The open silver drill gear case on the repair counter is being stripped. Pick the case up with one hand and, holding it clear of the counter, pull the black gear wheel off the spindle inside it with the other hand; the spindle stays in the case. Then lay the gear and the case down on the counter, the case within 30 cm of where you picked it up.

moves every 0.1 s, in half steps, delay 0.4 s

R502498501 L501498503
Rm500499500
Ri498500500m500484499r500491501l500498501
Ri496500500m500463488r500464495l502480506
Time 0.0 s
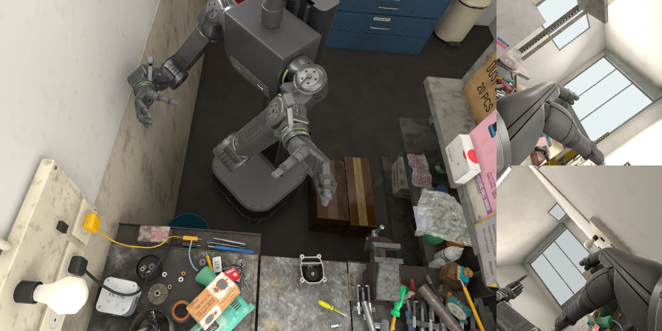C561 R450679391583488445445468423081t513490603i518589604m503590605r489590602l476588586e437744487 L530636317456483412410504544081t513510603i518411604m503410605r489410602l476412586e498713381

Ri496500500m501452468r502446473l505455497
Ri497500500m502463463r502456456l506448473
Rm502483472l504466460
hold
Rm500499495l500500487
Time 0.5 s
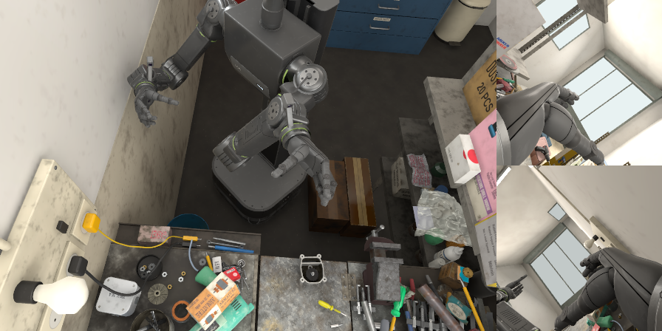C561 R450679391583488445445468423069t513490603i514589604m504553594r489555597l478567591e437744487 L530636317456483412410504544081t513510603i518411604m503410605r489410602l476412586e498713381

Rm500500496r500500495l500501495 L503500502
R510496503500494493500t500506501i500495501 L503504502
R526492504501482482500t500511501i500489501 L505512503502498501500e511516497
R537488504503474472500t500512501i500488501 L510524503504496500500e524532491
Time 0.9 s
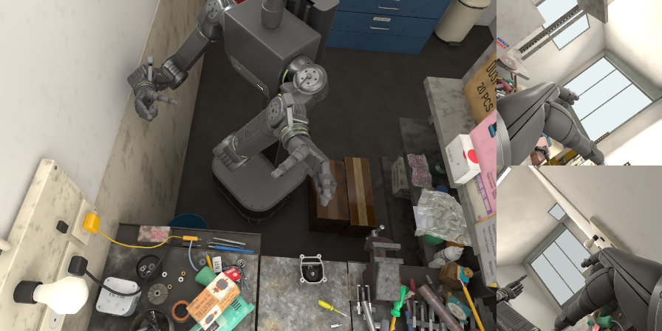C561 R450679391583488445445468423060t513489603i513589604m505536566r491533559l482533552e437744487 L530636317456483412410504544081t513510603i518411604m503410605r489410602l476412586e498713381

R542486504504470467500t500506501i500495501 L514540504508494498500e534546490
R541484506505468465500t500518500i500482500m500500498r500500499l500500499 L519558504511492497500e544562494
R538482507505468465500t500502500i500497500m499500500r500501500l501500500e505500489 L520572505513490498500e540566508
R534482509506468466500t500501499i500499499m500500501e498496492 L522582506515488498500e540572515
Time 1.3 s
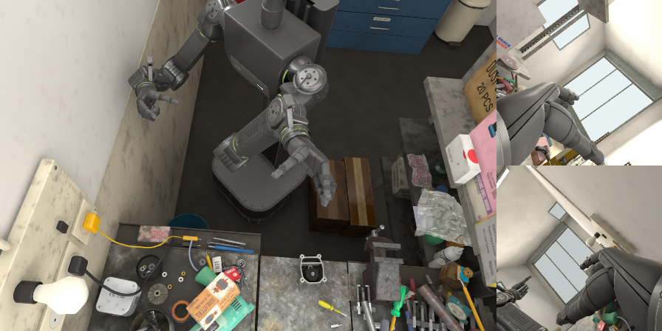C561 R453678392586481452449473418046t513499605i513579605m505536563r491533555l482533550e439744485 L530638317457484411410503543081t513510603i518411604m503410605r489410602l476412586e500715381

R532482510506468466500t500497499i500505499m500500501r500500501l500500501e497496493 L524586507515486498500e535568528
R530482511506468466500e496496495 L524588507518486497500e539570528
R530482509506468466500e501498491 L525590506517486499500e538564534
R527480509506468466500e498496492 L525590506517486499500e544564536
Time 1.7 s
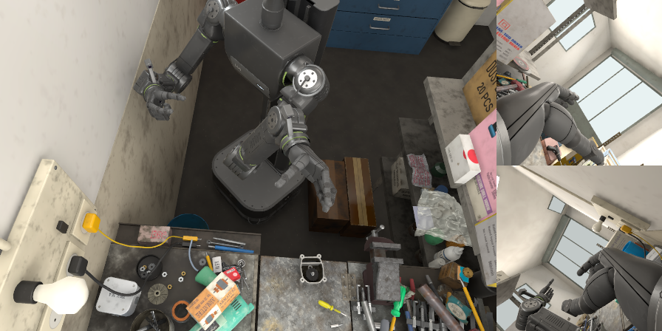C561 R460675393587463468461486409035t513506605i513571606m505536562r491534555l482533549e440745483 L534650317462491408407502538081t513510603i518411604m503410605r489410602l476412586e507726381

R523480509506468466500e501496491 L525588506515486498500e541560541
R520478510506468466500e503498490 L525588506516486496500e546558540
R517478510506470466500e501498491 L525588506518486497500e551556540
R515478509506470466500e503498490 L525590506518486497500e551552543
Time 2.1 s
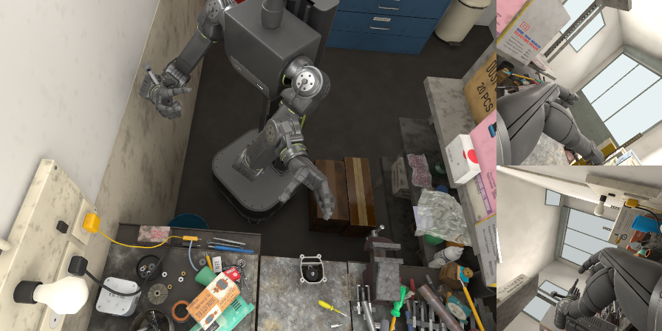C561 R465671395583446483478496403035t513506604i513573605m505536563r491534556l482533550e440744482 L538667318470501405405499530081t513510603i518411604m503410605r489410602l476412586e514738387

R512480507507470465500 L525590506517486499500e550546544
R508480507507470465500 L525588506517488499500e549542546
R506480506509470466500 L523588505517488499500e553538544
R504480505509470466500 L525588506518486497500e547534545
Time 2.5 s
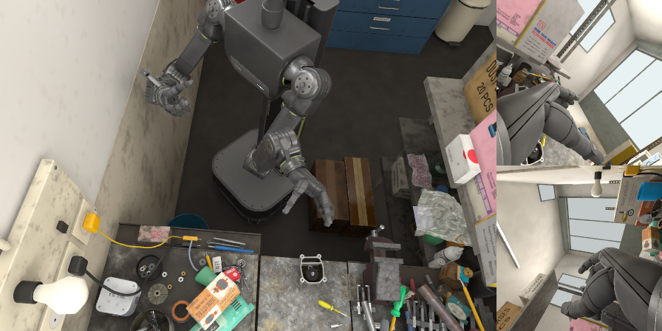C561 R468667396572431495496503400035t513506604i513573605m505536563r491534556l482533550e440744481 L542683318479511403402498521081t513510603i518411604m503410605r489410602l476412586e523748394

R502480504509470466500 L525590506518486497500e547530545
R501482503509470466500 L525590506518486497500e550526542
R497482501512470465500 L523588505515486498500e551524540
R496484500512472465500 L523588505515486498500e544518539
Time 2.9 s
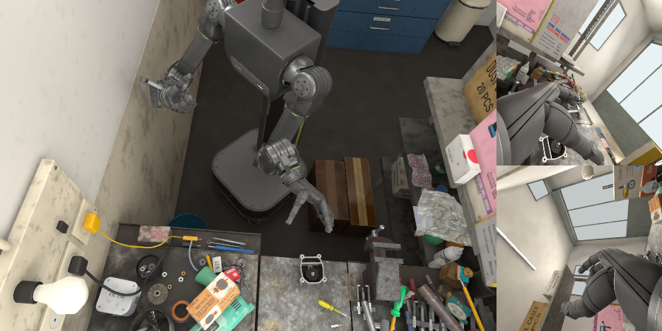C561 R468663397556417503516507402035t513506604i513573605m505536563r491534556l482533550e443745478 L547699319486521403401498513081t513510603i518411604m503410605r489410602l476412586e532756402

R494486499512472465500 L523586505515486498500e535514538
R490486497512472465500 L520582505517488499500e526510534
R490488494512472465500 L519570504515490498500e518508528
R488490493513472463500 L516554505511492497500e511506521
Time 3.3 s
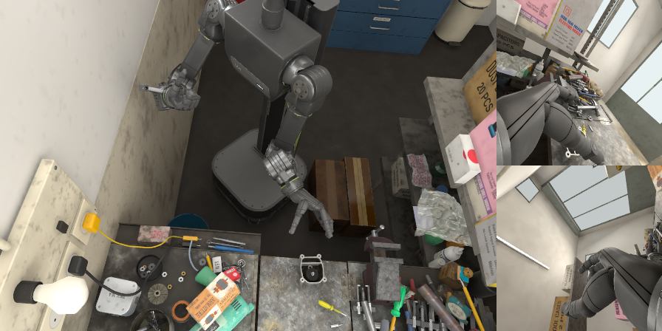C561 R467660397536407505535508407035t513506604i513573605m505536563r491534556l482533550e446746475 L551716319495530405400499505081t513510603i518411604m503410605r489410602l476412586e541760410

R487492490515472464500 L512538503507494500500e506504513
R490494494510478471500 L508522502504496500500
hold
R497498501
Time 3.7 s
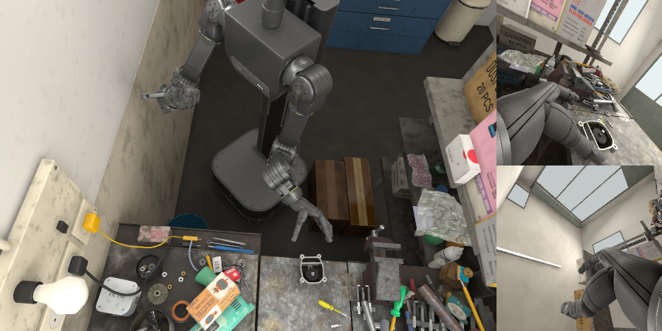C561 R464658396514401502552505415035t513506604i513573605m505536563r491534556l482533550e449747473 L555729320502539408400500498081t513510603i518411604m503410605r489410602l476412586e545762416

hold
hold
hold
hold
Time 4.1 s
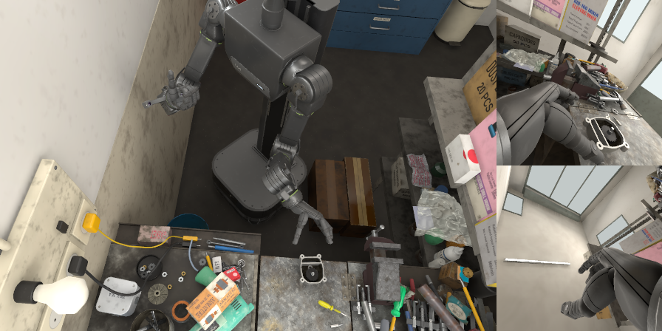C561 R463657394501400498561502421035t513506604i513573605m505536563r491534556l482533550e451747472 L556732320504541409400500496081t513510603i518411604m503410605r489410602l476412586e545762417

R501498505
L500496504
R501498505
R501498505
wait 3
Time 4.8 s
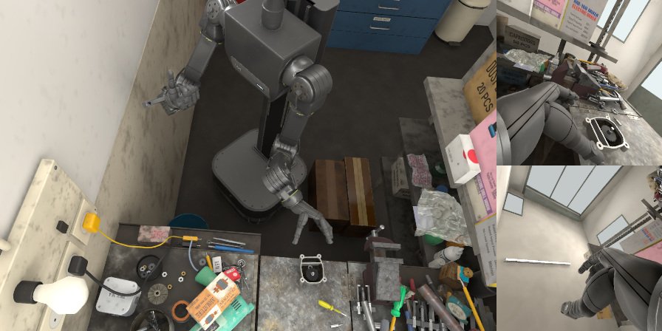C561 R463657394502400499560502420035t513506604i513573605m505536563r491534556l482533550e451747472 L556732320503541409400500496081t513510603i518411604m503410605r489410602l476412586e545762417

R495498497506490487500 L500500493
R489498491512482477500 L500506481
R485498486515476467500 L498512461500502500500
R484500483516474465500 L496520449e489494472
R483502482516474465500 L498526442e483492471
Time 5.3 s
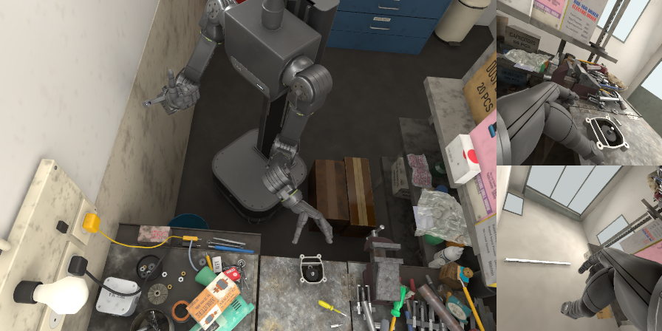C561 R462657394500400498561502421035t513506604i513573605m505536563r491534556l482533550e451747473 L556732320503541409400500496081t513510603i518411604m503410605r489410602l476412586e545762416

R481506481517474464500 L501530444e478490475
R481508481517476464500 L501528452e484492476
R482510480519476465500 L502522462
R482512480519476465500 L502516471
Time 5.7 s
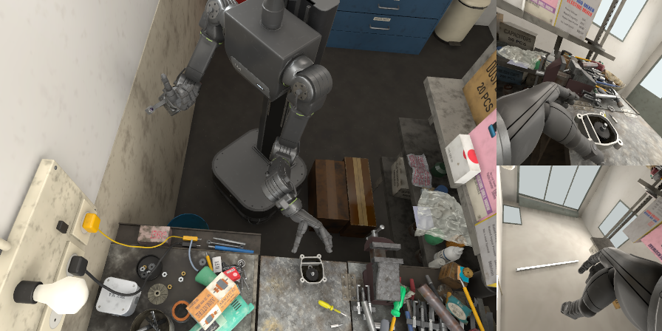C561 R459657391481403487573495431035t513506604i513573605m505536563r491534556l482533550e452747472 L555735312503541409400500497081t513510603i518411604m503410605r489410602l476412586e543761412

R482514480519476465500 L502510478t500498501i500502501m500503500r500503500l500502501
R482516480519476465500 L501506487t500495501i500505501m500505500r500505500l500503502
R484516481518478466500 L500500496t500496501m500505500r500505500
R488512486513486478500 Lt500495500i500505500m500505500r500505500
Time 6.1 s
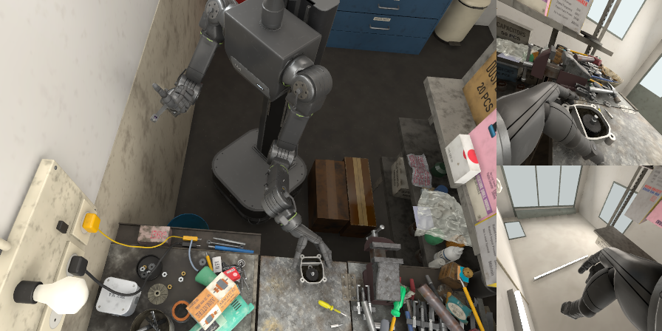C561 R455659386464411472580486442035t513506604i513573605m505536563r491534556l482533550e453747471 L555740304503541409400500497081t513510603i518411604m503410605r489410602l476412586e541760408

R494506494507492488500 Lt500494500i500505500m500505500r500505500l500503502
Li500505500m500505500r500505500l500504502
Lt500494500i500505500m500505500r500505500
Lt500494500i500505500m500505500r500505500l500503501
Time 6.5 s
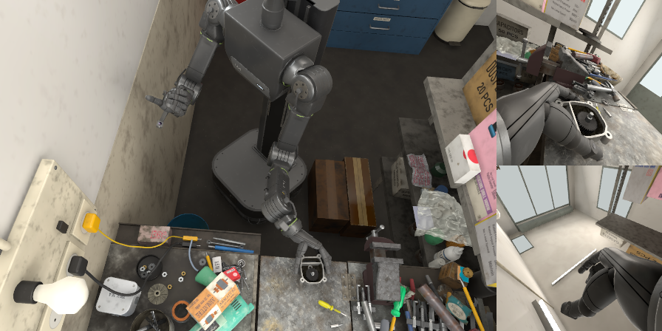C561 R451662382452423457583475450035t513506604i513573605m505536563r491534556l482533550e453747471 L555741301503541409400500497077t513506604i518417605m503416605r490416602l476415587e541760406

Lt500494500i500505500m500505500r500505500l500503501
Lt500494500i500505500m500505500r500505500
R499500502501500498500 Lt500499500i500501500m500505500r500505500l500504502
R494506494507494488500 L501490503499504497500t501477498i500511500m500505499r500504500l500507502
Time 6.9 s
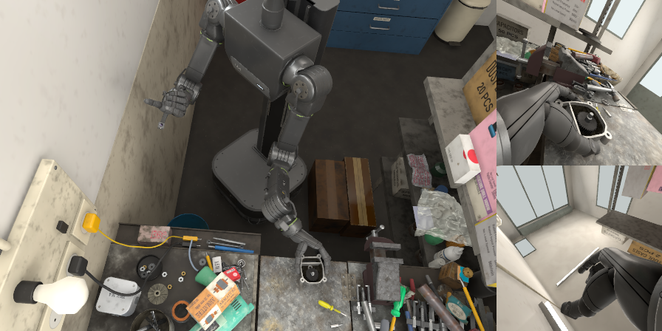C561 R451663381451425456583475451035t513506604i513573605m505536563r491534556l482533550e452747471 L555741302503541409400500497063t513498604i518423605m503422605r490422602l476419589e541759406

R489514487515486476500 L501478503499510495500t503456490i499523498m500511499r500503500
R486522480520480468500 L500462504496520491500t506442476i499533494m500516497
R486526480521478466500 L494452510496530488500t506444477m500518497r500509499
R489528479522480464500 L479458520496536484500t507444475i500536492m501520496l500502500
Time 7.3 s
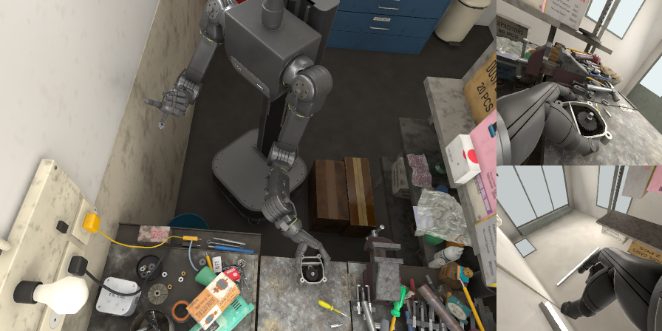C561 R451663381450426455583474452035t513506604i513573605m505536563r491534556l482533550e452747471 L555741302502541409400500498060t513497604i518425605m503425605r490428602l476424591e542760406

R491530480523480465500 L459472529497540482500e552512529
R494532480523480465500 L446482535495542481500e574510528
R495534481523480465500 L439490535494542482500e588506525
R498536480525482463500 L438492537494542482500e598498515
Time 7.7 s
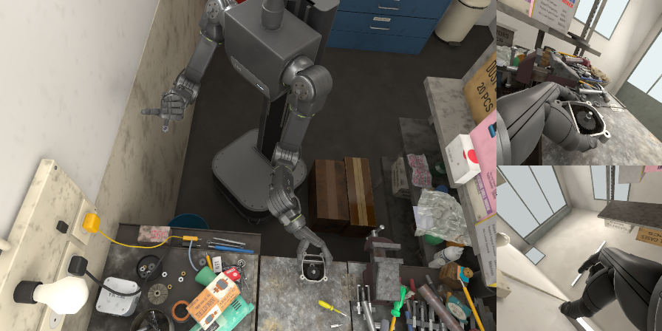C561 R448668376443443440582462458035t513506604i513573605m505536563r491534556l482533550e451747471 L554734303491540409401507513056t513493605i517424605m503424605r489428602l477428592e547761408

R500536481525482463500 L438494537496542484500e593492509
R501538482525482463500 L438494537497544482500e579490508
R502540485526482464500 L436494536497544482500
R503542488526484464500 L436494536495542481500e542494512
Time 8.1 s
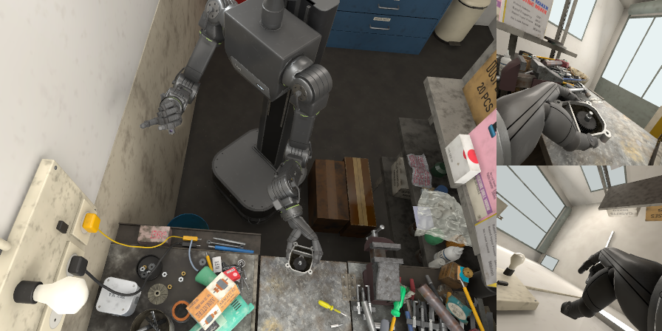C561 R447675371442466427578451461035t513506604i513573605m505536563r491534556l482533550e451746471 L543732308473539412409519536056t514493605i517424605m503424605r489429602l477430592e561762412

R505542489526486464500 L436492536494542482500
R508542491526486464500 L436492536494542482500t504445475r501509499
R510542492526486464500 L436492536497544482500
R510544495527488463500 L437492534497544482500
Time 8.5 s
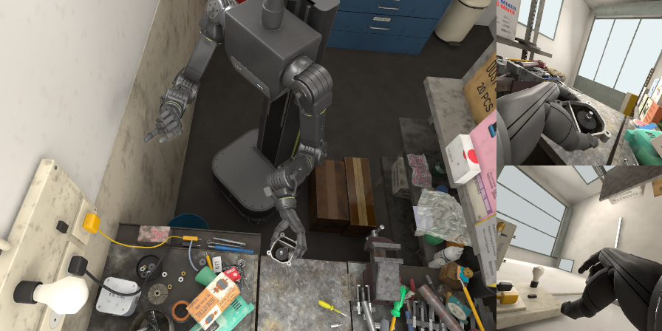C561 R448683368445491417570441460035t513506604i513573605m505536563r491534556l482533550e450746471 L531732314456542421424529558056t514493605i517424605m503424605r489429602l477430592e572760414

R509544496527488463500e496498500 L437492534497542482500
R510544499527490463500e481490505 L437490534494542482500
R509544501529492464500e466484510 L436490536494542482500
R510544503529494464500e463482508 L434490535494542482500
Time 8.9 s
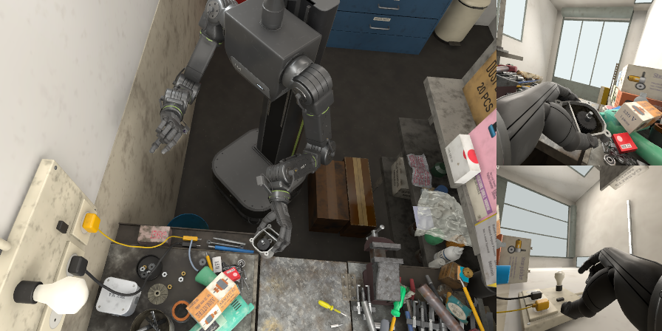C561 R449692365453516413559433456035t513506604i513573605m505536563r491534556l482533550e452746471 L520731321442546433445538574056t514493605i517424605m503424605r489429602l477430592e580758413

R509542505529496464500e462480509 L435492533497542482500
R510542506527498463500e462478509 L435492533497542482500
R506540509527500463500e462476509 L435490533497544482500
R507540511526502462500e462476509 L435490533494544482500
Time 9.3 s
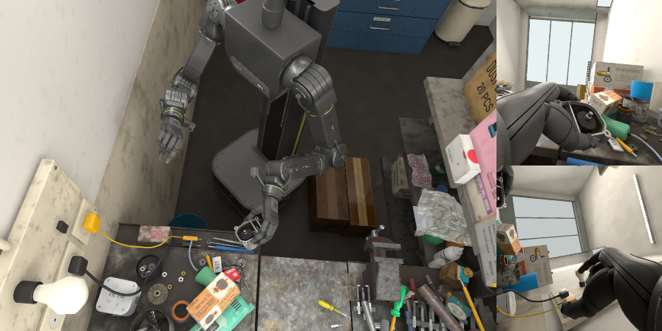C561 R451701365464540416546429446035t513506604i513573605m505536563r491534556l482533550e448745472 L508730327432551447469545584056t514493605i517424605m503424605r489429602l477430592e587754407

R506536513526504462500e463474508 L435490533495542481500
R504534512524506461500e465474507 L435490533495542481500
R504530512522508460500e468474506 L434490532497542482500t503445475
R504524512519508458500e476480504 L434488532496542484500
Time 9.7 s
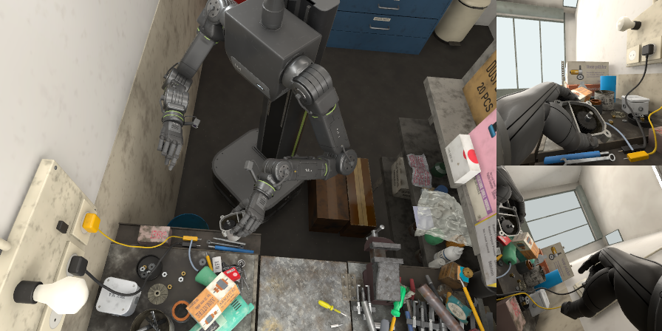C561 R453709366476560424530430435035t513506604i513573605m505536563r491534556l482533550e441741473 L496730333427558465497549587056t514493605i517424605m503424605r489429602l477430592e591747395

R505518510515510455500e490492501 L434488532496542484500
R508512510511510455500e496494500 L434488532494542482500
R509506505507512458500e501498498 L434488532495542481500
R507508497503508472500e506500494 L435488531497542482500
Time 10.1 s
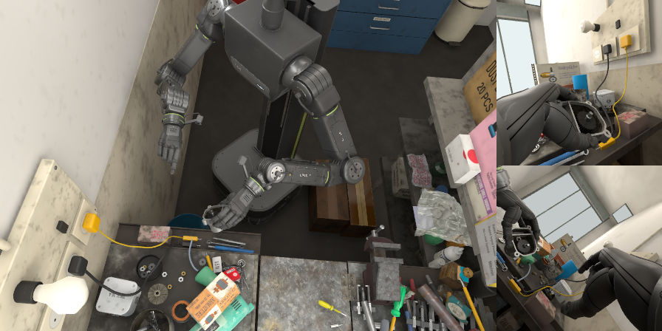C561 R454715368489574434510435425035t513506604i513573605m505536563r491534556l482533550e436737475 L484729339427566482524549584056t512493605i517424605m503424605r489429602l477430592e591738381

R506516487 L435488531497542482500
R505520480 L437490530496540484500
R506522478500500500500 L441488528495538485500
R505520480 L453490523496530488500
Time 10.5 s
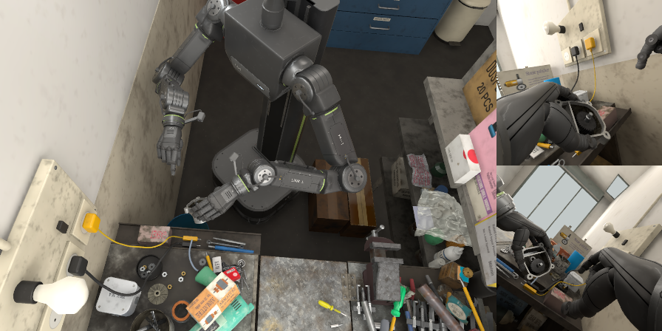C561 R456717368504579438489439421035t513506604i513573605m505536563r491534556l482533550e436736475 L472728346433574499550547573056t511493604i517425605m503424605r489428602l477430592e586728369

R504520481 L466490517498520492500
R503516483 L482492510498510496500
R504512486
R503508490
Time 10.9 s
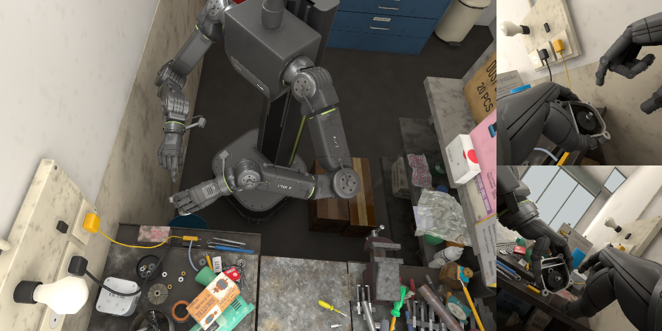C561 R457722364506579439488440421035t513506604i513573605m505536563r491534556l482533550e438738473 L462728351441580512570542558056t511493604i517425605m503424605r489428602l477430592e577723361

R501506494
Lt507445475
hold
hold
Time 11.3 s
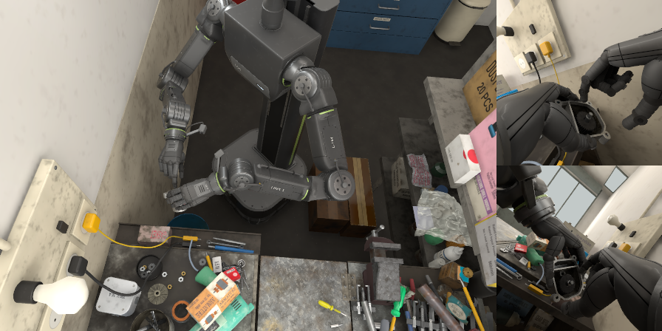C561 R458724361505579439488440421035t513506604i513573605m505536563r491534556l482533550e440738471 L460727352444581514573541554056t511493604i517425605m503424605r489428602l477430592e574722360

L501496503
hold
R501500503
R501504494
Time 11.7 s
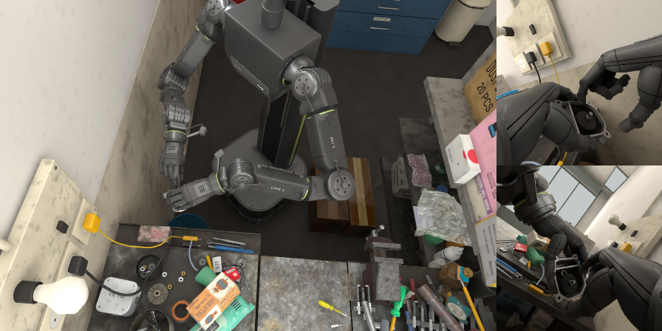C561 R457725360505579439488440421035t513506604i513573605m505536563r491534556l482533550e440738471 L460727352443581514573542555056t513494604i517425605m503424605r489429602l477430592e574722360

R501510482499498502500
R502516478
R504518479
R503518483
R504516486t500504500i500496500
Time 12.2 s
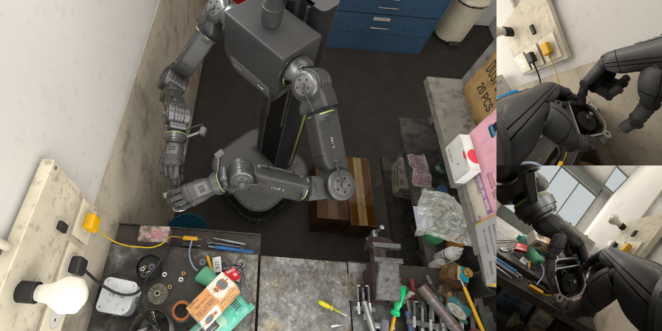C561 R458726360505579439488440421035t513506604i513573605m505536563r491534556l482533550e440738470 L460727352443581514573542555056t513494604i517425605m503425605r489429602l477430592e574722360

R503512490501502503500t500502500i499494500
R504510493t501505500i500495500r500500499
R505506496500504504500t502511500i501490500m500500498r500500498l501500498
R502502497t502517499i502485499m500500497r500500497
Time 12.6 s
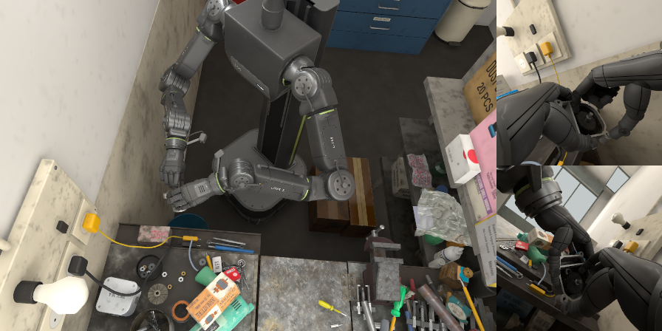C561 R458729355505579439490439421037t512505604i513573605m505536563r491534556l482533550e442738468 L460727352443581514573542555056t512494604i517425605m503425605r489429602l477430592e574722360

R502498497501502503500t502517499i502484499
Rt503515498i501484498m500500497r500500498l501500498
R503498499t504514498i501483498m500500497r500500498
Rr500500498l500500498
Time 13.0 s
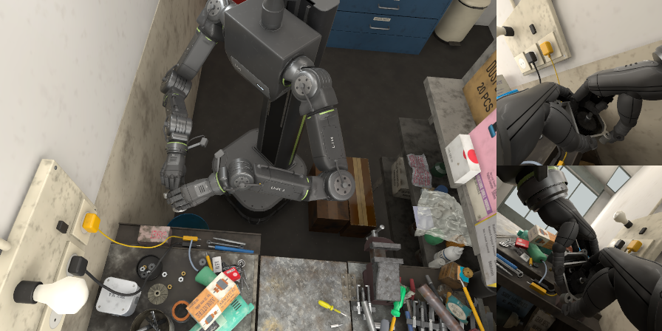C561 R458731354503579439490439421032t511509604i512570605m505537562r491534555l482533549e444739467 L460727352444581514573541555056t511494604i517426605m503425605r489429602l477430592e574722360

Rm500500497r500500498l500500498 Lt508443475i500534493m500519497
Ri502485498r500500498
hold
Rt504518497i503482497m500500498r500501498l500501498
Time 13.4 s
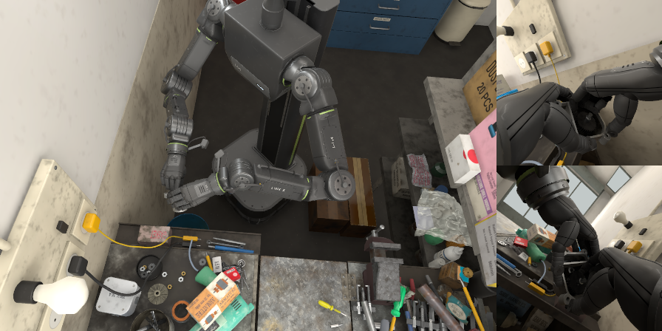C561 R458731353502579439490439421025t510514604i512567605m505537558r492533552l483533547e444738466 L460727352444581514573541554056t511495604i517426605m504425605r489429602l477430592e574722360

R504498505502500501500t505528493i504472493m500501498
R503498507t505531491i504469490 Lt510443474
Rt506533490i505467489m500501499r500501499l500501499
R501498505503500499500r500501499
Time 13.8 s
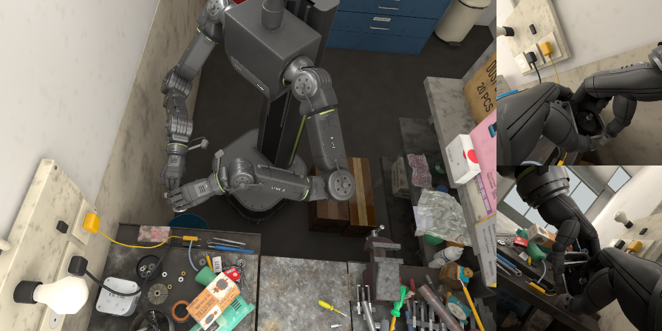C561 R458731353502579439490439421025t510514604i512566605m505537555r492533550l482534545e444738466 L460727352444581514573541554056t510495604i519426605m503425605r489429602l477430592e574722360

R502498504m500500499
hold
Rr500501499
hold
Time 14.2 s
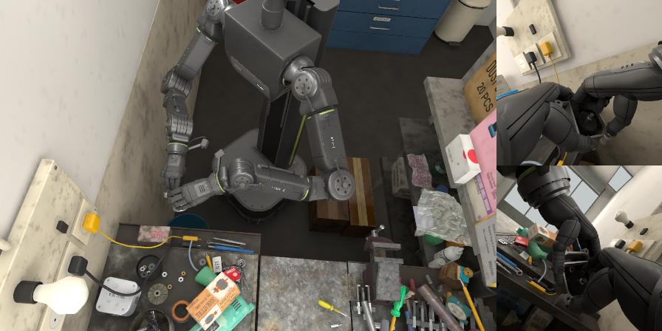C561 R458731353502580440490440420024t509515604i511565605m505538553r492535548l482535543e443738466 L460727352444581514573541554056t513495604i519426605m503426605r489430602l477430592e574722360

hold
Rt507537486i506463486
Rt508541483i507459482
Rt508542482
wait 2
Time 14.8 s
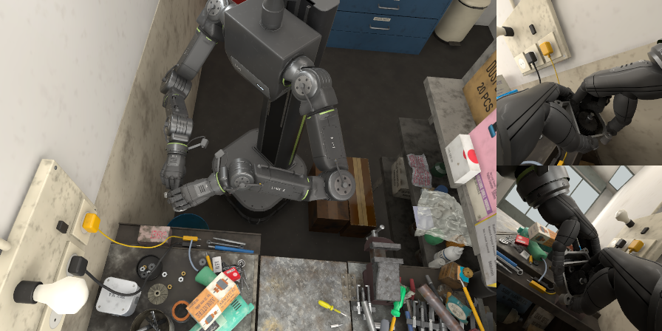C561 R458731354502580441490441420024t509515604i512565605m505538553r492536547l482535543e443738466 L460727352444581514573541554056t513495604i519426605m503426605r489430602l477430592e574722360

hold
Rt510544478i508455477
Rt510547475i508452474
Rt511547475
Rt511547473i509457475
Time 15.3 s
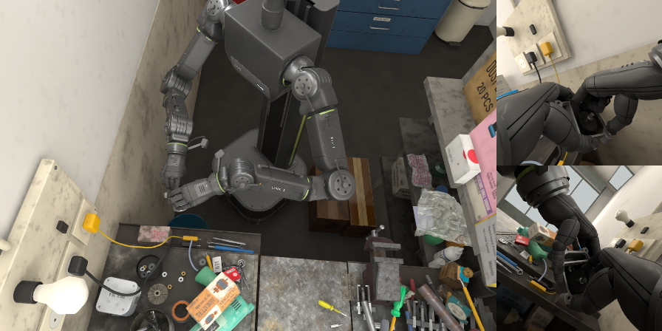C561 R458731354502580441490441420023t509516604i512565605m505538553r492536547l482535543e443738466 L460727352444581514573541554056t514495604i519426605m503426605r489430602l477430592e574722360

Rt509544477i508459479
Rt507540480i507463483 Li497534493m501517497r502507500
R508492502497498501500t505536483i506466486 Lr502501501
Rt505533485i506469488 Lt506443474r502499501
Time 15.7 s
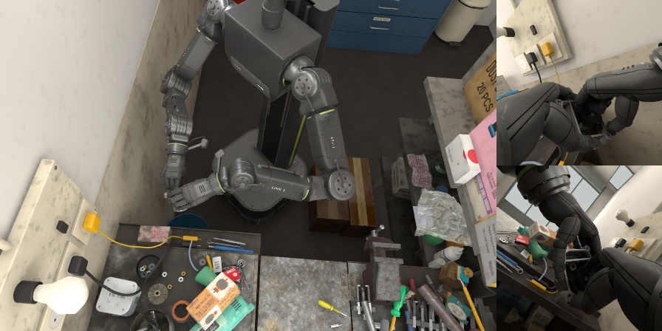C561 R458731354502581441489441420015t511520603i512559603m505538553r492536547l482535543e443738466 L460727351443581513573542554056t514495604i519426605m503426605r489431602l477430592e575722360

Rt504530488i505471491
R501498503500500500500t505529489i505473491 L501496503r502503499
L501496503r502508499
Rt504530489
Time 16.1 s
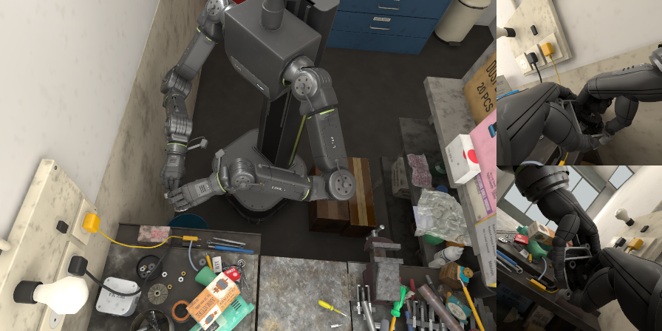C561 R457731354502581441489441420015t511521604i512559603m505538553r492536547l482535543e443738466 L460727351443581513573542555056t514495604i517426605m502426605r489432602l477430592e575722360

Ri505474491 Lr502503500
Rt502529489 Lr502496500
Rt502528489i504476492
Rt501525491i504479494 Lt505444475r502503499
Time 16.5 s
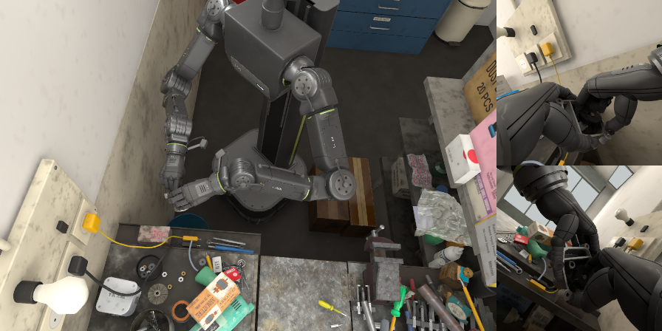C561 R457731353502581441489442420015t513520604i512557603m505538553r492536547l482535543e443738466 L461727352443581513573542554056t514494604i516426605m502426605r489433602l477430592e575721360

Rt501512497i502490498 Lr502508499
Rt501500500i500499500
Rt501499500i500501500
Rt501499500
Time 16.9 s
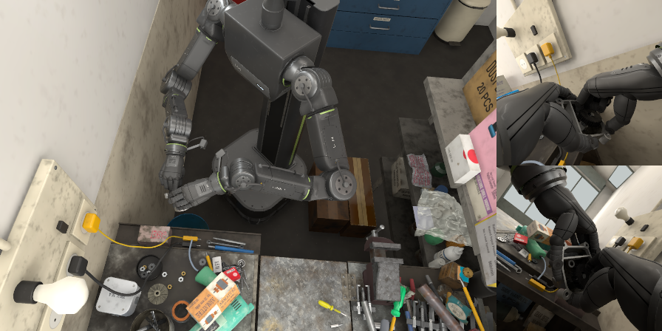C561 R457731353502581441488442420014t512521604i512557603m505538553r492536547l482535543e443738466 L461727352443581513573542554056t514494604i516426605m502426605r490429602l477430592e575722360

Rt501499500i500501500
Rt501498499i500501500
Rt501490500i500509501m500499504r500499503l500500502
Rt502486500i501515502m500499506l500498504
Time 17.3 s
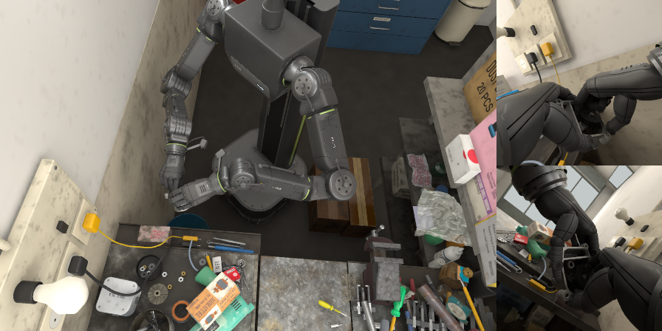C561 R457731353502581441489442420019t512517604i512560604m505538553r492536547l482535543e443738466 L460727352443581514573542554056t514495604i516426605m502426605r490430602l477430592e575722360

Rt502486500i501517501m500499507r500497504l500499503 Lt504444475i501534493r500508499
Rt501494500i502516500m500500505r500499505l501498503
Rt500501500i502513499m500500504l501499503 Li501535493m503518496
Ri501507499l501499503
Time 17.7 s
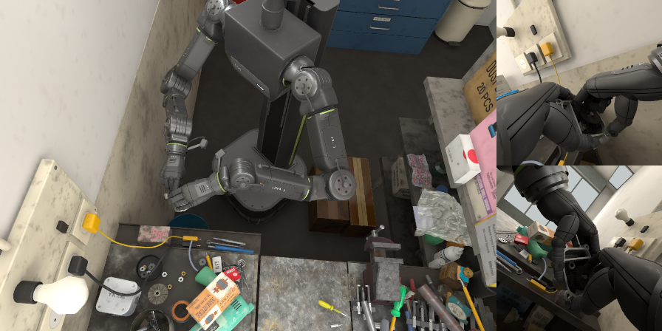C561 R457731354502581441489441420026t512512604i512565604m505537555r492535549l482535544e443738466 L460727351444581514573541555056t514494604i516425605m502426605r490430602l477430592e575722360

Rr500500502
Ri500504499l500500501
hold
Ri499504500
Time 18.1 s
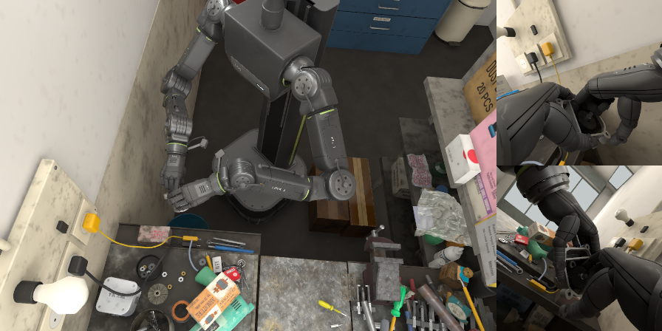C561 R458731354502580441489441420040t513504604i513577606m505536561r492534554l482533548e443738466 L460726351443581513573542555056t513493604i516425605m502425605r489429602l477430592e575722360

Ri499503500
hold
R502496501
Ri499503499
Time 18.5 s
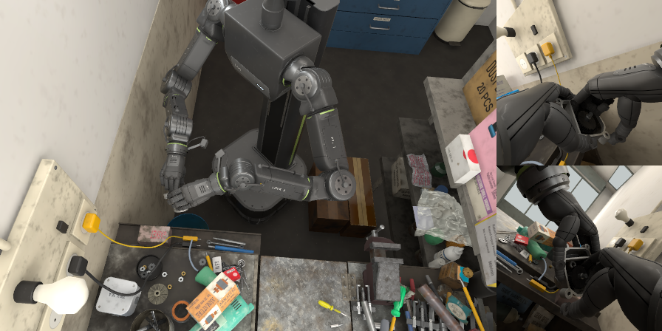C561 R458731354502580441489441420039t513505604i513577605m505536562r492534555l482533550e443738466 L460726351443581513573542555056t512493604i517425605m502425605r489429602l477430592e575722360

R503496502
Ri500502499
R502496501
Ri501502500
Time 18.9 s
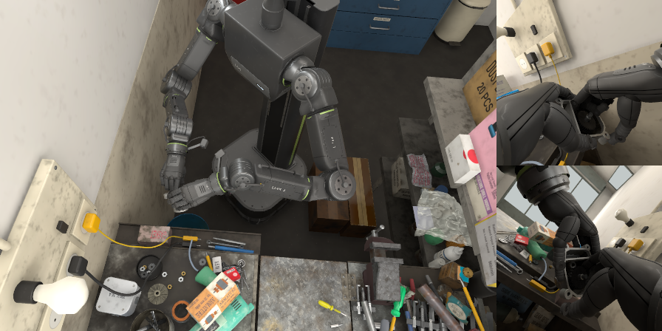C561 R458731354502580441489441420038t513505604i512576605m505536562r492534555l482533550e443738466 L460726351443581513573542555056t512493604i517425605m502425605r489429602l477430592e575722360

hold
Ri501502500
hold
hold
R503496502i502502500
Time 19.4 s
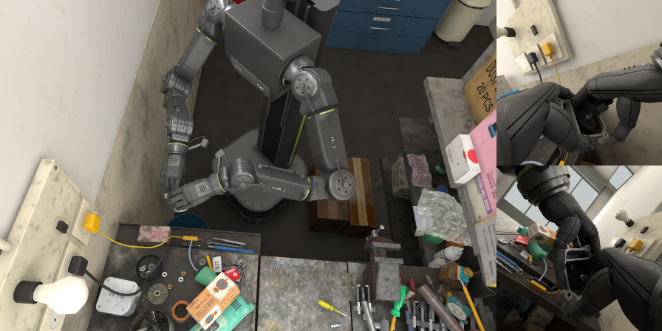C561 R458731354502580441489441420038t513506604i512576605m505536562r492534555l482533550e443738466 L460726351443581513573542555056t511493604i517425605m503425605r489431602l477430592e575722360

R506496501
R506492506
R505488510i502501500
R504482516
R501478522498498499500
R497476524492498498500i502501500
R495478527489496495500
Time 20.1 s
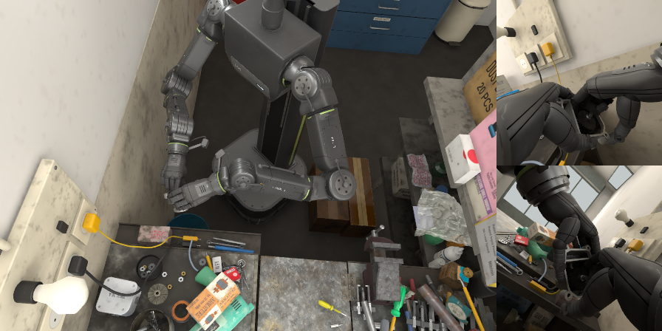C561 R458730354502581441489441420038t513506604i512576605m505536562r492534555l482533550e444738466 L461726351443581513573542555056t511493604i517425605m503425605r488431602l477430592e575721360

R494482525485496493500i501501500
R495484520483494490500i499498500
R496488514486496492500i499496500
Ri499497500
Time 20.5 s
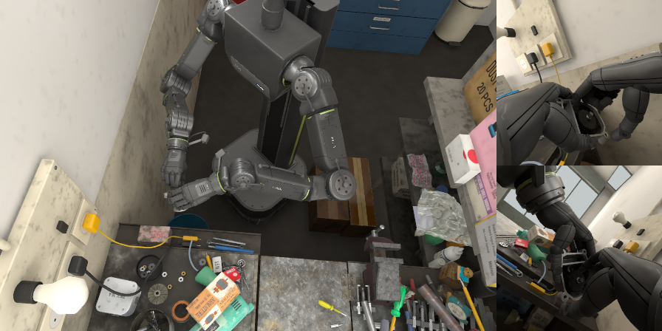C561 R458727357503579439489440421038t513506604i514576605m505536562r492534555l482533550e442739469 L460726352443581514573542555056t511493604i517425605m503425605r489431602l477430592e575722360

Ri499498500
hold
hold
R500496500498506492500t500504500i500496500
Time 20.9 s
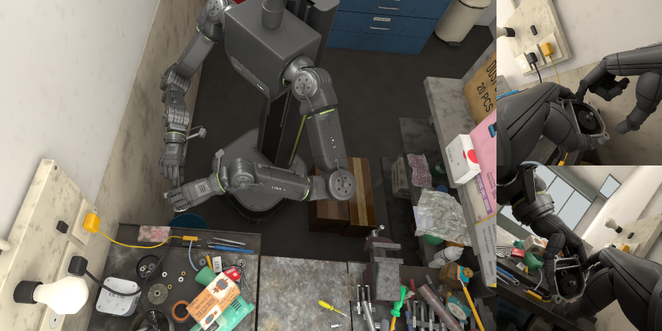C561 R458724360508573433488434426037t513506604i513574605m505536562r492534555l482533550e442741472 L460726352443581514573542555056t511493604i518425605m503425605r489431602l477430592e575722360

R501494498497512482500t500509500i500491500
R504492498497516475500t500512500i500488500
R504492498496518472500t500512500i500488500
R504492498496518472500t499510500i500489500e538518488 Lt508445475i499536492m501520496r502507499
R504494498496520472500t500508500i500495500e525510489
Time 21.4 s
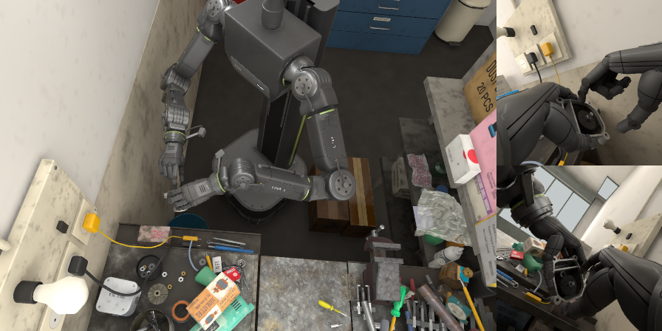C561 R458724359509572432485433427034t513507604i513571605m505536562r492534555l482533550e444742472 L460727352443581514573542555056t511493604i518425605m503425605r489431602l477430592e575722360

R504494498498520473500t500502500i500496500e515504490
R504492498497518475500t500503500e513500489 Lr502504500
R505492496497518475500t500503499i501494498e512500488
R505492496497518475500t502515495i503483494m500500498r500501498l500501499e512498488
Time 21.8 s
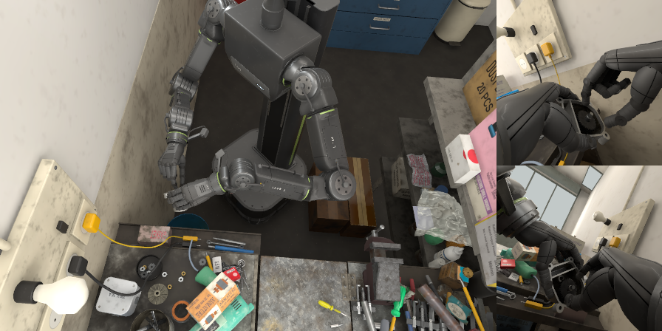C561 R458723358514569429466436431013t513521604i513557605m505536562r492534555l482533550e450745470 L460727351443581514573542555056t512493604i517425605m503425605r489432602l477430592e575722360

R504494498498518473500t500501500i500498500m500500501r499500500l500500501e510498487
R504492498496518472500t501509498i501492498m500500499r500500499l500500499e507496488
R504492498496518472500t499493503i498510503m500500501r500500501l500500501e506496487
R504492498497518475500e506494487
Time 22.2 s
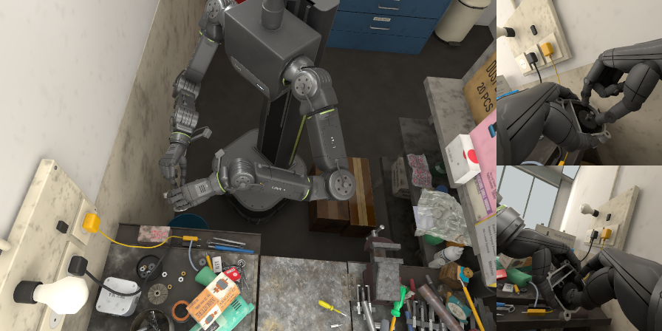C561 R459722357517565426449442437007t513525604i513552604m505536562r492534555l482533550e453746468 L460726352443581514573542555056t514493604i517424605m503425605r489432602l477430592e575722360

R503496499499512483500e503496490
hold
hold
hold
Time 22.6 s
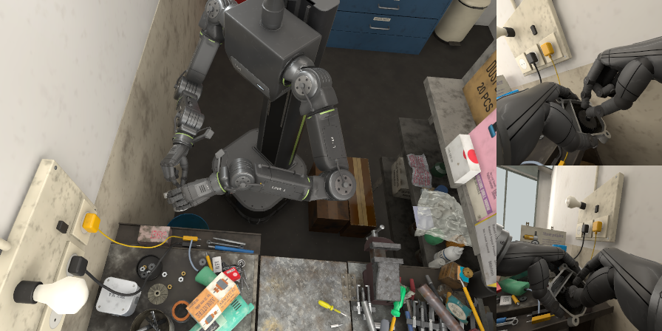C561 R460721356519561423433451445000t513529603i514548604m505536562r492534555l482533550e454745466 L460727351443581514573542555056t514493604i517424605m503425605r489432603l477430592e575722360

R504504493e491492495 Lt504445475i499537492
R505512484e484486492
R506518478e483482490
R505518480e486484489
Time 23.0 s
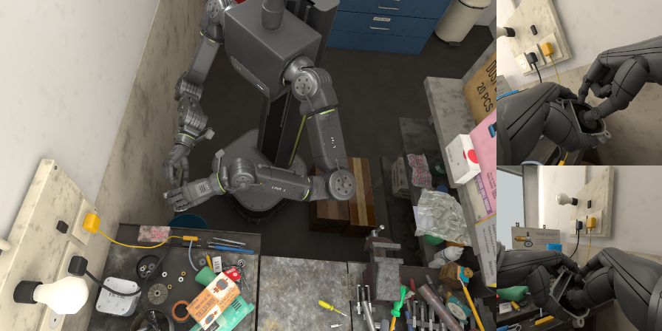C561 R460721356519560422428455447008t513525605i513554605m505536562r492534555l482533550e454745466 L460727352443581514573542555056t514493604i517424605m503425605r489432603l477430592e575722360

R505516484e489486491 Lr502506499
R504512486e491488492
R503510490e491488492
R502506492e488488493
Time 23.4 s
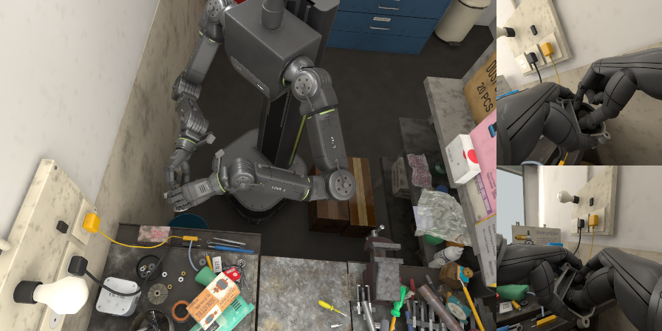C561 R461723352519560422428455447008t513525605i513554605m505536562r492534555l482533550e452742464 L460726351443581514573542555056t512493604i517424605m503425605r489432603l477430592e575722360

R499506497e486488496
R497506501t500504500i500499501e484488500
R495506504t500503499i500499500e487492502
R495506504t499504499m500500499r500500499l500500499e492496502 Lr502508499
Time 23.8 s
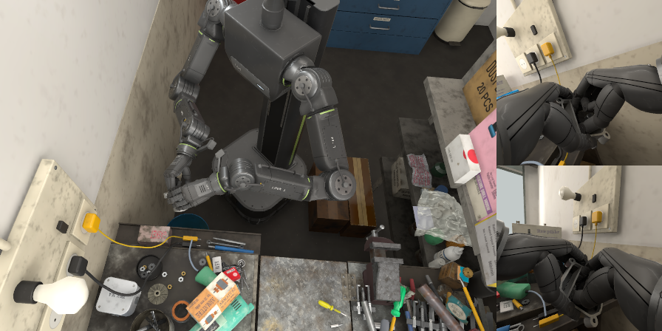C561 R461725349519560422428454448007t513525605i513553605m505536562r492534555l482533550e450740463 L460727351443581514573542555056t512493604i517425605m503425605r489432602l477430592e575722360

R495504504t499505499i500497499m500500498r500500498l500500498
R495502504
R495500509m500500498r500500498
R495496511l501500499
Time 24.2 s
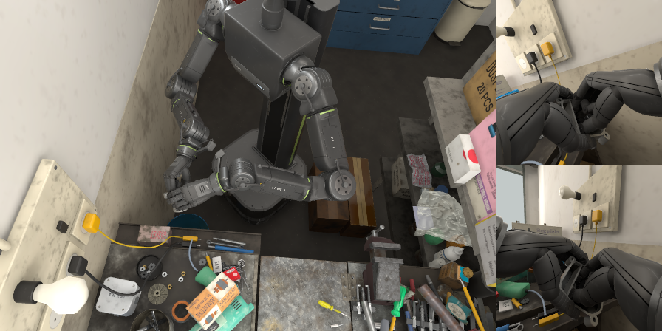C561 R461726349519559422428454447004t514527604i513552605m505536562r492534555l482533550e448739463 L460727351443581514573541555056t511493604i517425605m503424605r489431602l477430592e575722360

R496494514 Lt507445475r502506499
R496492514 Lr502504499
R496492514
R496490514
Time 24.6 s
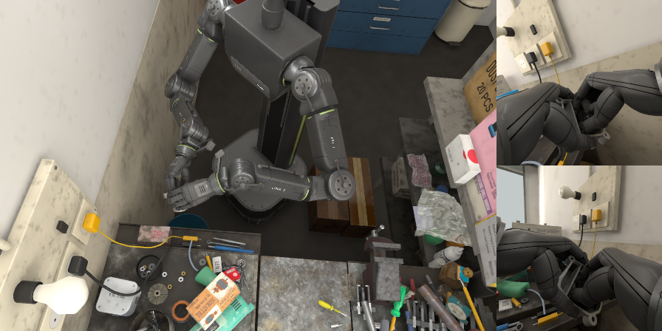C561 R460726350520559422428454447003t515528605i513551605m505537560r492534553l482533548e447739464 L460727352443581514573542554056t512493604i517425605m503425605r489432603l477430592e574722360

hold
Lr502506499
hold
hold
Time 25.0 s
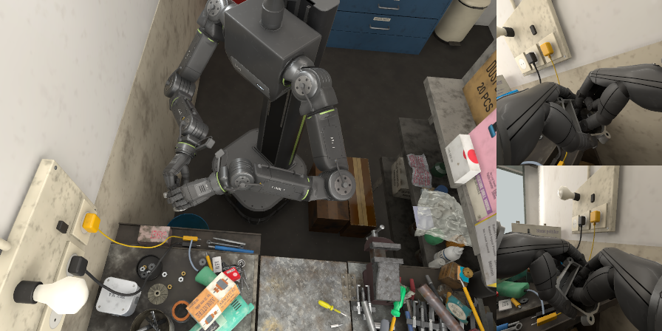C561 R460725352519559422428454447003t515528605i513551605m505537559r492534553l482533548e446739465 L460727352443581514573542554056t513493604i517424605m503425605r489432602l477430592e574722360

R496500507490496494500 Lr502505500
R493502508481490486500
R492504509474484482500
R492504509473482479500
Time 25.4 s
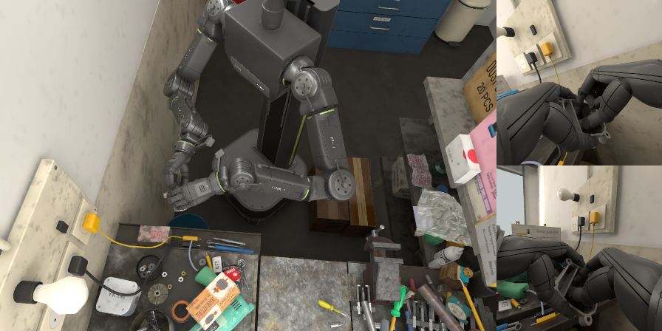C561 R460725352519559422428454447003t515528605i513551605m505537559r492534553l482533548e446739465 L460727352443581514573542554056t513493604i517424605m503425605r489432602l477430592e574722360

R492502509472482481500 Lr502504499
R494502510474484482500
R494500510481490486500
R494498510
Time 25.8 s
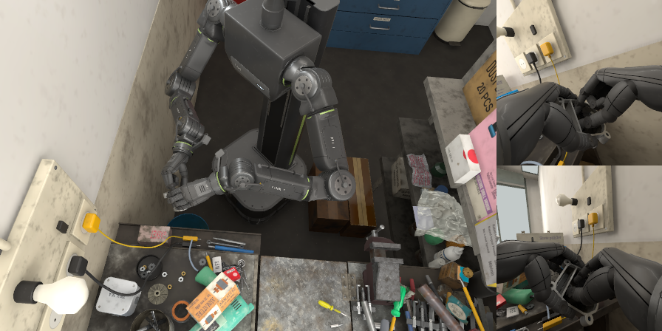C561 R460725352531547417428454448003t515528605i513551605m505537559r492534553l482533548e446743470 L460727352443581514573541554056t513493604i517424605m503425605r489432603l477430592e574722360

hold
R496498507 Lr502505499
hold
hold
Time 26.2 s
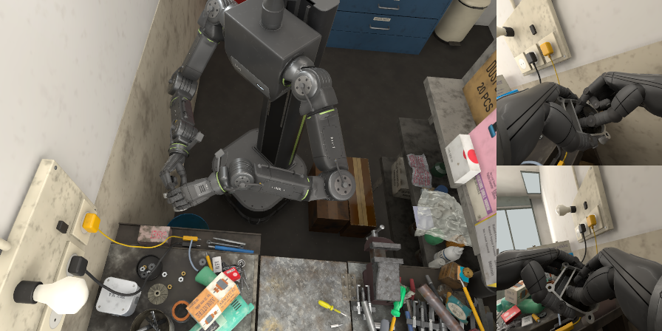C561 R460725353541533415428455448003t515528605i513551605m505537559r492534553l482533548e448745473 L460727352444581514573541554056t513493604i517424605m503425605r489432602l477430592e574722360

R499500502508504507500e490490494
R503500499515510514500
R504500498522514518500
R506502494525516517500
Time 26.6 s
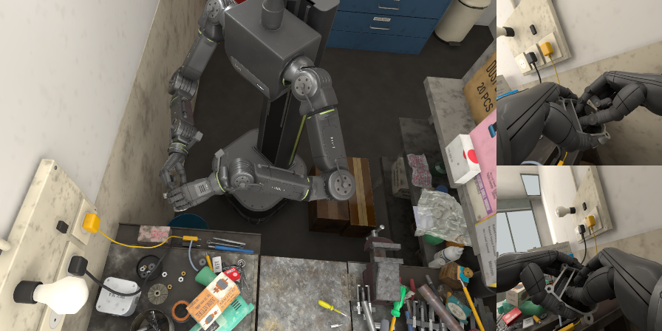C561 R459724353541533415428455448003t515528605i513551605m505537559r492534553l482533548e448745473 L460727352444581514573541555056t513493604i517424605m503425605r489432602l477430592e574722360

R505500496525516517500
R503500495521514515500e494478471
R502498501516510512500
R498498503509506508500
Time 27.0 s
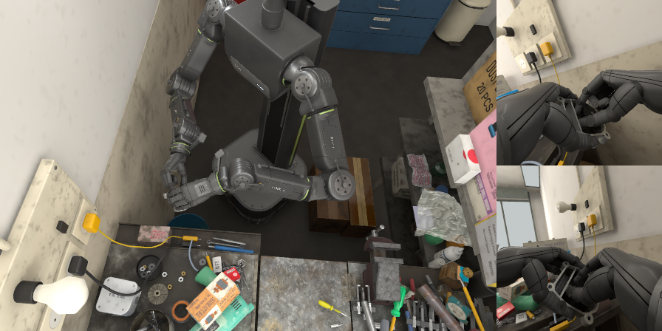C561 R460725352532545417428454448003t515528605i513551605m505537559r492534553l482533548e447743470 L460727352444581514573541555056t513493604i517424605m503425605r489432602l477430592e574722360

hold
hold
hold
R497500505491494495500
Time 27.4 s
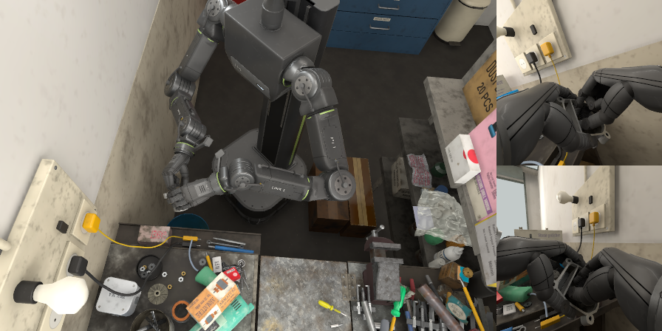C561 R460725352522556420428454448002t515529605i513550605m505537559r492534553l482533548e446740466 L460727352443581514573541555056t513493604i517424605m503425605r489432602l477430592e574722360

R496502507481488489500
R493504508474484482500
R492504509472484481500
R492502509470484480500 Lt504445475
R492502509471484482500
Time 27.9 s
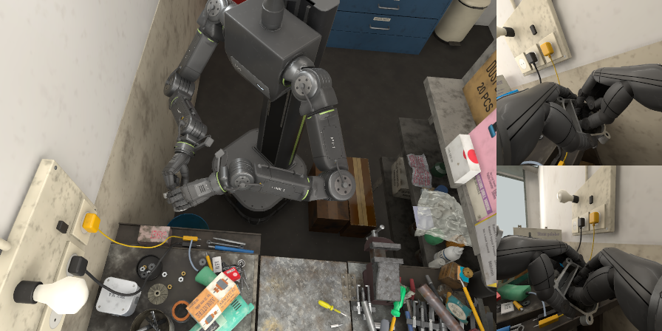C561 R460725352524554419428454448002t515529605i513550605m505537559r492534553l482533548e446741468 L460727352443581514573542555056t513493604i517424605m503425605r489432602l477430592e574722360

R494500510478490487500
hold
R497498510
R496498507
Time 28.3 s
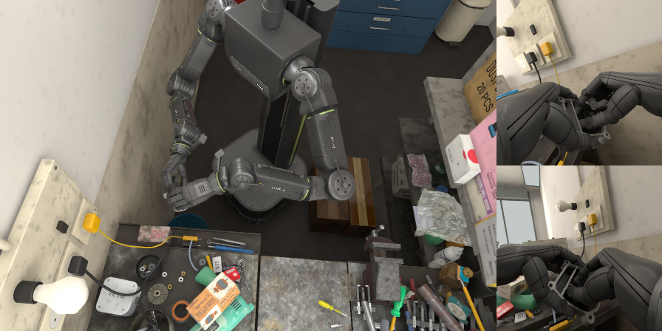C561 R460725352537537415428453448002t515529605i513550605m505537559r492534553l482533548e448745472 L460727352444581514573541555056t513493604i517424605m503425605r489432602l477430592e574722360

hold
hold
R496500507497500498500t498502500i500499500
R495500509493498496500t500501500i500500501
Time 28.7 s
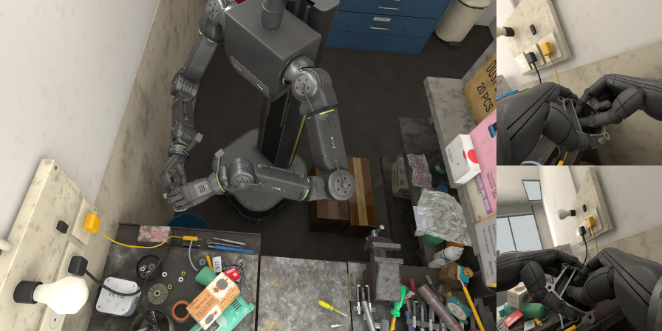C561 R460725353542529414428453449002t516529605i513551605m505537559r492534553l482533548e449747473 L460727352444581514573541555056t512493604i517424605m503425605r489432602l477430592e574722360

R495498511495498497500t500499500i500501500
R495498509501500498500t499501500i500499500
R495498509506502501500t499500500i500499499
R496500507508502502500t499499499i500500499
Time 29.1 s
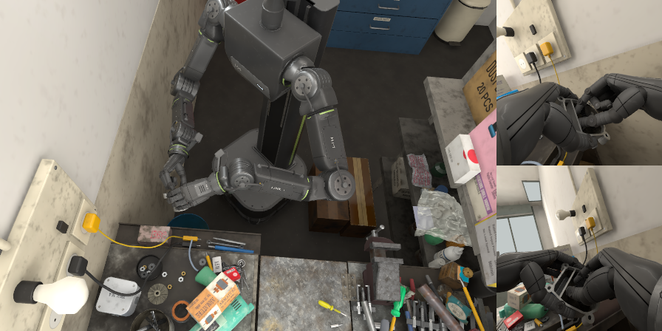C561 R459725353542527414428453450003t516528605i513551606m505537559r492534553l482533548e450747474 L460727352444581514573541555056t512493604i517424605m503425605r489432602l477430592e574722360

R498500508505502503500t498497499i500503499
Rt497497499
Rt496497499i499502499
Lr501507500
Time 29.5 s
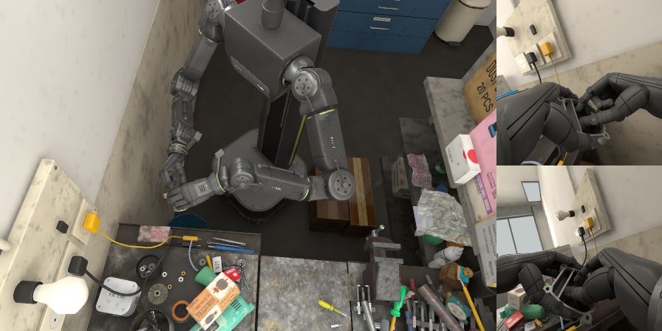C561 R459725354542529414427454449005t518527605i513553605m505537559r492534553l482533548e449747474 L460727352444581514573541554056t512493604i517425605m503425605r490432602l477430592e574722360

Rt494501500i499501500m500500503r500500503l500500502
R498498503500500500500t497504500i500498500m500500502r500500502l500500501
Rm500500501r500500501 Lt506445475r502505499
Rt499505499m500500498r500500499l500500499
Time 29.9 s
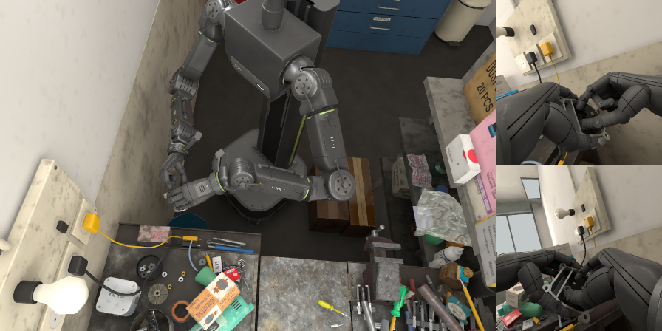C561 R459725354541531414428454449012t516522604i513557605m505537559r492534553l482533548e448746474 L460727352444581514573541554056t512493604i517425605m503425605r489432602l477430592e574722360

Rr500500498
Rt499503500i500498500m500500499r500500499 Lr502507499
R497500505497502501500t499500500i500499500m500500501r500500501l500500501
R497502505495506504500t500499500i500501500l500500501
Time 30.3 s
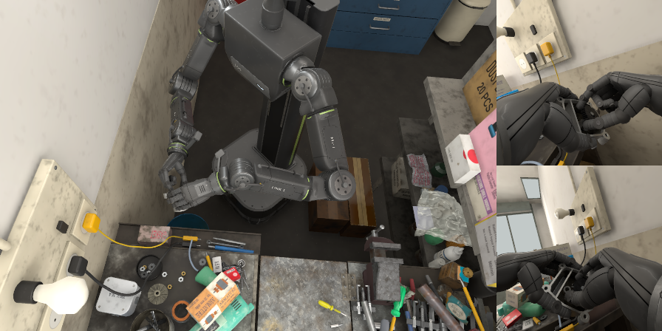C561 R459725354541531414428454449012t515522605i513557605m505536561r492534554l482533549e448746474 L460727352443581514573542555056t512493604i517424605m503425605r489432602l477430592e574722360

R499504506495508504500
R499502506495508504500t499500500m500500501
hold
Rt498501500
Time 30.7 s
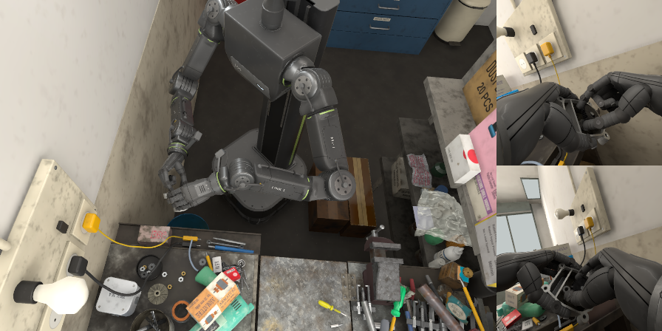C561 R458725354540530413427453450013t516521605i513558605m505536560r492534554l482533549e449747474 L460727352443581514573541555056t512493604i517424605m503425605r489432602l477430592e574722360

Rt498502499
Rt497503499i500498499
hold
Ri500497499
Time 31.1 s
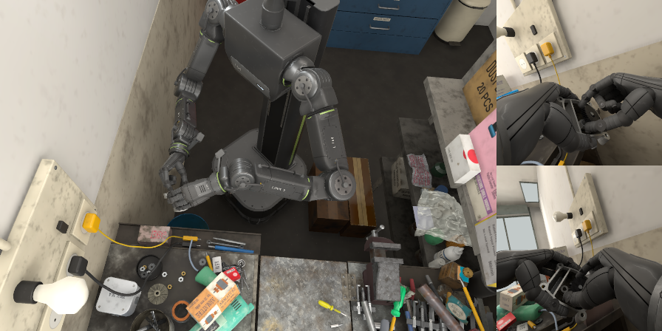C561 R458725354536529412427451454016t517519605i513560606m506536561r492534554l482533549e452749475 L460727352443581514573542555056t512493604i517425605m503425605r489432602l477430592e574722360

Rt496505499
R498500503t498503499i500498500
R497502505499502502500t500501500i500500501
R496504507498504503500t501500500i500499500
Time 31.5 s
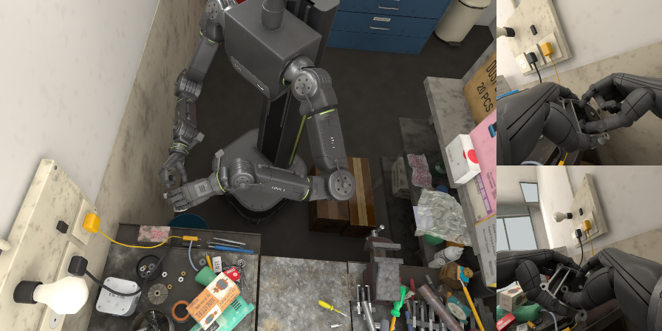C561 R458725354536529411426451454016t516520605i513560605m506536561r492534554l482533549e453749475 L460727352443581514573542555056t512493604i517425605m503425605r489432602l477430592e574722360

R496504507500504504500i500499500
R496504507502504504500t499501500i500499499
R494504506503504502500
R494502506503502502500
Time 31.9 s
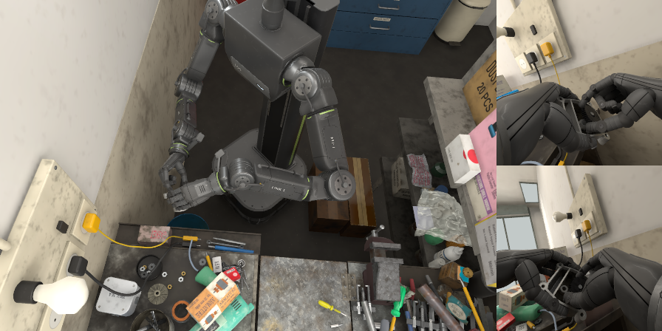C561 R458726355535529411426450454017t517519605i513561606m506536561r492534554l482533549e453750475 L460727352443581514573542555056t512493604i517425605m503425605r489432602l477430592e574722360

Rt495504499i500499500m500500501r500500501l500500501
Rt495506499i500497500m499500500r499500500 Lt507445475r502506499
Rm500500499r500500499l500500499
Rt497505499m500500498r500500498
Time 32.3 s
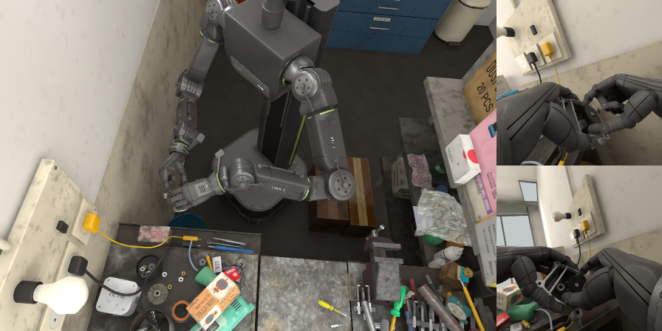C561 R457727355533531411426449455019t518517605i513562605m506536561r492534554l482533549e453750475 L460727352443581514573542555056t512493604i517425605m503425605r489432602l477430592e574722360

Rt498505499
Rt499509498i501492499m500500498r500500498l501500499
Rt499511497i501490498m500500497r500500498l501501498
R500498504r500500498
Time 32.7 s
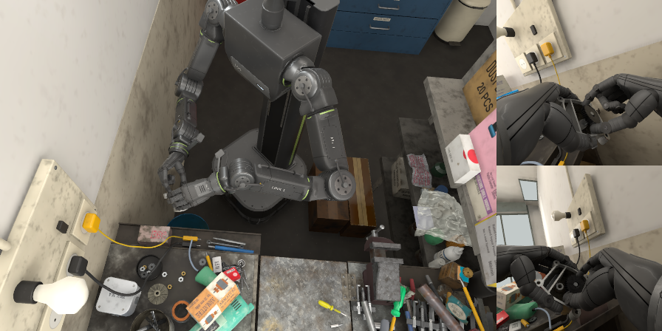C561 R457727355533532411427449455019t516518605i513563606m505536560r492534553l482533548e453750475 L460727351443581513573542555056t512493604i517424605m503425605r489432602l477430592e574722360

R499496506t499511498m500500497r500500498l500500498
R498494511r500500498l500500498e491496504
R497492512m500500497r500500498e487494506
R497488517 Lr501504500
R496486519t500512498r500501498l500501498
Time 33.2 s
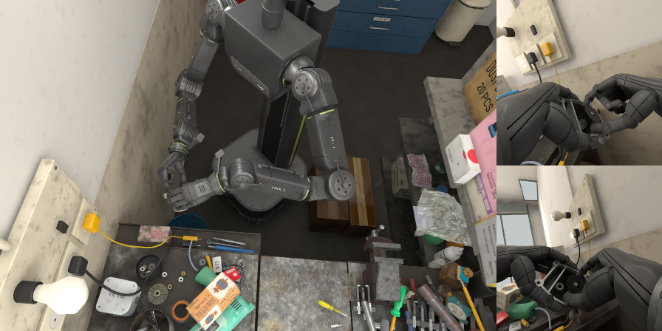C561 R457727355533532411427449455018t516518605i513562605m505536557r492534551l482534546e453750476 L460727352443581514573542554056t513493604i517424605m503425605r489432602l477430592e574722360

R495484523
R494480525500500500500m500501499
R496482521
R498488515t501511498r499501499
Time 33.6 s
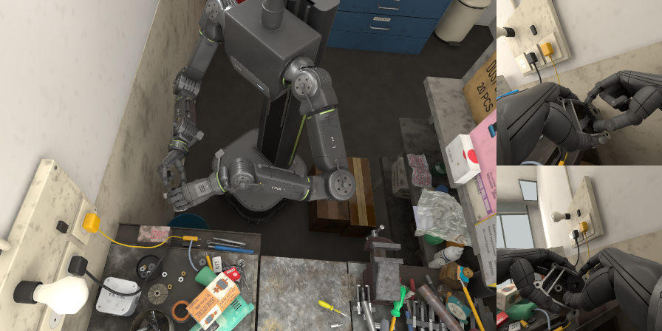C561 R456725357533532411427449455018t516518605i513562605m505536554r492534549l482534545e451749477 L460726352443581513573542555056t513493604i517424605m503425605r489432602l477430592e575722360

hold
hold
hold
L511498497501496503500
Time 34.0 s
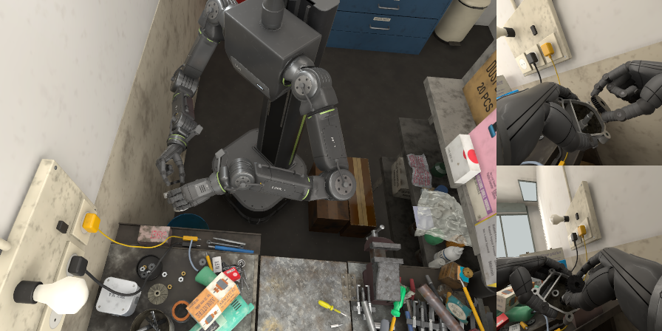C561 R455723361533532411427449455018t516519605i513562605m505537553r492535548l482535543e448749479 L460726352443581514573542555056t513493604i517424605m503425605r489432602l477430592e575722360

L523500493501490505500
L544502482505482510500
L562504475508474514500
L577504465510468518500
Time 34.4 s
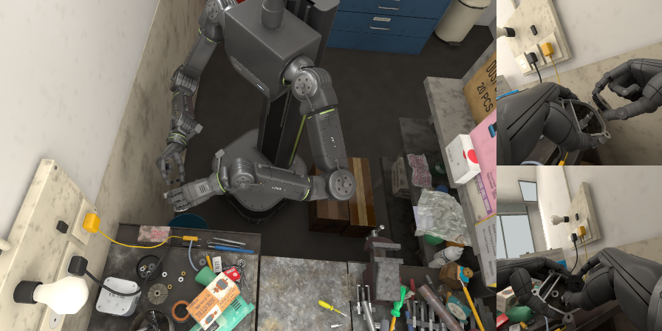C561 R455723361533532411427449455018t516519605i513562605m505537553r491535547l482535543e448749480 L461727351443581513572542555056t513493604i517424605m503425605r489432602l477430592e575721360

L587506461511464521500
R503498502497498501500 L589506461511462521500
R504500500494494499500 L590508459513460522500
R508502498488488497500 L590508459513460522500
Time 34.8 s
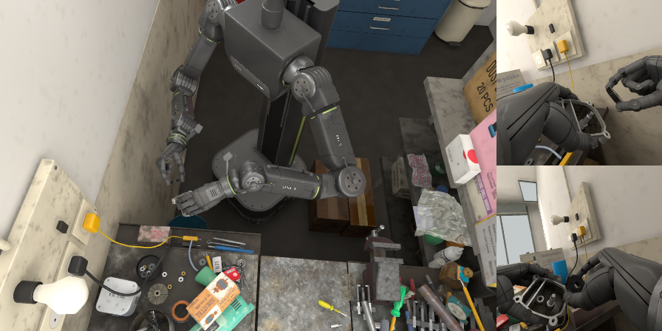C561 R455723361533532411427449455018t516519605i513562605m505537553r491535547l482535543e448749480 L470727346435576508561544566056t513493604i517424605m503425605r489432602l477430592e586721364

R512502496483484497500 L591508457513460522500
R516504496479480496500 L591508457511460521500
R518504494476478497500 L591508457511460521500
R518506494476478497500 L591508457513458522500
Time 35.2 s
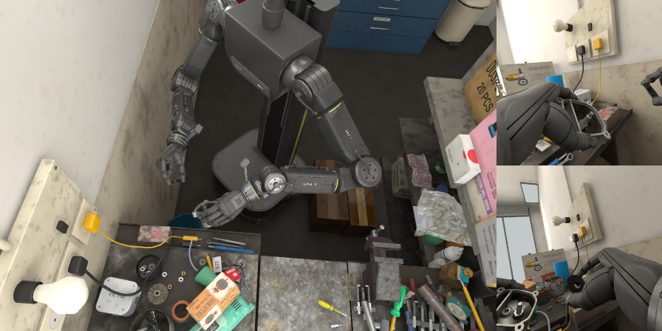C561 R456723360536529411428448454018t516519605i513562605m505537553r491535547l482535543e448749480 L485728339425566498538545581056t513493604i517424605m503425605r489432602l477430592e599725375

R518506494476478497500 L593510458513458522500
R518506494477476495500 L593510458513458522500e500546577
R518506494477476495500 L591510457513460522500e494540569
R517506492475476494500 L589508458513460522500e486538562
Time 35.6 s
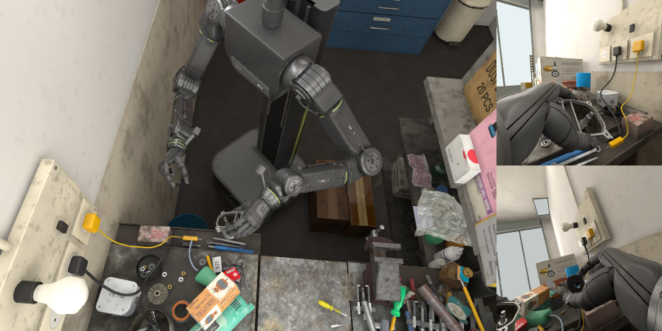C561 R459723359547516413433443452018t516519605i513562605m505537553r491535547l482535543e451750479 L501729330419557484512542590056t513493604i517424605m503425605r489432602l477430592e604735391

R517506492474476496500 L589508458513460522500e477538556
R517504492476478497500 L590508459513460522500e473538549
R518504494479480496500 L590508459513460522500e468536541
R514502497483484497500 L589506458513460522500t504445475r502504499e464534532
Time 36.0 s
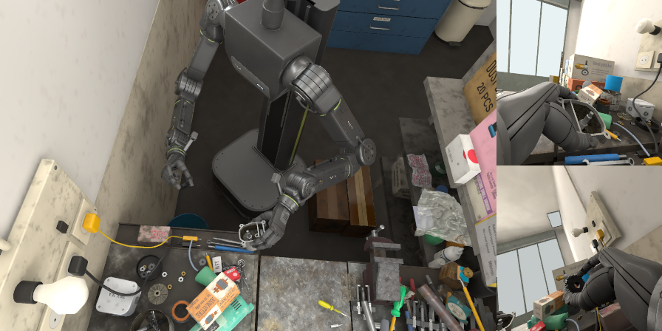C561 R463724357560503420438438452018t516519605i513562605m505537553r491535547l482535543e453750476 L517731322418548468484534593056t513493604i517424605m503425605r489432602l477430592e604742404

R510502499489488498500 L587506457513458522500e460532523
L586506459513458522500e459530513
L586506459512458523500r502508499
R501498503 L586508459512460523500
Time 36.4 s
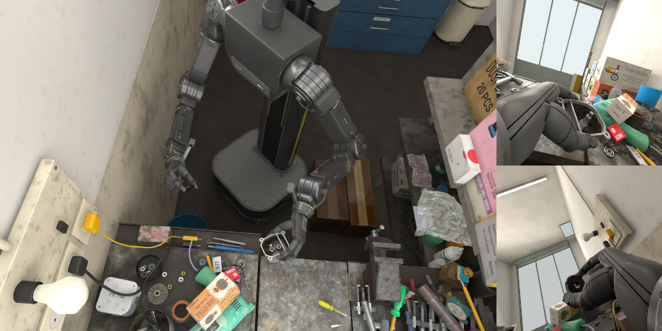C561 R466725356569491428443433453018t516519605i513562605m505537553r491535547l482535543e456748471 L533732314422541453459524588056t513493604i517424605m503425605r489432602l477430592e600747412

L585508460513462522500
L569512467512468519500
L554518477510474515500
L532526486
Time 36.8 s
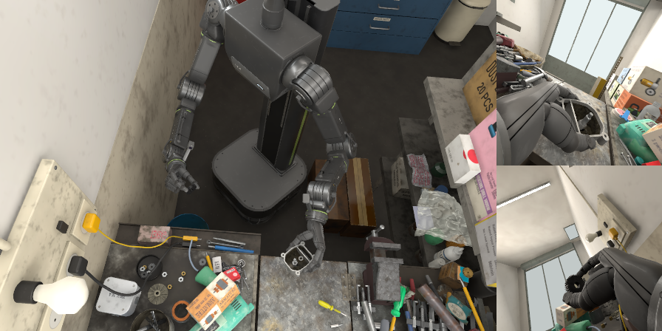C561 R467725356571490431444432453018t516519605i513562605m505537553r491535547l482535543e456748469 L548733305430535437436510576056t510493604i517425605m503424605r489431602l477430592e593752413

L515530495502492504500e486508508
L503528499t508445475e492506509
L499522502e493504508
Le495502504
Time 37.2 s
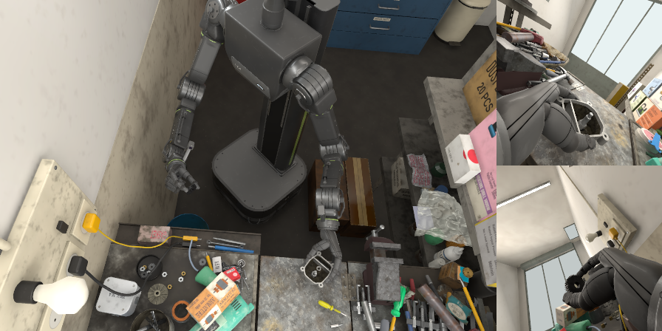C561 R467725356571490431444432452018t516519605i513562605m505537553r491535547l482535543e456748469 L559736300438532429425500566056t510493604i517425605m503424605r489431602l477430592e587755413

hold
L500500504t508445475r502506499
hold
hold
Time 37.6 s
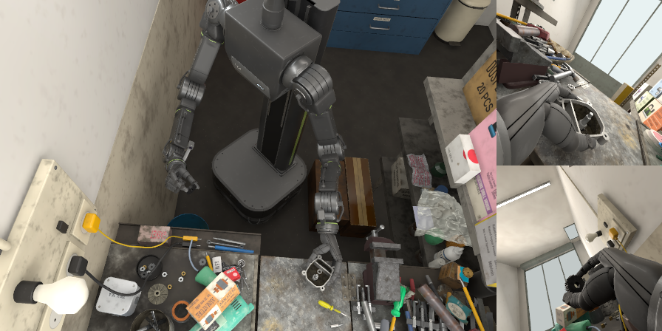C561 R467725356571490431444432453018t516519605i513562605m505537553r491535547l482535543e456748469 L559741299439532428424499565056t512493604i517424605m503424605r489432602l477430592e586755414

Lt503455485i499529496m501515497r502504500
Lt500484498i499510500m500505499r501501500
Lt499500500i500499500m500499500r500499500
Lt499501500i500499500m500499500r500498500l500498500
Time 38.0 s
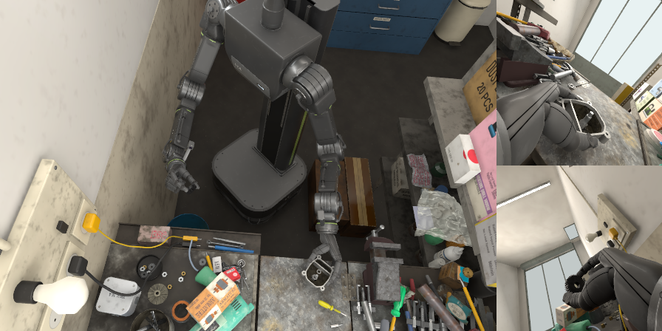C561 R467725356571490431444432453018t516519605i513562605m505537553r491535547l482535543e456748469 L559741300439532428424499565056t514493604i517424605m503425605r489432602l477430592e586756414

Lt500501500i500498500m500498500r500498500
Lt500501499i500498500m500498500r500497500
Lt500504499i500495500m500494500r500494500l500495499
Lt500511499i500490499m500490500r501487499l500490497
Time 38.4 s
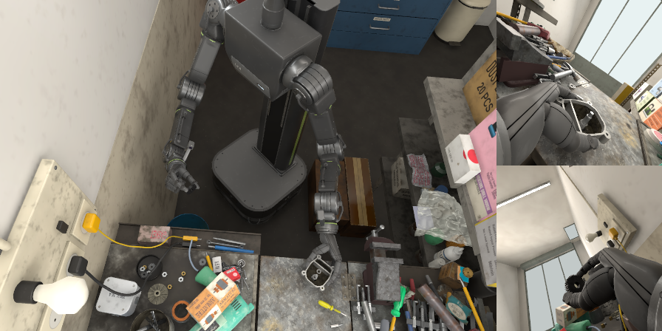C561 R467725356571490431444432453018t516519605i513562605m505537553r491535547l482535543e456748469 L559741300439532428424499565061t513496604i517422605m503423605r489431602l477429592e586755414

Lt500513500i500491499m500490500r501484499l500487495
Lt500512499r501484499l500489495
Lt500506499r500492500
Lr500497500
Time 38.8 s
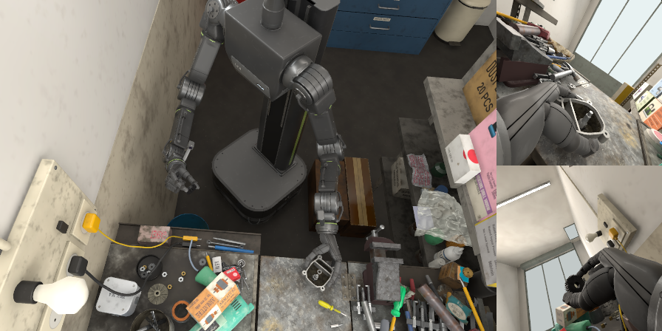C561 R467725356571490431444432453018t516519605i513562605m505537553r491535547l482535543e456748469 L559741300439532428424499565071t513500603i517416605m503417605r489424602l476423591e586755414

hold
Lt499500500
hold
hold
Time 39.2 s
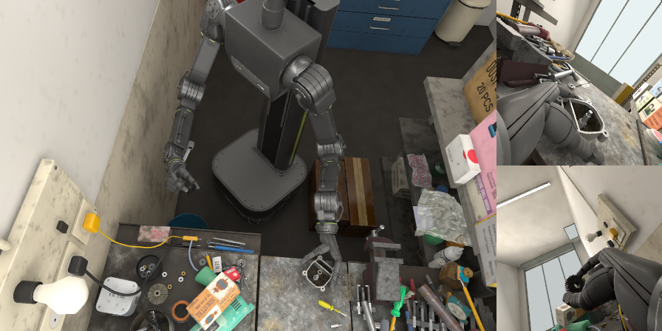C561 R467725356571490431444432453018t516519605i513562605m505537553r491535547l482535543e456748469 L559741300439532428424499565081t512511603i517411604m503411605r490410602l476412586e586755414

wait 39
L507492511
L517484522
L528468535
R501498503 L537452543502502501500
L541428548502506504500e567466517
L536414548506510506500e580454507
L506424544511516509500e570452496
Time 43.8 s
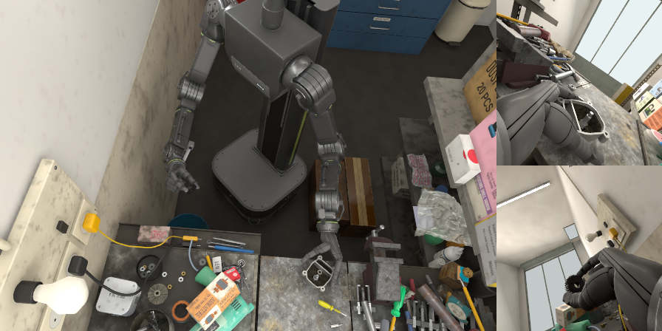C561 R467725356571490431444432452018t516519605i513562605m505537553r491535547l482535543e456748469 L561740302439533428424499565081t512511603i517411604m503411605r490410602l476412586e588755416

L473446540516524512500e552460487
L440474536520528517500e532470482
L425490534524532519500
L416498534524532519500
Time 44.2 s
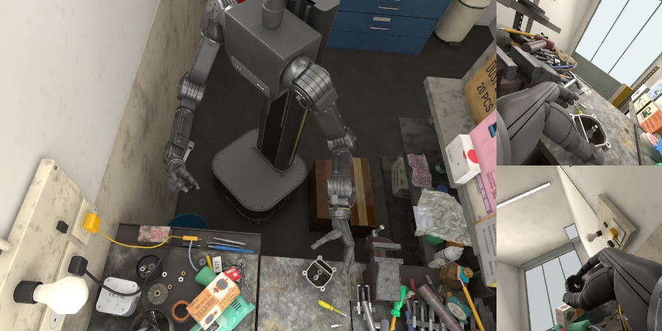C561 R467725356571490431444432453018t516519605i513562605m505537553r491535547l482535543e456748469 L568728310435533431426495567081t512511603i517411604m503411605r490410602l476412586e600748419

L415500533524534519500
L413502531524534519500
L411502530525534520500
L411502530525534520500
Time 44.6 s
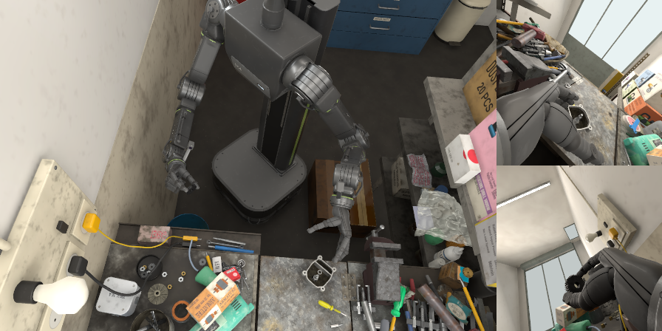C561 R467725356571490431444432453018t516519605i513562605m505537553r491535547l482535543e456748469 L557723316422533447439480577081t512511603i517411604m503411605r490410602l476412586e605744415

L413502531525534520500e498488457
L413502531524534519500
L413502531524534519500
L411502530524534519500
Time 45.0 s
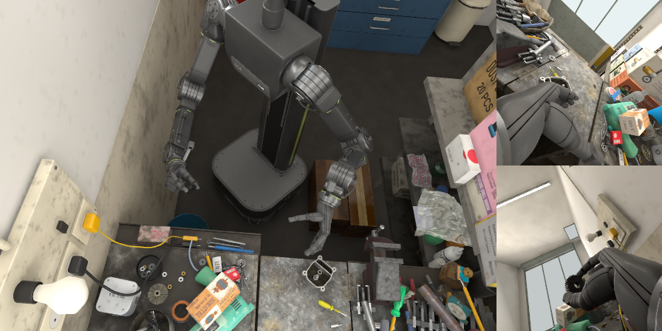C561 R467725356571490431444432453018t516519605i513562605m505537553r491535547l482535543e456748469 L541724322410530469459462583081t512511603i517411604m503411605r490410602l476412586e605742409

L411502530525534520500
L411504530525534520500
L411504530524532519500
L410504529524532519500
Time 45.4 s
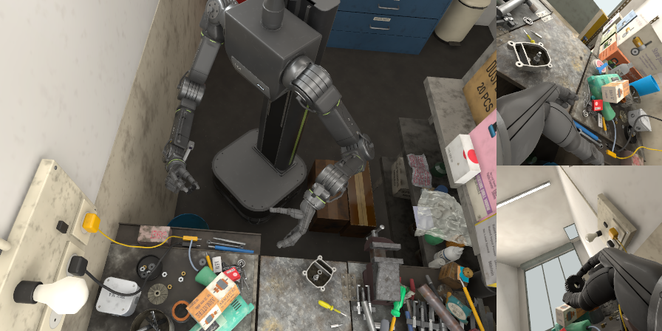C561 R467725356571490431444432453018t516519605i513562605m505537553r491535547l482535543e456748469 L526724328403521492481446582081t512511603i517411604m503411605r490410602l476412586e604741401

L410504529524532519500
L409504531525534520500
L409504531524534519500
L409504531524534519500
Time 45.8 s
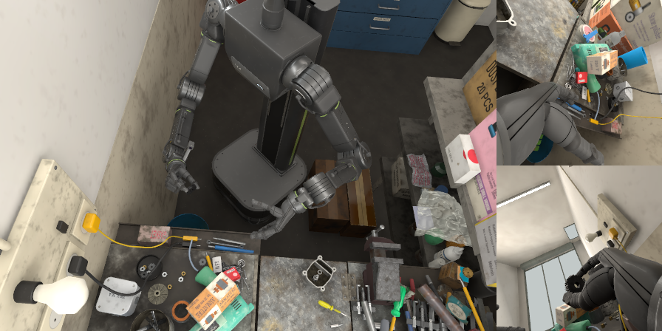C561 R467725356571490430444432453018t516519605i513562605m505537553r491535547l482535543e456748469 L510725334401509514504433574081t512511603i517411604m503411605r490410602l476412586e599741394

L409504531524532519500
L413504531524530519500
L420504528520526517500
L437504523515520514500
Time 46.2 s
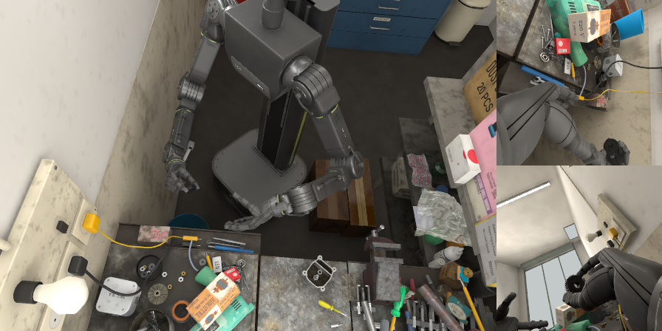C561 R467725356571490430444432453018t516519605i513562605m505537553r491535547l482535543e456748469 L494725340406494534527425560081t512511603i517411604m503411605r490410602l476412586e590742386

L457502516511514509500
L478500510
L490498505502504501500
hold
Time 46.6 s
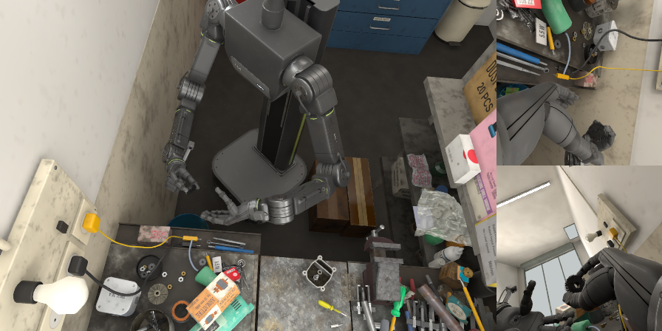C561 R467725356571490430444432453018t516519605i513562605m505537553r491535547l482535543e456748469 L480726345415479549544421543081t512511603i517411604m503411605r490410602l476412586e578745382

hold
L501498503
hold
hold
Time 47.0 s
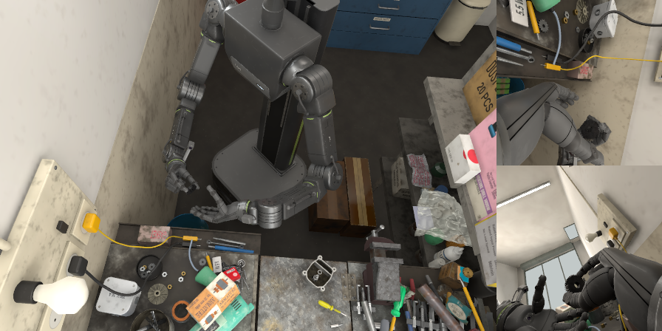C561 R467725356571490431444432453018t516519605i513562605m505537553r491535547l482535543e456748469 L476726346418474552549421538081t512511603i517411604m503411605r490410602l476412586e575746381

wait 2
Lm500502500
Li499500500m500516498r500511502l500503501
Li497500500m501540486r500535496l502523506
Li496500500m502548466r501553473l505547495
Lm502535461r502544458l506551471
Lm501515471r502522461l504532462
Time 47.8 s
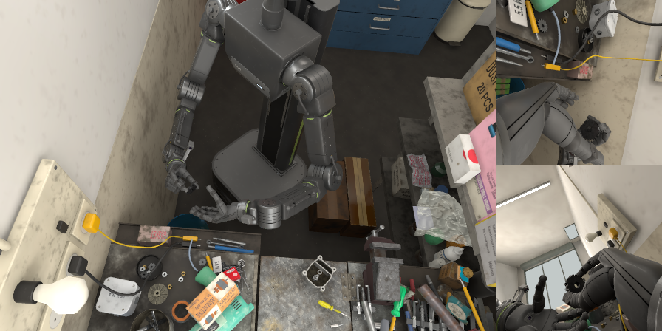C561 R467725356571490431444432453018t516519605i513562605m505537553r491535547l482535543e456748469 L476726346419475552549421538081t512511603i517411604m503415605r490412602l476413586e575746381

Lr501504480
Ll500499486
Lt500496501i499501500r500499496l500499494
L499498506t500487502i499506502
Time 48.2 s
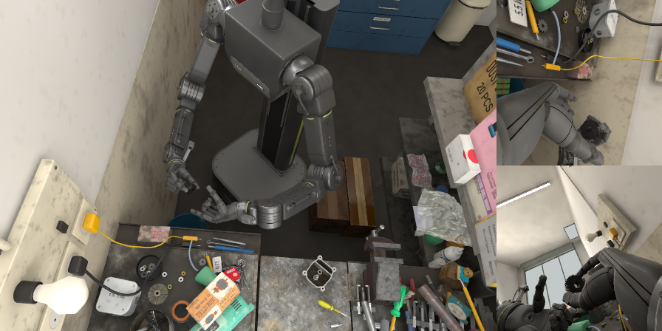C561 R467725356571490431444432453018t516519605i513562605m505537553r491535547l482535543e456748469 L476726346419475552549421538062t512511603i513411604m505463566r491467565l482468565e575746381

L495498509t501483501i500511501r500500497
L493498512t500485501i500512501
L490498513t500488500i500510500
L489498514i500510499
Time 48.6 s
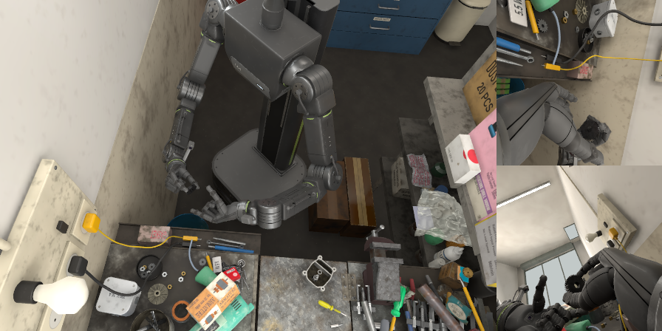C561 R467725356571490431444432453018t516519605i513562605m505537553r491535547l482535543e456748469 L475726346419475552549421538055t512507604i512414605m505464563r492466557l482467550e575746381

L488496516t500495500i500501500
L488496516t501480497i501516499m501500498r500500499l500500499
L489496519t500499500i500503500m501500500r500499500l501500500
L490498517t501488498i501516498m500500499r500500499
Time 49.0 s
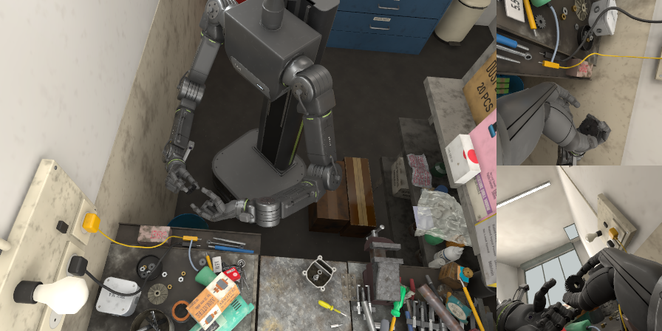C561 R467725356571490431444432453018t516519605i513562605m505537553r491535547l482535543e456748469 L474726348418475552549421538032t512490605i513428606m505464563r492466556l482467550e574746381

L490498517t500508501i500497500m500500501r500500501l500500501
L488498516
L488496516
L488496516
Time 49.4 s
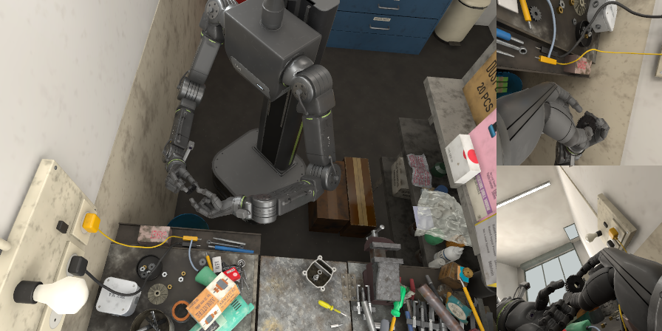C561 R467725356571490431444432453018t516519605i513562605m505537553r491535547l482535543e456748469 L472725351418475552549421538018t513481604i513438605m505464562r492466555l482467550e574747382

L491498515
L494498510
hold
hold
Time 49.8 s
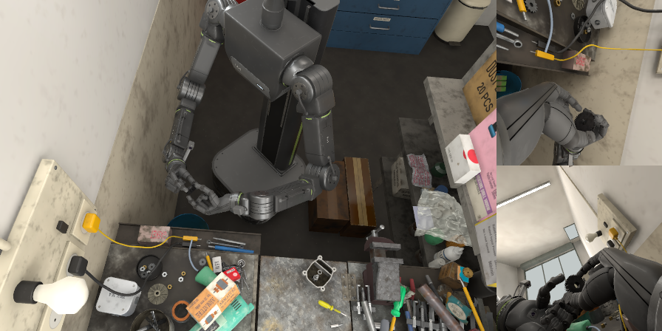C561 R467725356571490431444432453018t516519605i513562605m505537553r491535547l482535543e456748469 L470725353418475552549421538025t513487605i513435605m505464563r492466556l482467550e573747382

hold
Lt500495500i500504500
Lt500494500i500505500
Lt500494500
Lt500499500i500501500
Lt500495499i500506499m500500499r500500499l501500499
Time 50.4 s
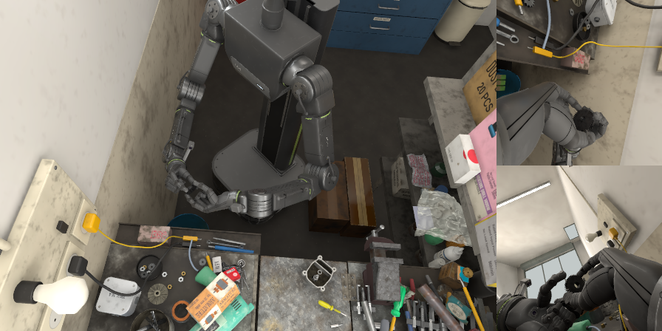C561 R467725356571490431444432453018t516519605i513562605m505537553r491535547l482535543e456748469 L469725354419475552549421538024t513486605i513435605m505464563r492466556l482467550e572747382

Lt500491498i501510498m500500497r500500497l501500498
hold
Lt500491498i501510498m500500497l501500498
Lm500500497r500500498l501500498
Lr500500498
Lm500500497r500500498l500500498
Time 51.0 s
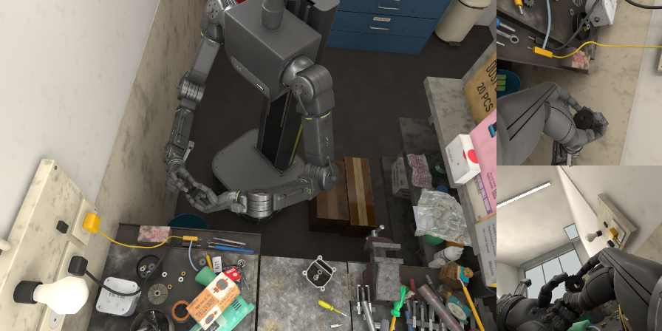C561 R467725356571490431444432452019t516519605i513562605m505537553r491535547l482535543e456748469 L469725354419475552549421538019t513482604i513437605m505464561r492466554l482467549e572747382

hold
Rt501507499i500494499 Lm500500497r500500498l500500498
Rt500502500i500499500
Rt500499500i500501500
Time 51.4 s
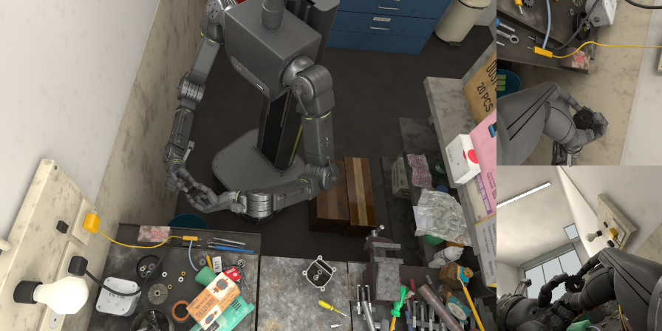C561 R467725356571490431444432453019t516519605i513562605m505537553r491535547l482535543e456748469 L469725354419475552549421538019t513482604i513438605m505464557r492466552l483467547e572747382

Rt500499500i501502500 Lm500499498r500499498l500499499
Rt500498500i500502500
Rt500498500i500503500
Rt499492499i500506500m500500502r500500501l500500501
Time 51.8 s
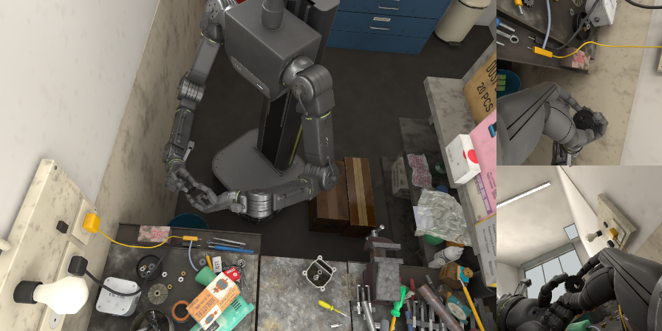C561 R467725356571490431444432453020t517517605i512563605m505537553r491535547l482535543e456748469 L469725354419475552549421538019t513482604i513438605m505464554r492467550l483467545e572747382

Rt498494499i500504500m500500505r501498503l500499503 Lm500499500r499499499l500499499
Rt497496499i500502500r500499505
Rt497499500m500500505r500499503l501499504
Rm500500504r500500502l500500503 L500498504
Rm500499504r500500502
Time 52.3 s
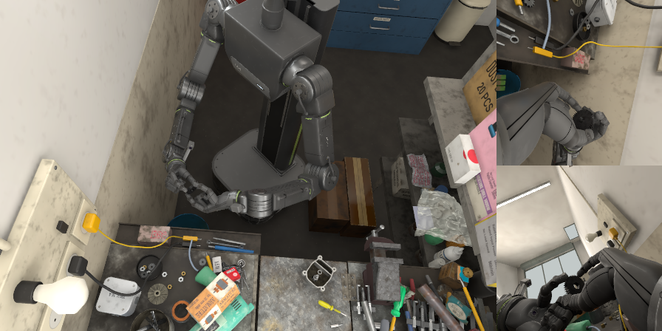C561 R467725356571490431444432453028t516512605i513568605m505537554r491535548l482535544e456748469 L469725354419475552549421538020t512482604i513438605m505463553r492466548l482466544e572747382

hold
Rr500500502l500500501
Rr500500502
hold
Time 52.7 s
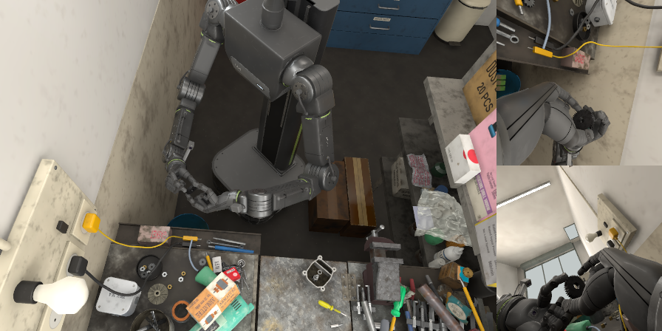C561 R467725356571490431444432453031t513510605i513569605m505537560r492534552l482534548e456748469 L469725354419475552549421538020t512482604i513438605m505462553r491465548l482465543e572747382

R499498506r500500502 L503498499
R493498512r500500501 L511500490
R486498519 L521500480
R480496525l501499501 L530500469497500498500
R476496532 L538502465491502495500
R472496535 L543502460481502489500
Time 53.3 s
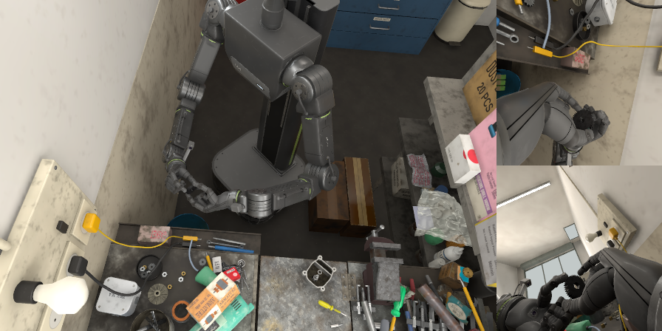C561 R467725356571490431444432453030t513510605i513569605m505536562r492534555l481534549e455748470 L469725354419475552549421538020t512482604i513438605m505462553r491465548l482465543e573747382

R472496535 L547504461474504482500
R477496530 L548504459469504479500
R481496524 L551506458466504475500
R491496515 L551506458464504474500e542444465
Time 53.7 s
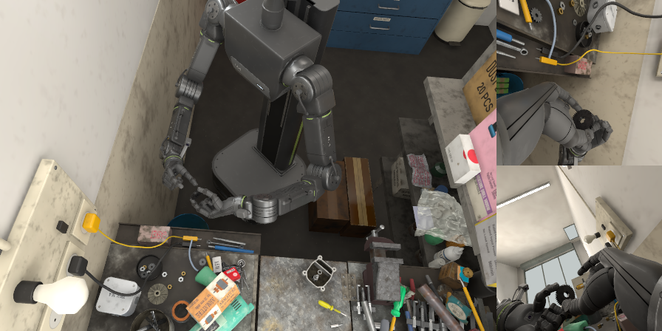C561 R463725360571490430444432452030t513510605i513569605m505536562r492534556l482533550e452749474 L474726348418478553547421540020t512482604i513438605m505462553r491465548l482465543e576745380

R495498509 L553504459464504474500e549436466
L553506459463504475500e546436470
L551506458463504475500e544434473
L550506460463504475500t502491499r500499499e542432477
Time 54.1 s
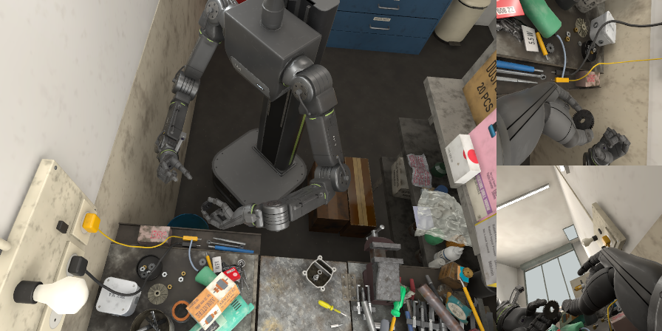C561 R459724365571490430444432452030t513510605i513569605m505536562r492534556l482533550e449749478 L483728340418499557538424553020t512482604i513438605m505462553r491465548l482465543e582737375

L550504460464504474500e537438481
L550506460466504475500e529450487
L550506460466504475500
L549506462463504475500
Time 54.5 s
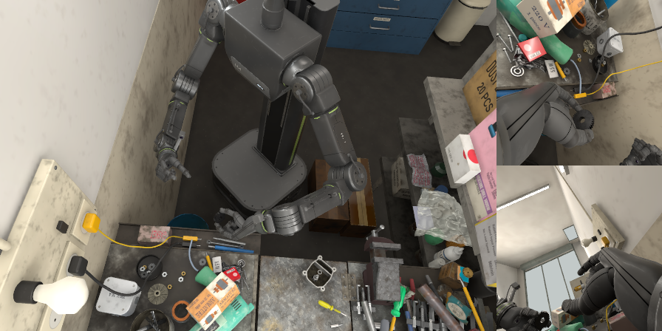C561 R459724365571490431444432453030t513510605i513569605m505536562r492534556l482533550e449749478 L492730333421524557529433568020t512482604i513438605m505462553r491465548l482465543e591725370

L551506463463504475500
L551506463463504475500
L551506463464504474500
L549506462464504474500
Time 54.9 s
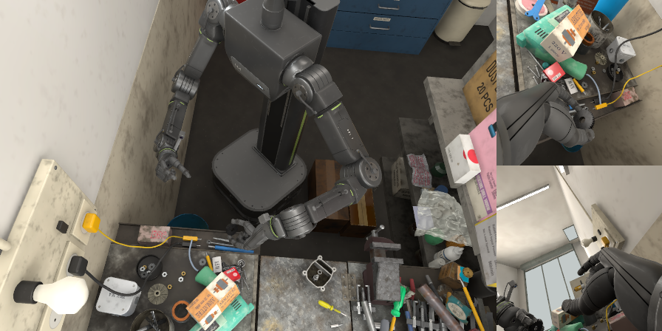C561 R459724365571490431444432453030t513510605i513569605m505536562r492534556l482533550e449749478 L501732325428547551521445580020t513483605i513438605m505462553r491464547l482465543e596717368

L548508464464504474500
L548508464464504474500
L550508465463504475500
L551508463463504475500
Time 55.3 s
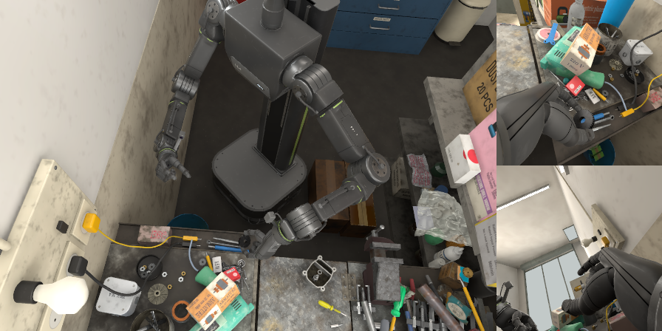C561 R459724365571490431444432453030t513510605i513569605m505536562r492534556l482533550e449749478 L511735317438568540516461591020t513483605i513438605m505462553r491464547l482465543e599712368

L550510465465504477500
L548510464466504475500t500490498
L543518468468504476500
L531538476477502484500
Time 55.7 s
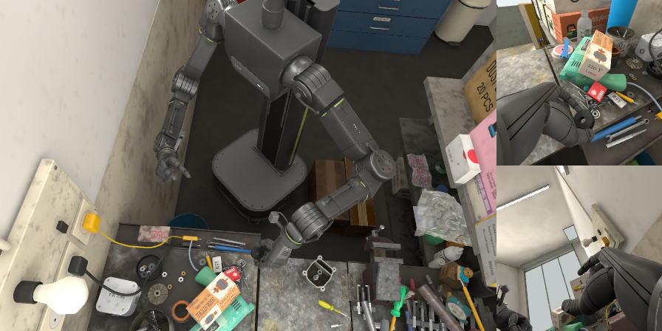C561 R459724365571490431444432453030t513510605i513569605m505536562r492534556l482533550e449749478 L519737310451583525514479597020t513483605i513438605m505462553r491464547l482465543e602711370

L518554490486500492500
L508552498
L502538501497500498500e500508504
L500526504e500502500
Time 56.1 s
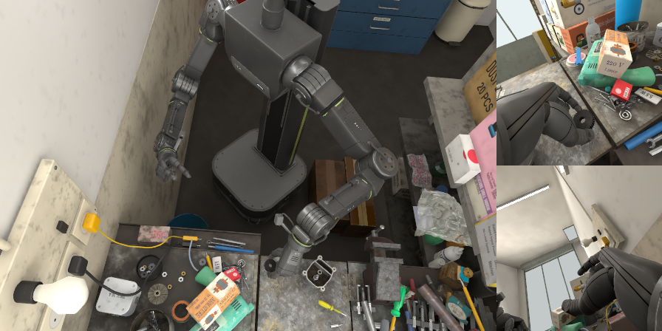C561 R459724365571490431444432453030t513510605i513569605m505536562r492534556l482533550e449749478 L528740302464593509515497599020t513482605i513438605m505462553r491464547l482465543e604712372

L500518504
hold
hold
hold
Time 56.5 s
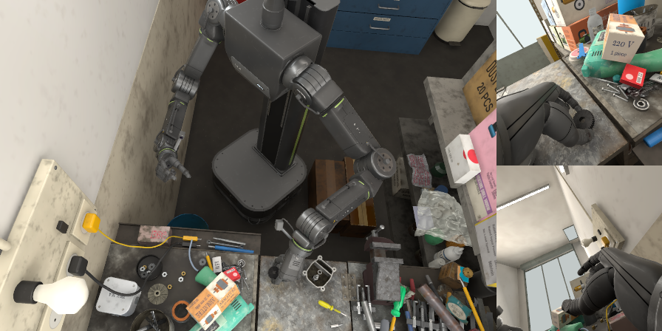C561 R459724365571490431444432453030t513510605i513569605m505536562r492534556l482533550e449749478 L530749301466594505515500599020t513482605i513438605m505462553r491464547l482465543e604715373

hold
hold
Lt500494499i501506499
Lt500499500i500501500
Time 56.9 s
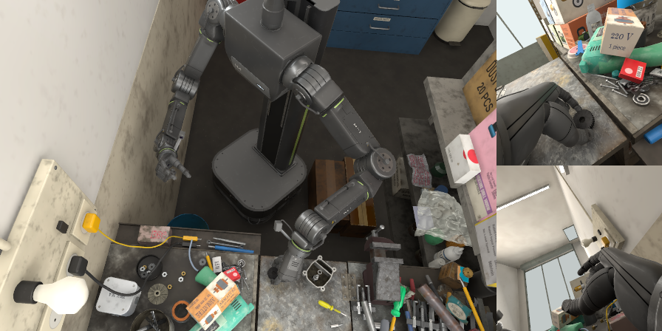C561 R459724365571490431444432453030t513510605i513569605m505536562r492534556l482533550e449749478 L530750301467594505515500599020t513482604i513438605m505462553r491464547l482465543e604715373

Lt500501500i500499500
Lt500502500i500499500
Lt500503500i500499500
Lt500504500i500498500
Lt500509500i500494500m500501502r500500501l500500501
Lt499510500m500501505r500503503l501502502
Lt499510500i500497500r500502505l500501504
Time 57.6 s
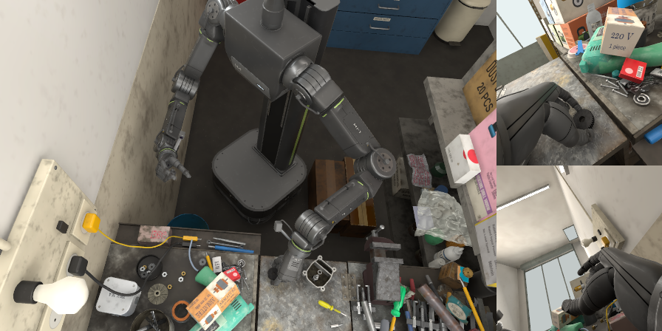C561 R459724365571490431444432453030t513510605i513569605m505536562r492534556l482533550e449749478 L530750301467594505515500599022t513483604i513435605m505462553r491464547l482465543e604715373

Lt498507500m500500505r500501503l500501503
Lt498505500m500500505r500500502
Lr500500502l500500501
Ll500500501
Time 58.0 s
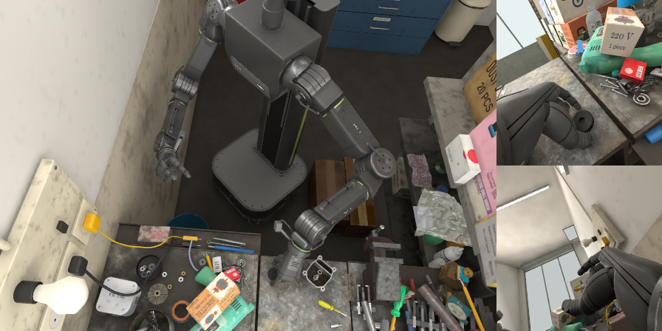C561 R459724365571490431444432453030t513510605i513569605m505536562r492534556l482533550e449749478 L530750301467594505515500599032t514491604i513430605m505463557r492466550l482467545e604715373

Lr500500502l500500501
L501496503t498501500r500500502l501500501
L501486503t498500500l501500501
L501472503r500500502l500500501
L503454507t500497500l500500501
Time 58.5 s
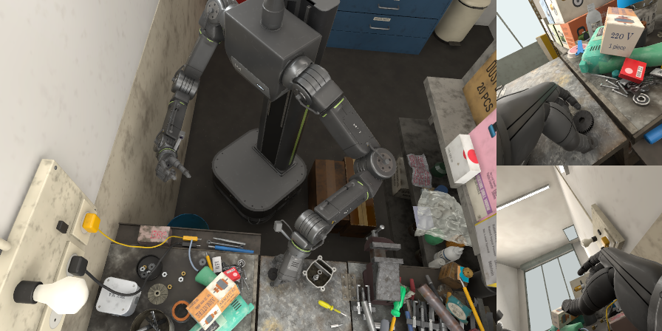C561 R459724365571490431444432453030t513510605i513569605m505536562r492534556l482533550e449749478 L530750301467594505515500599035t513494604i513430605m505463562r492466553l481467548e604715373

L506438513t501497500l500500501
L513420522
L518408528
L522404530e514480504
L520412529l501500501e517472503
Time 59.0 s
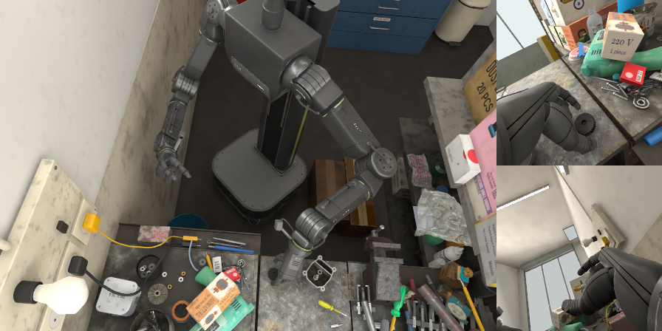C561 R459724365571490431444432453030t513510605i513569605m505536562r492534556l482533550e449749478 L530746302467594505515500599034t511493604i513430605m505463562r492466555l482467549e605714373

L514432523e514466499
L508454517e510474499
L504476509
hold
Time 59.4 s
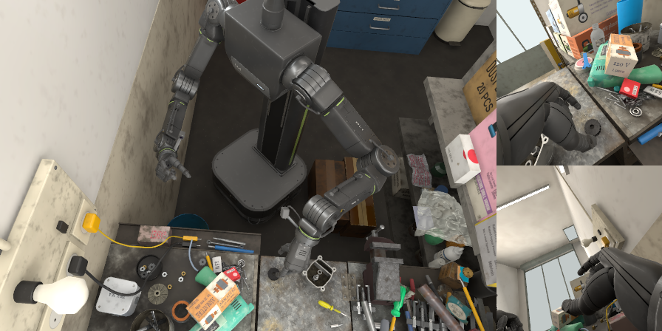C561 R459724365571490431444432453030t513510605i513569605m505536562r492534556l482533550e449749478 L533730306466594504515501599032t512492604i513430605m505463562r492466556l482467549e607711374

hold
hold
hold
hold
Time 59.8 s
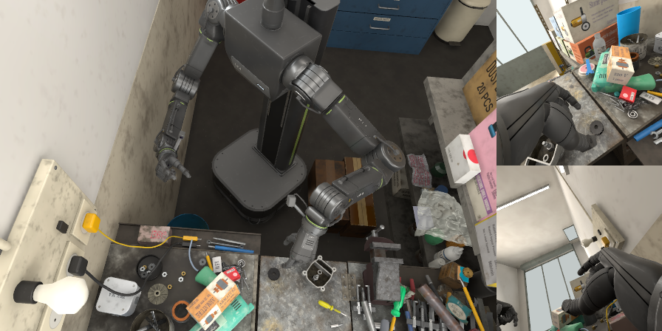C561 R459724365571490431444432453030t513510605i513569605m505536562r492534556l482533550e449749478 L534723308466594505515500599032t512491604i513430605m505463562r492466556l482467550e608708374

hold
hold
hold
hold
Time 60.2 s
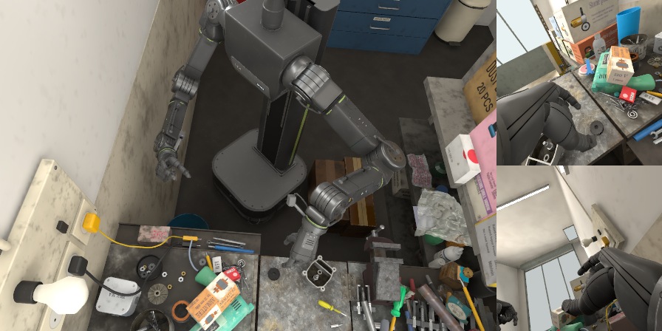C561 R459724365571490431444432453030t513510605i513569605m505536562r492534556l482533550e449749478 L534723308467594505515500599032t512491604i513430605m505463562r492466556l482467550e608708374

hold
hold
hold
hold
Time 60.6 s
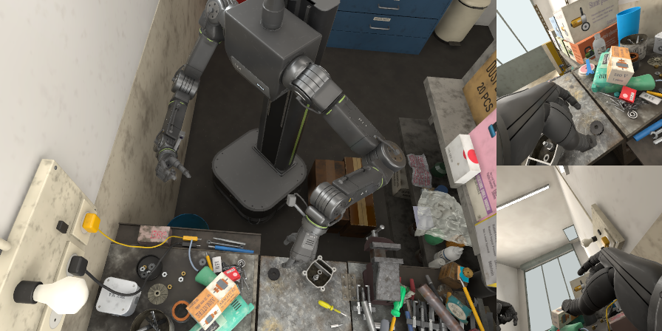C561 R459724365571490431444432453030t513510605i513569605m505536562r492534556l482533550e449749478 L534723308467594505515500599032t512491604i513430605m505463562r492466556l482467550e608708374

done
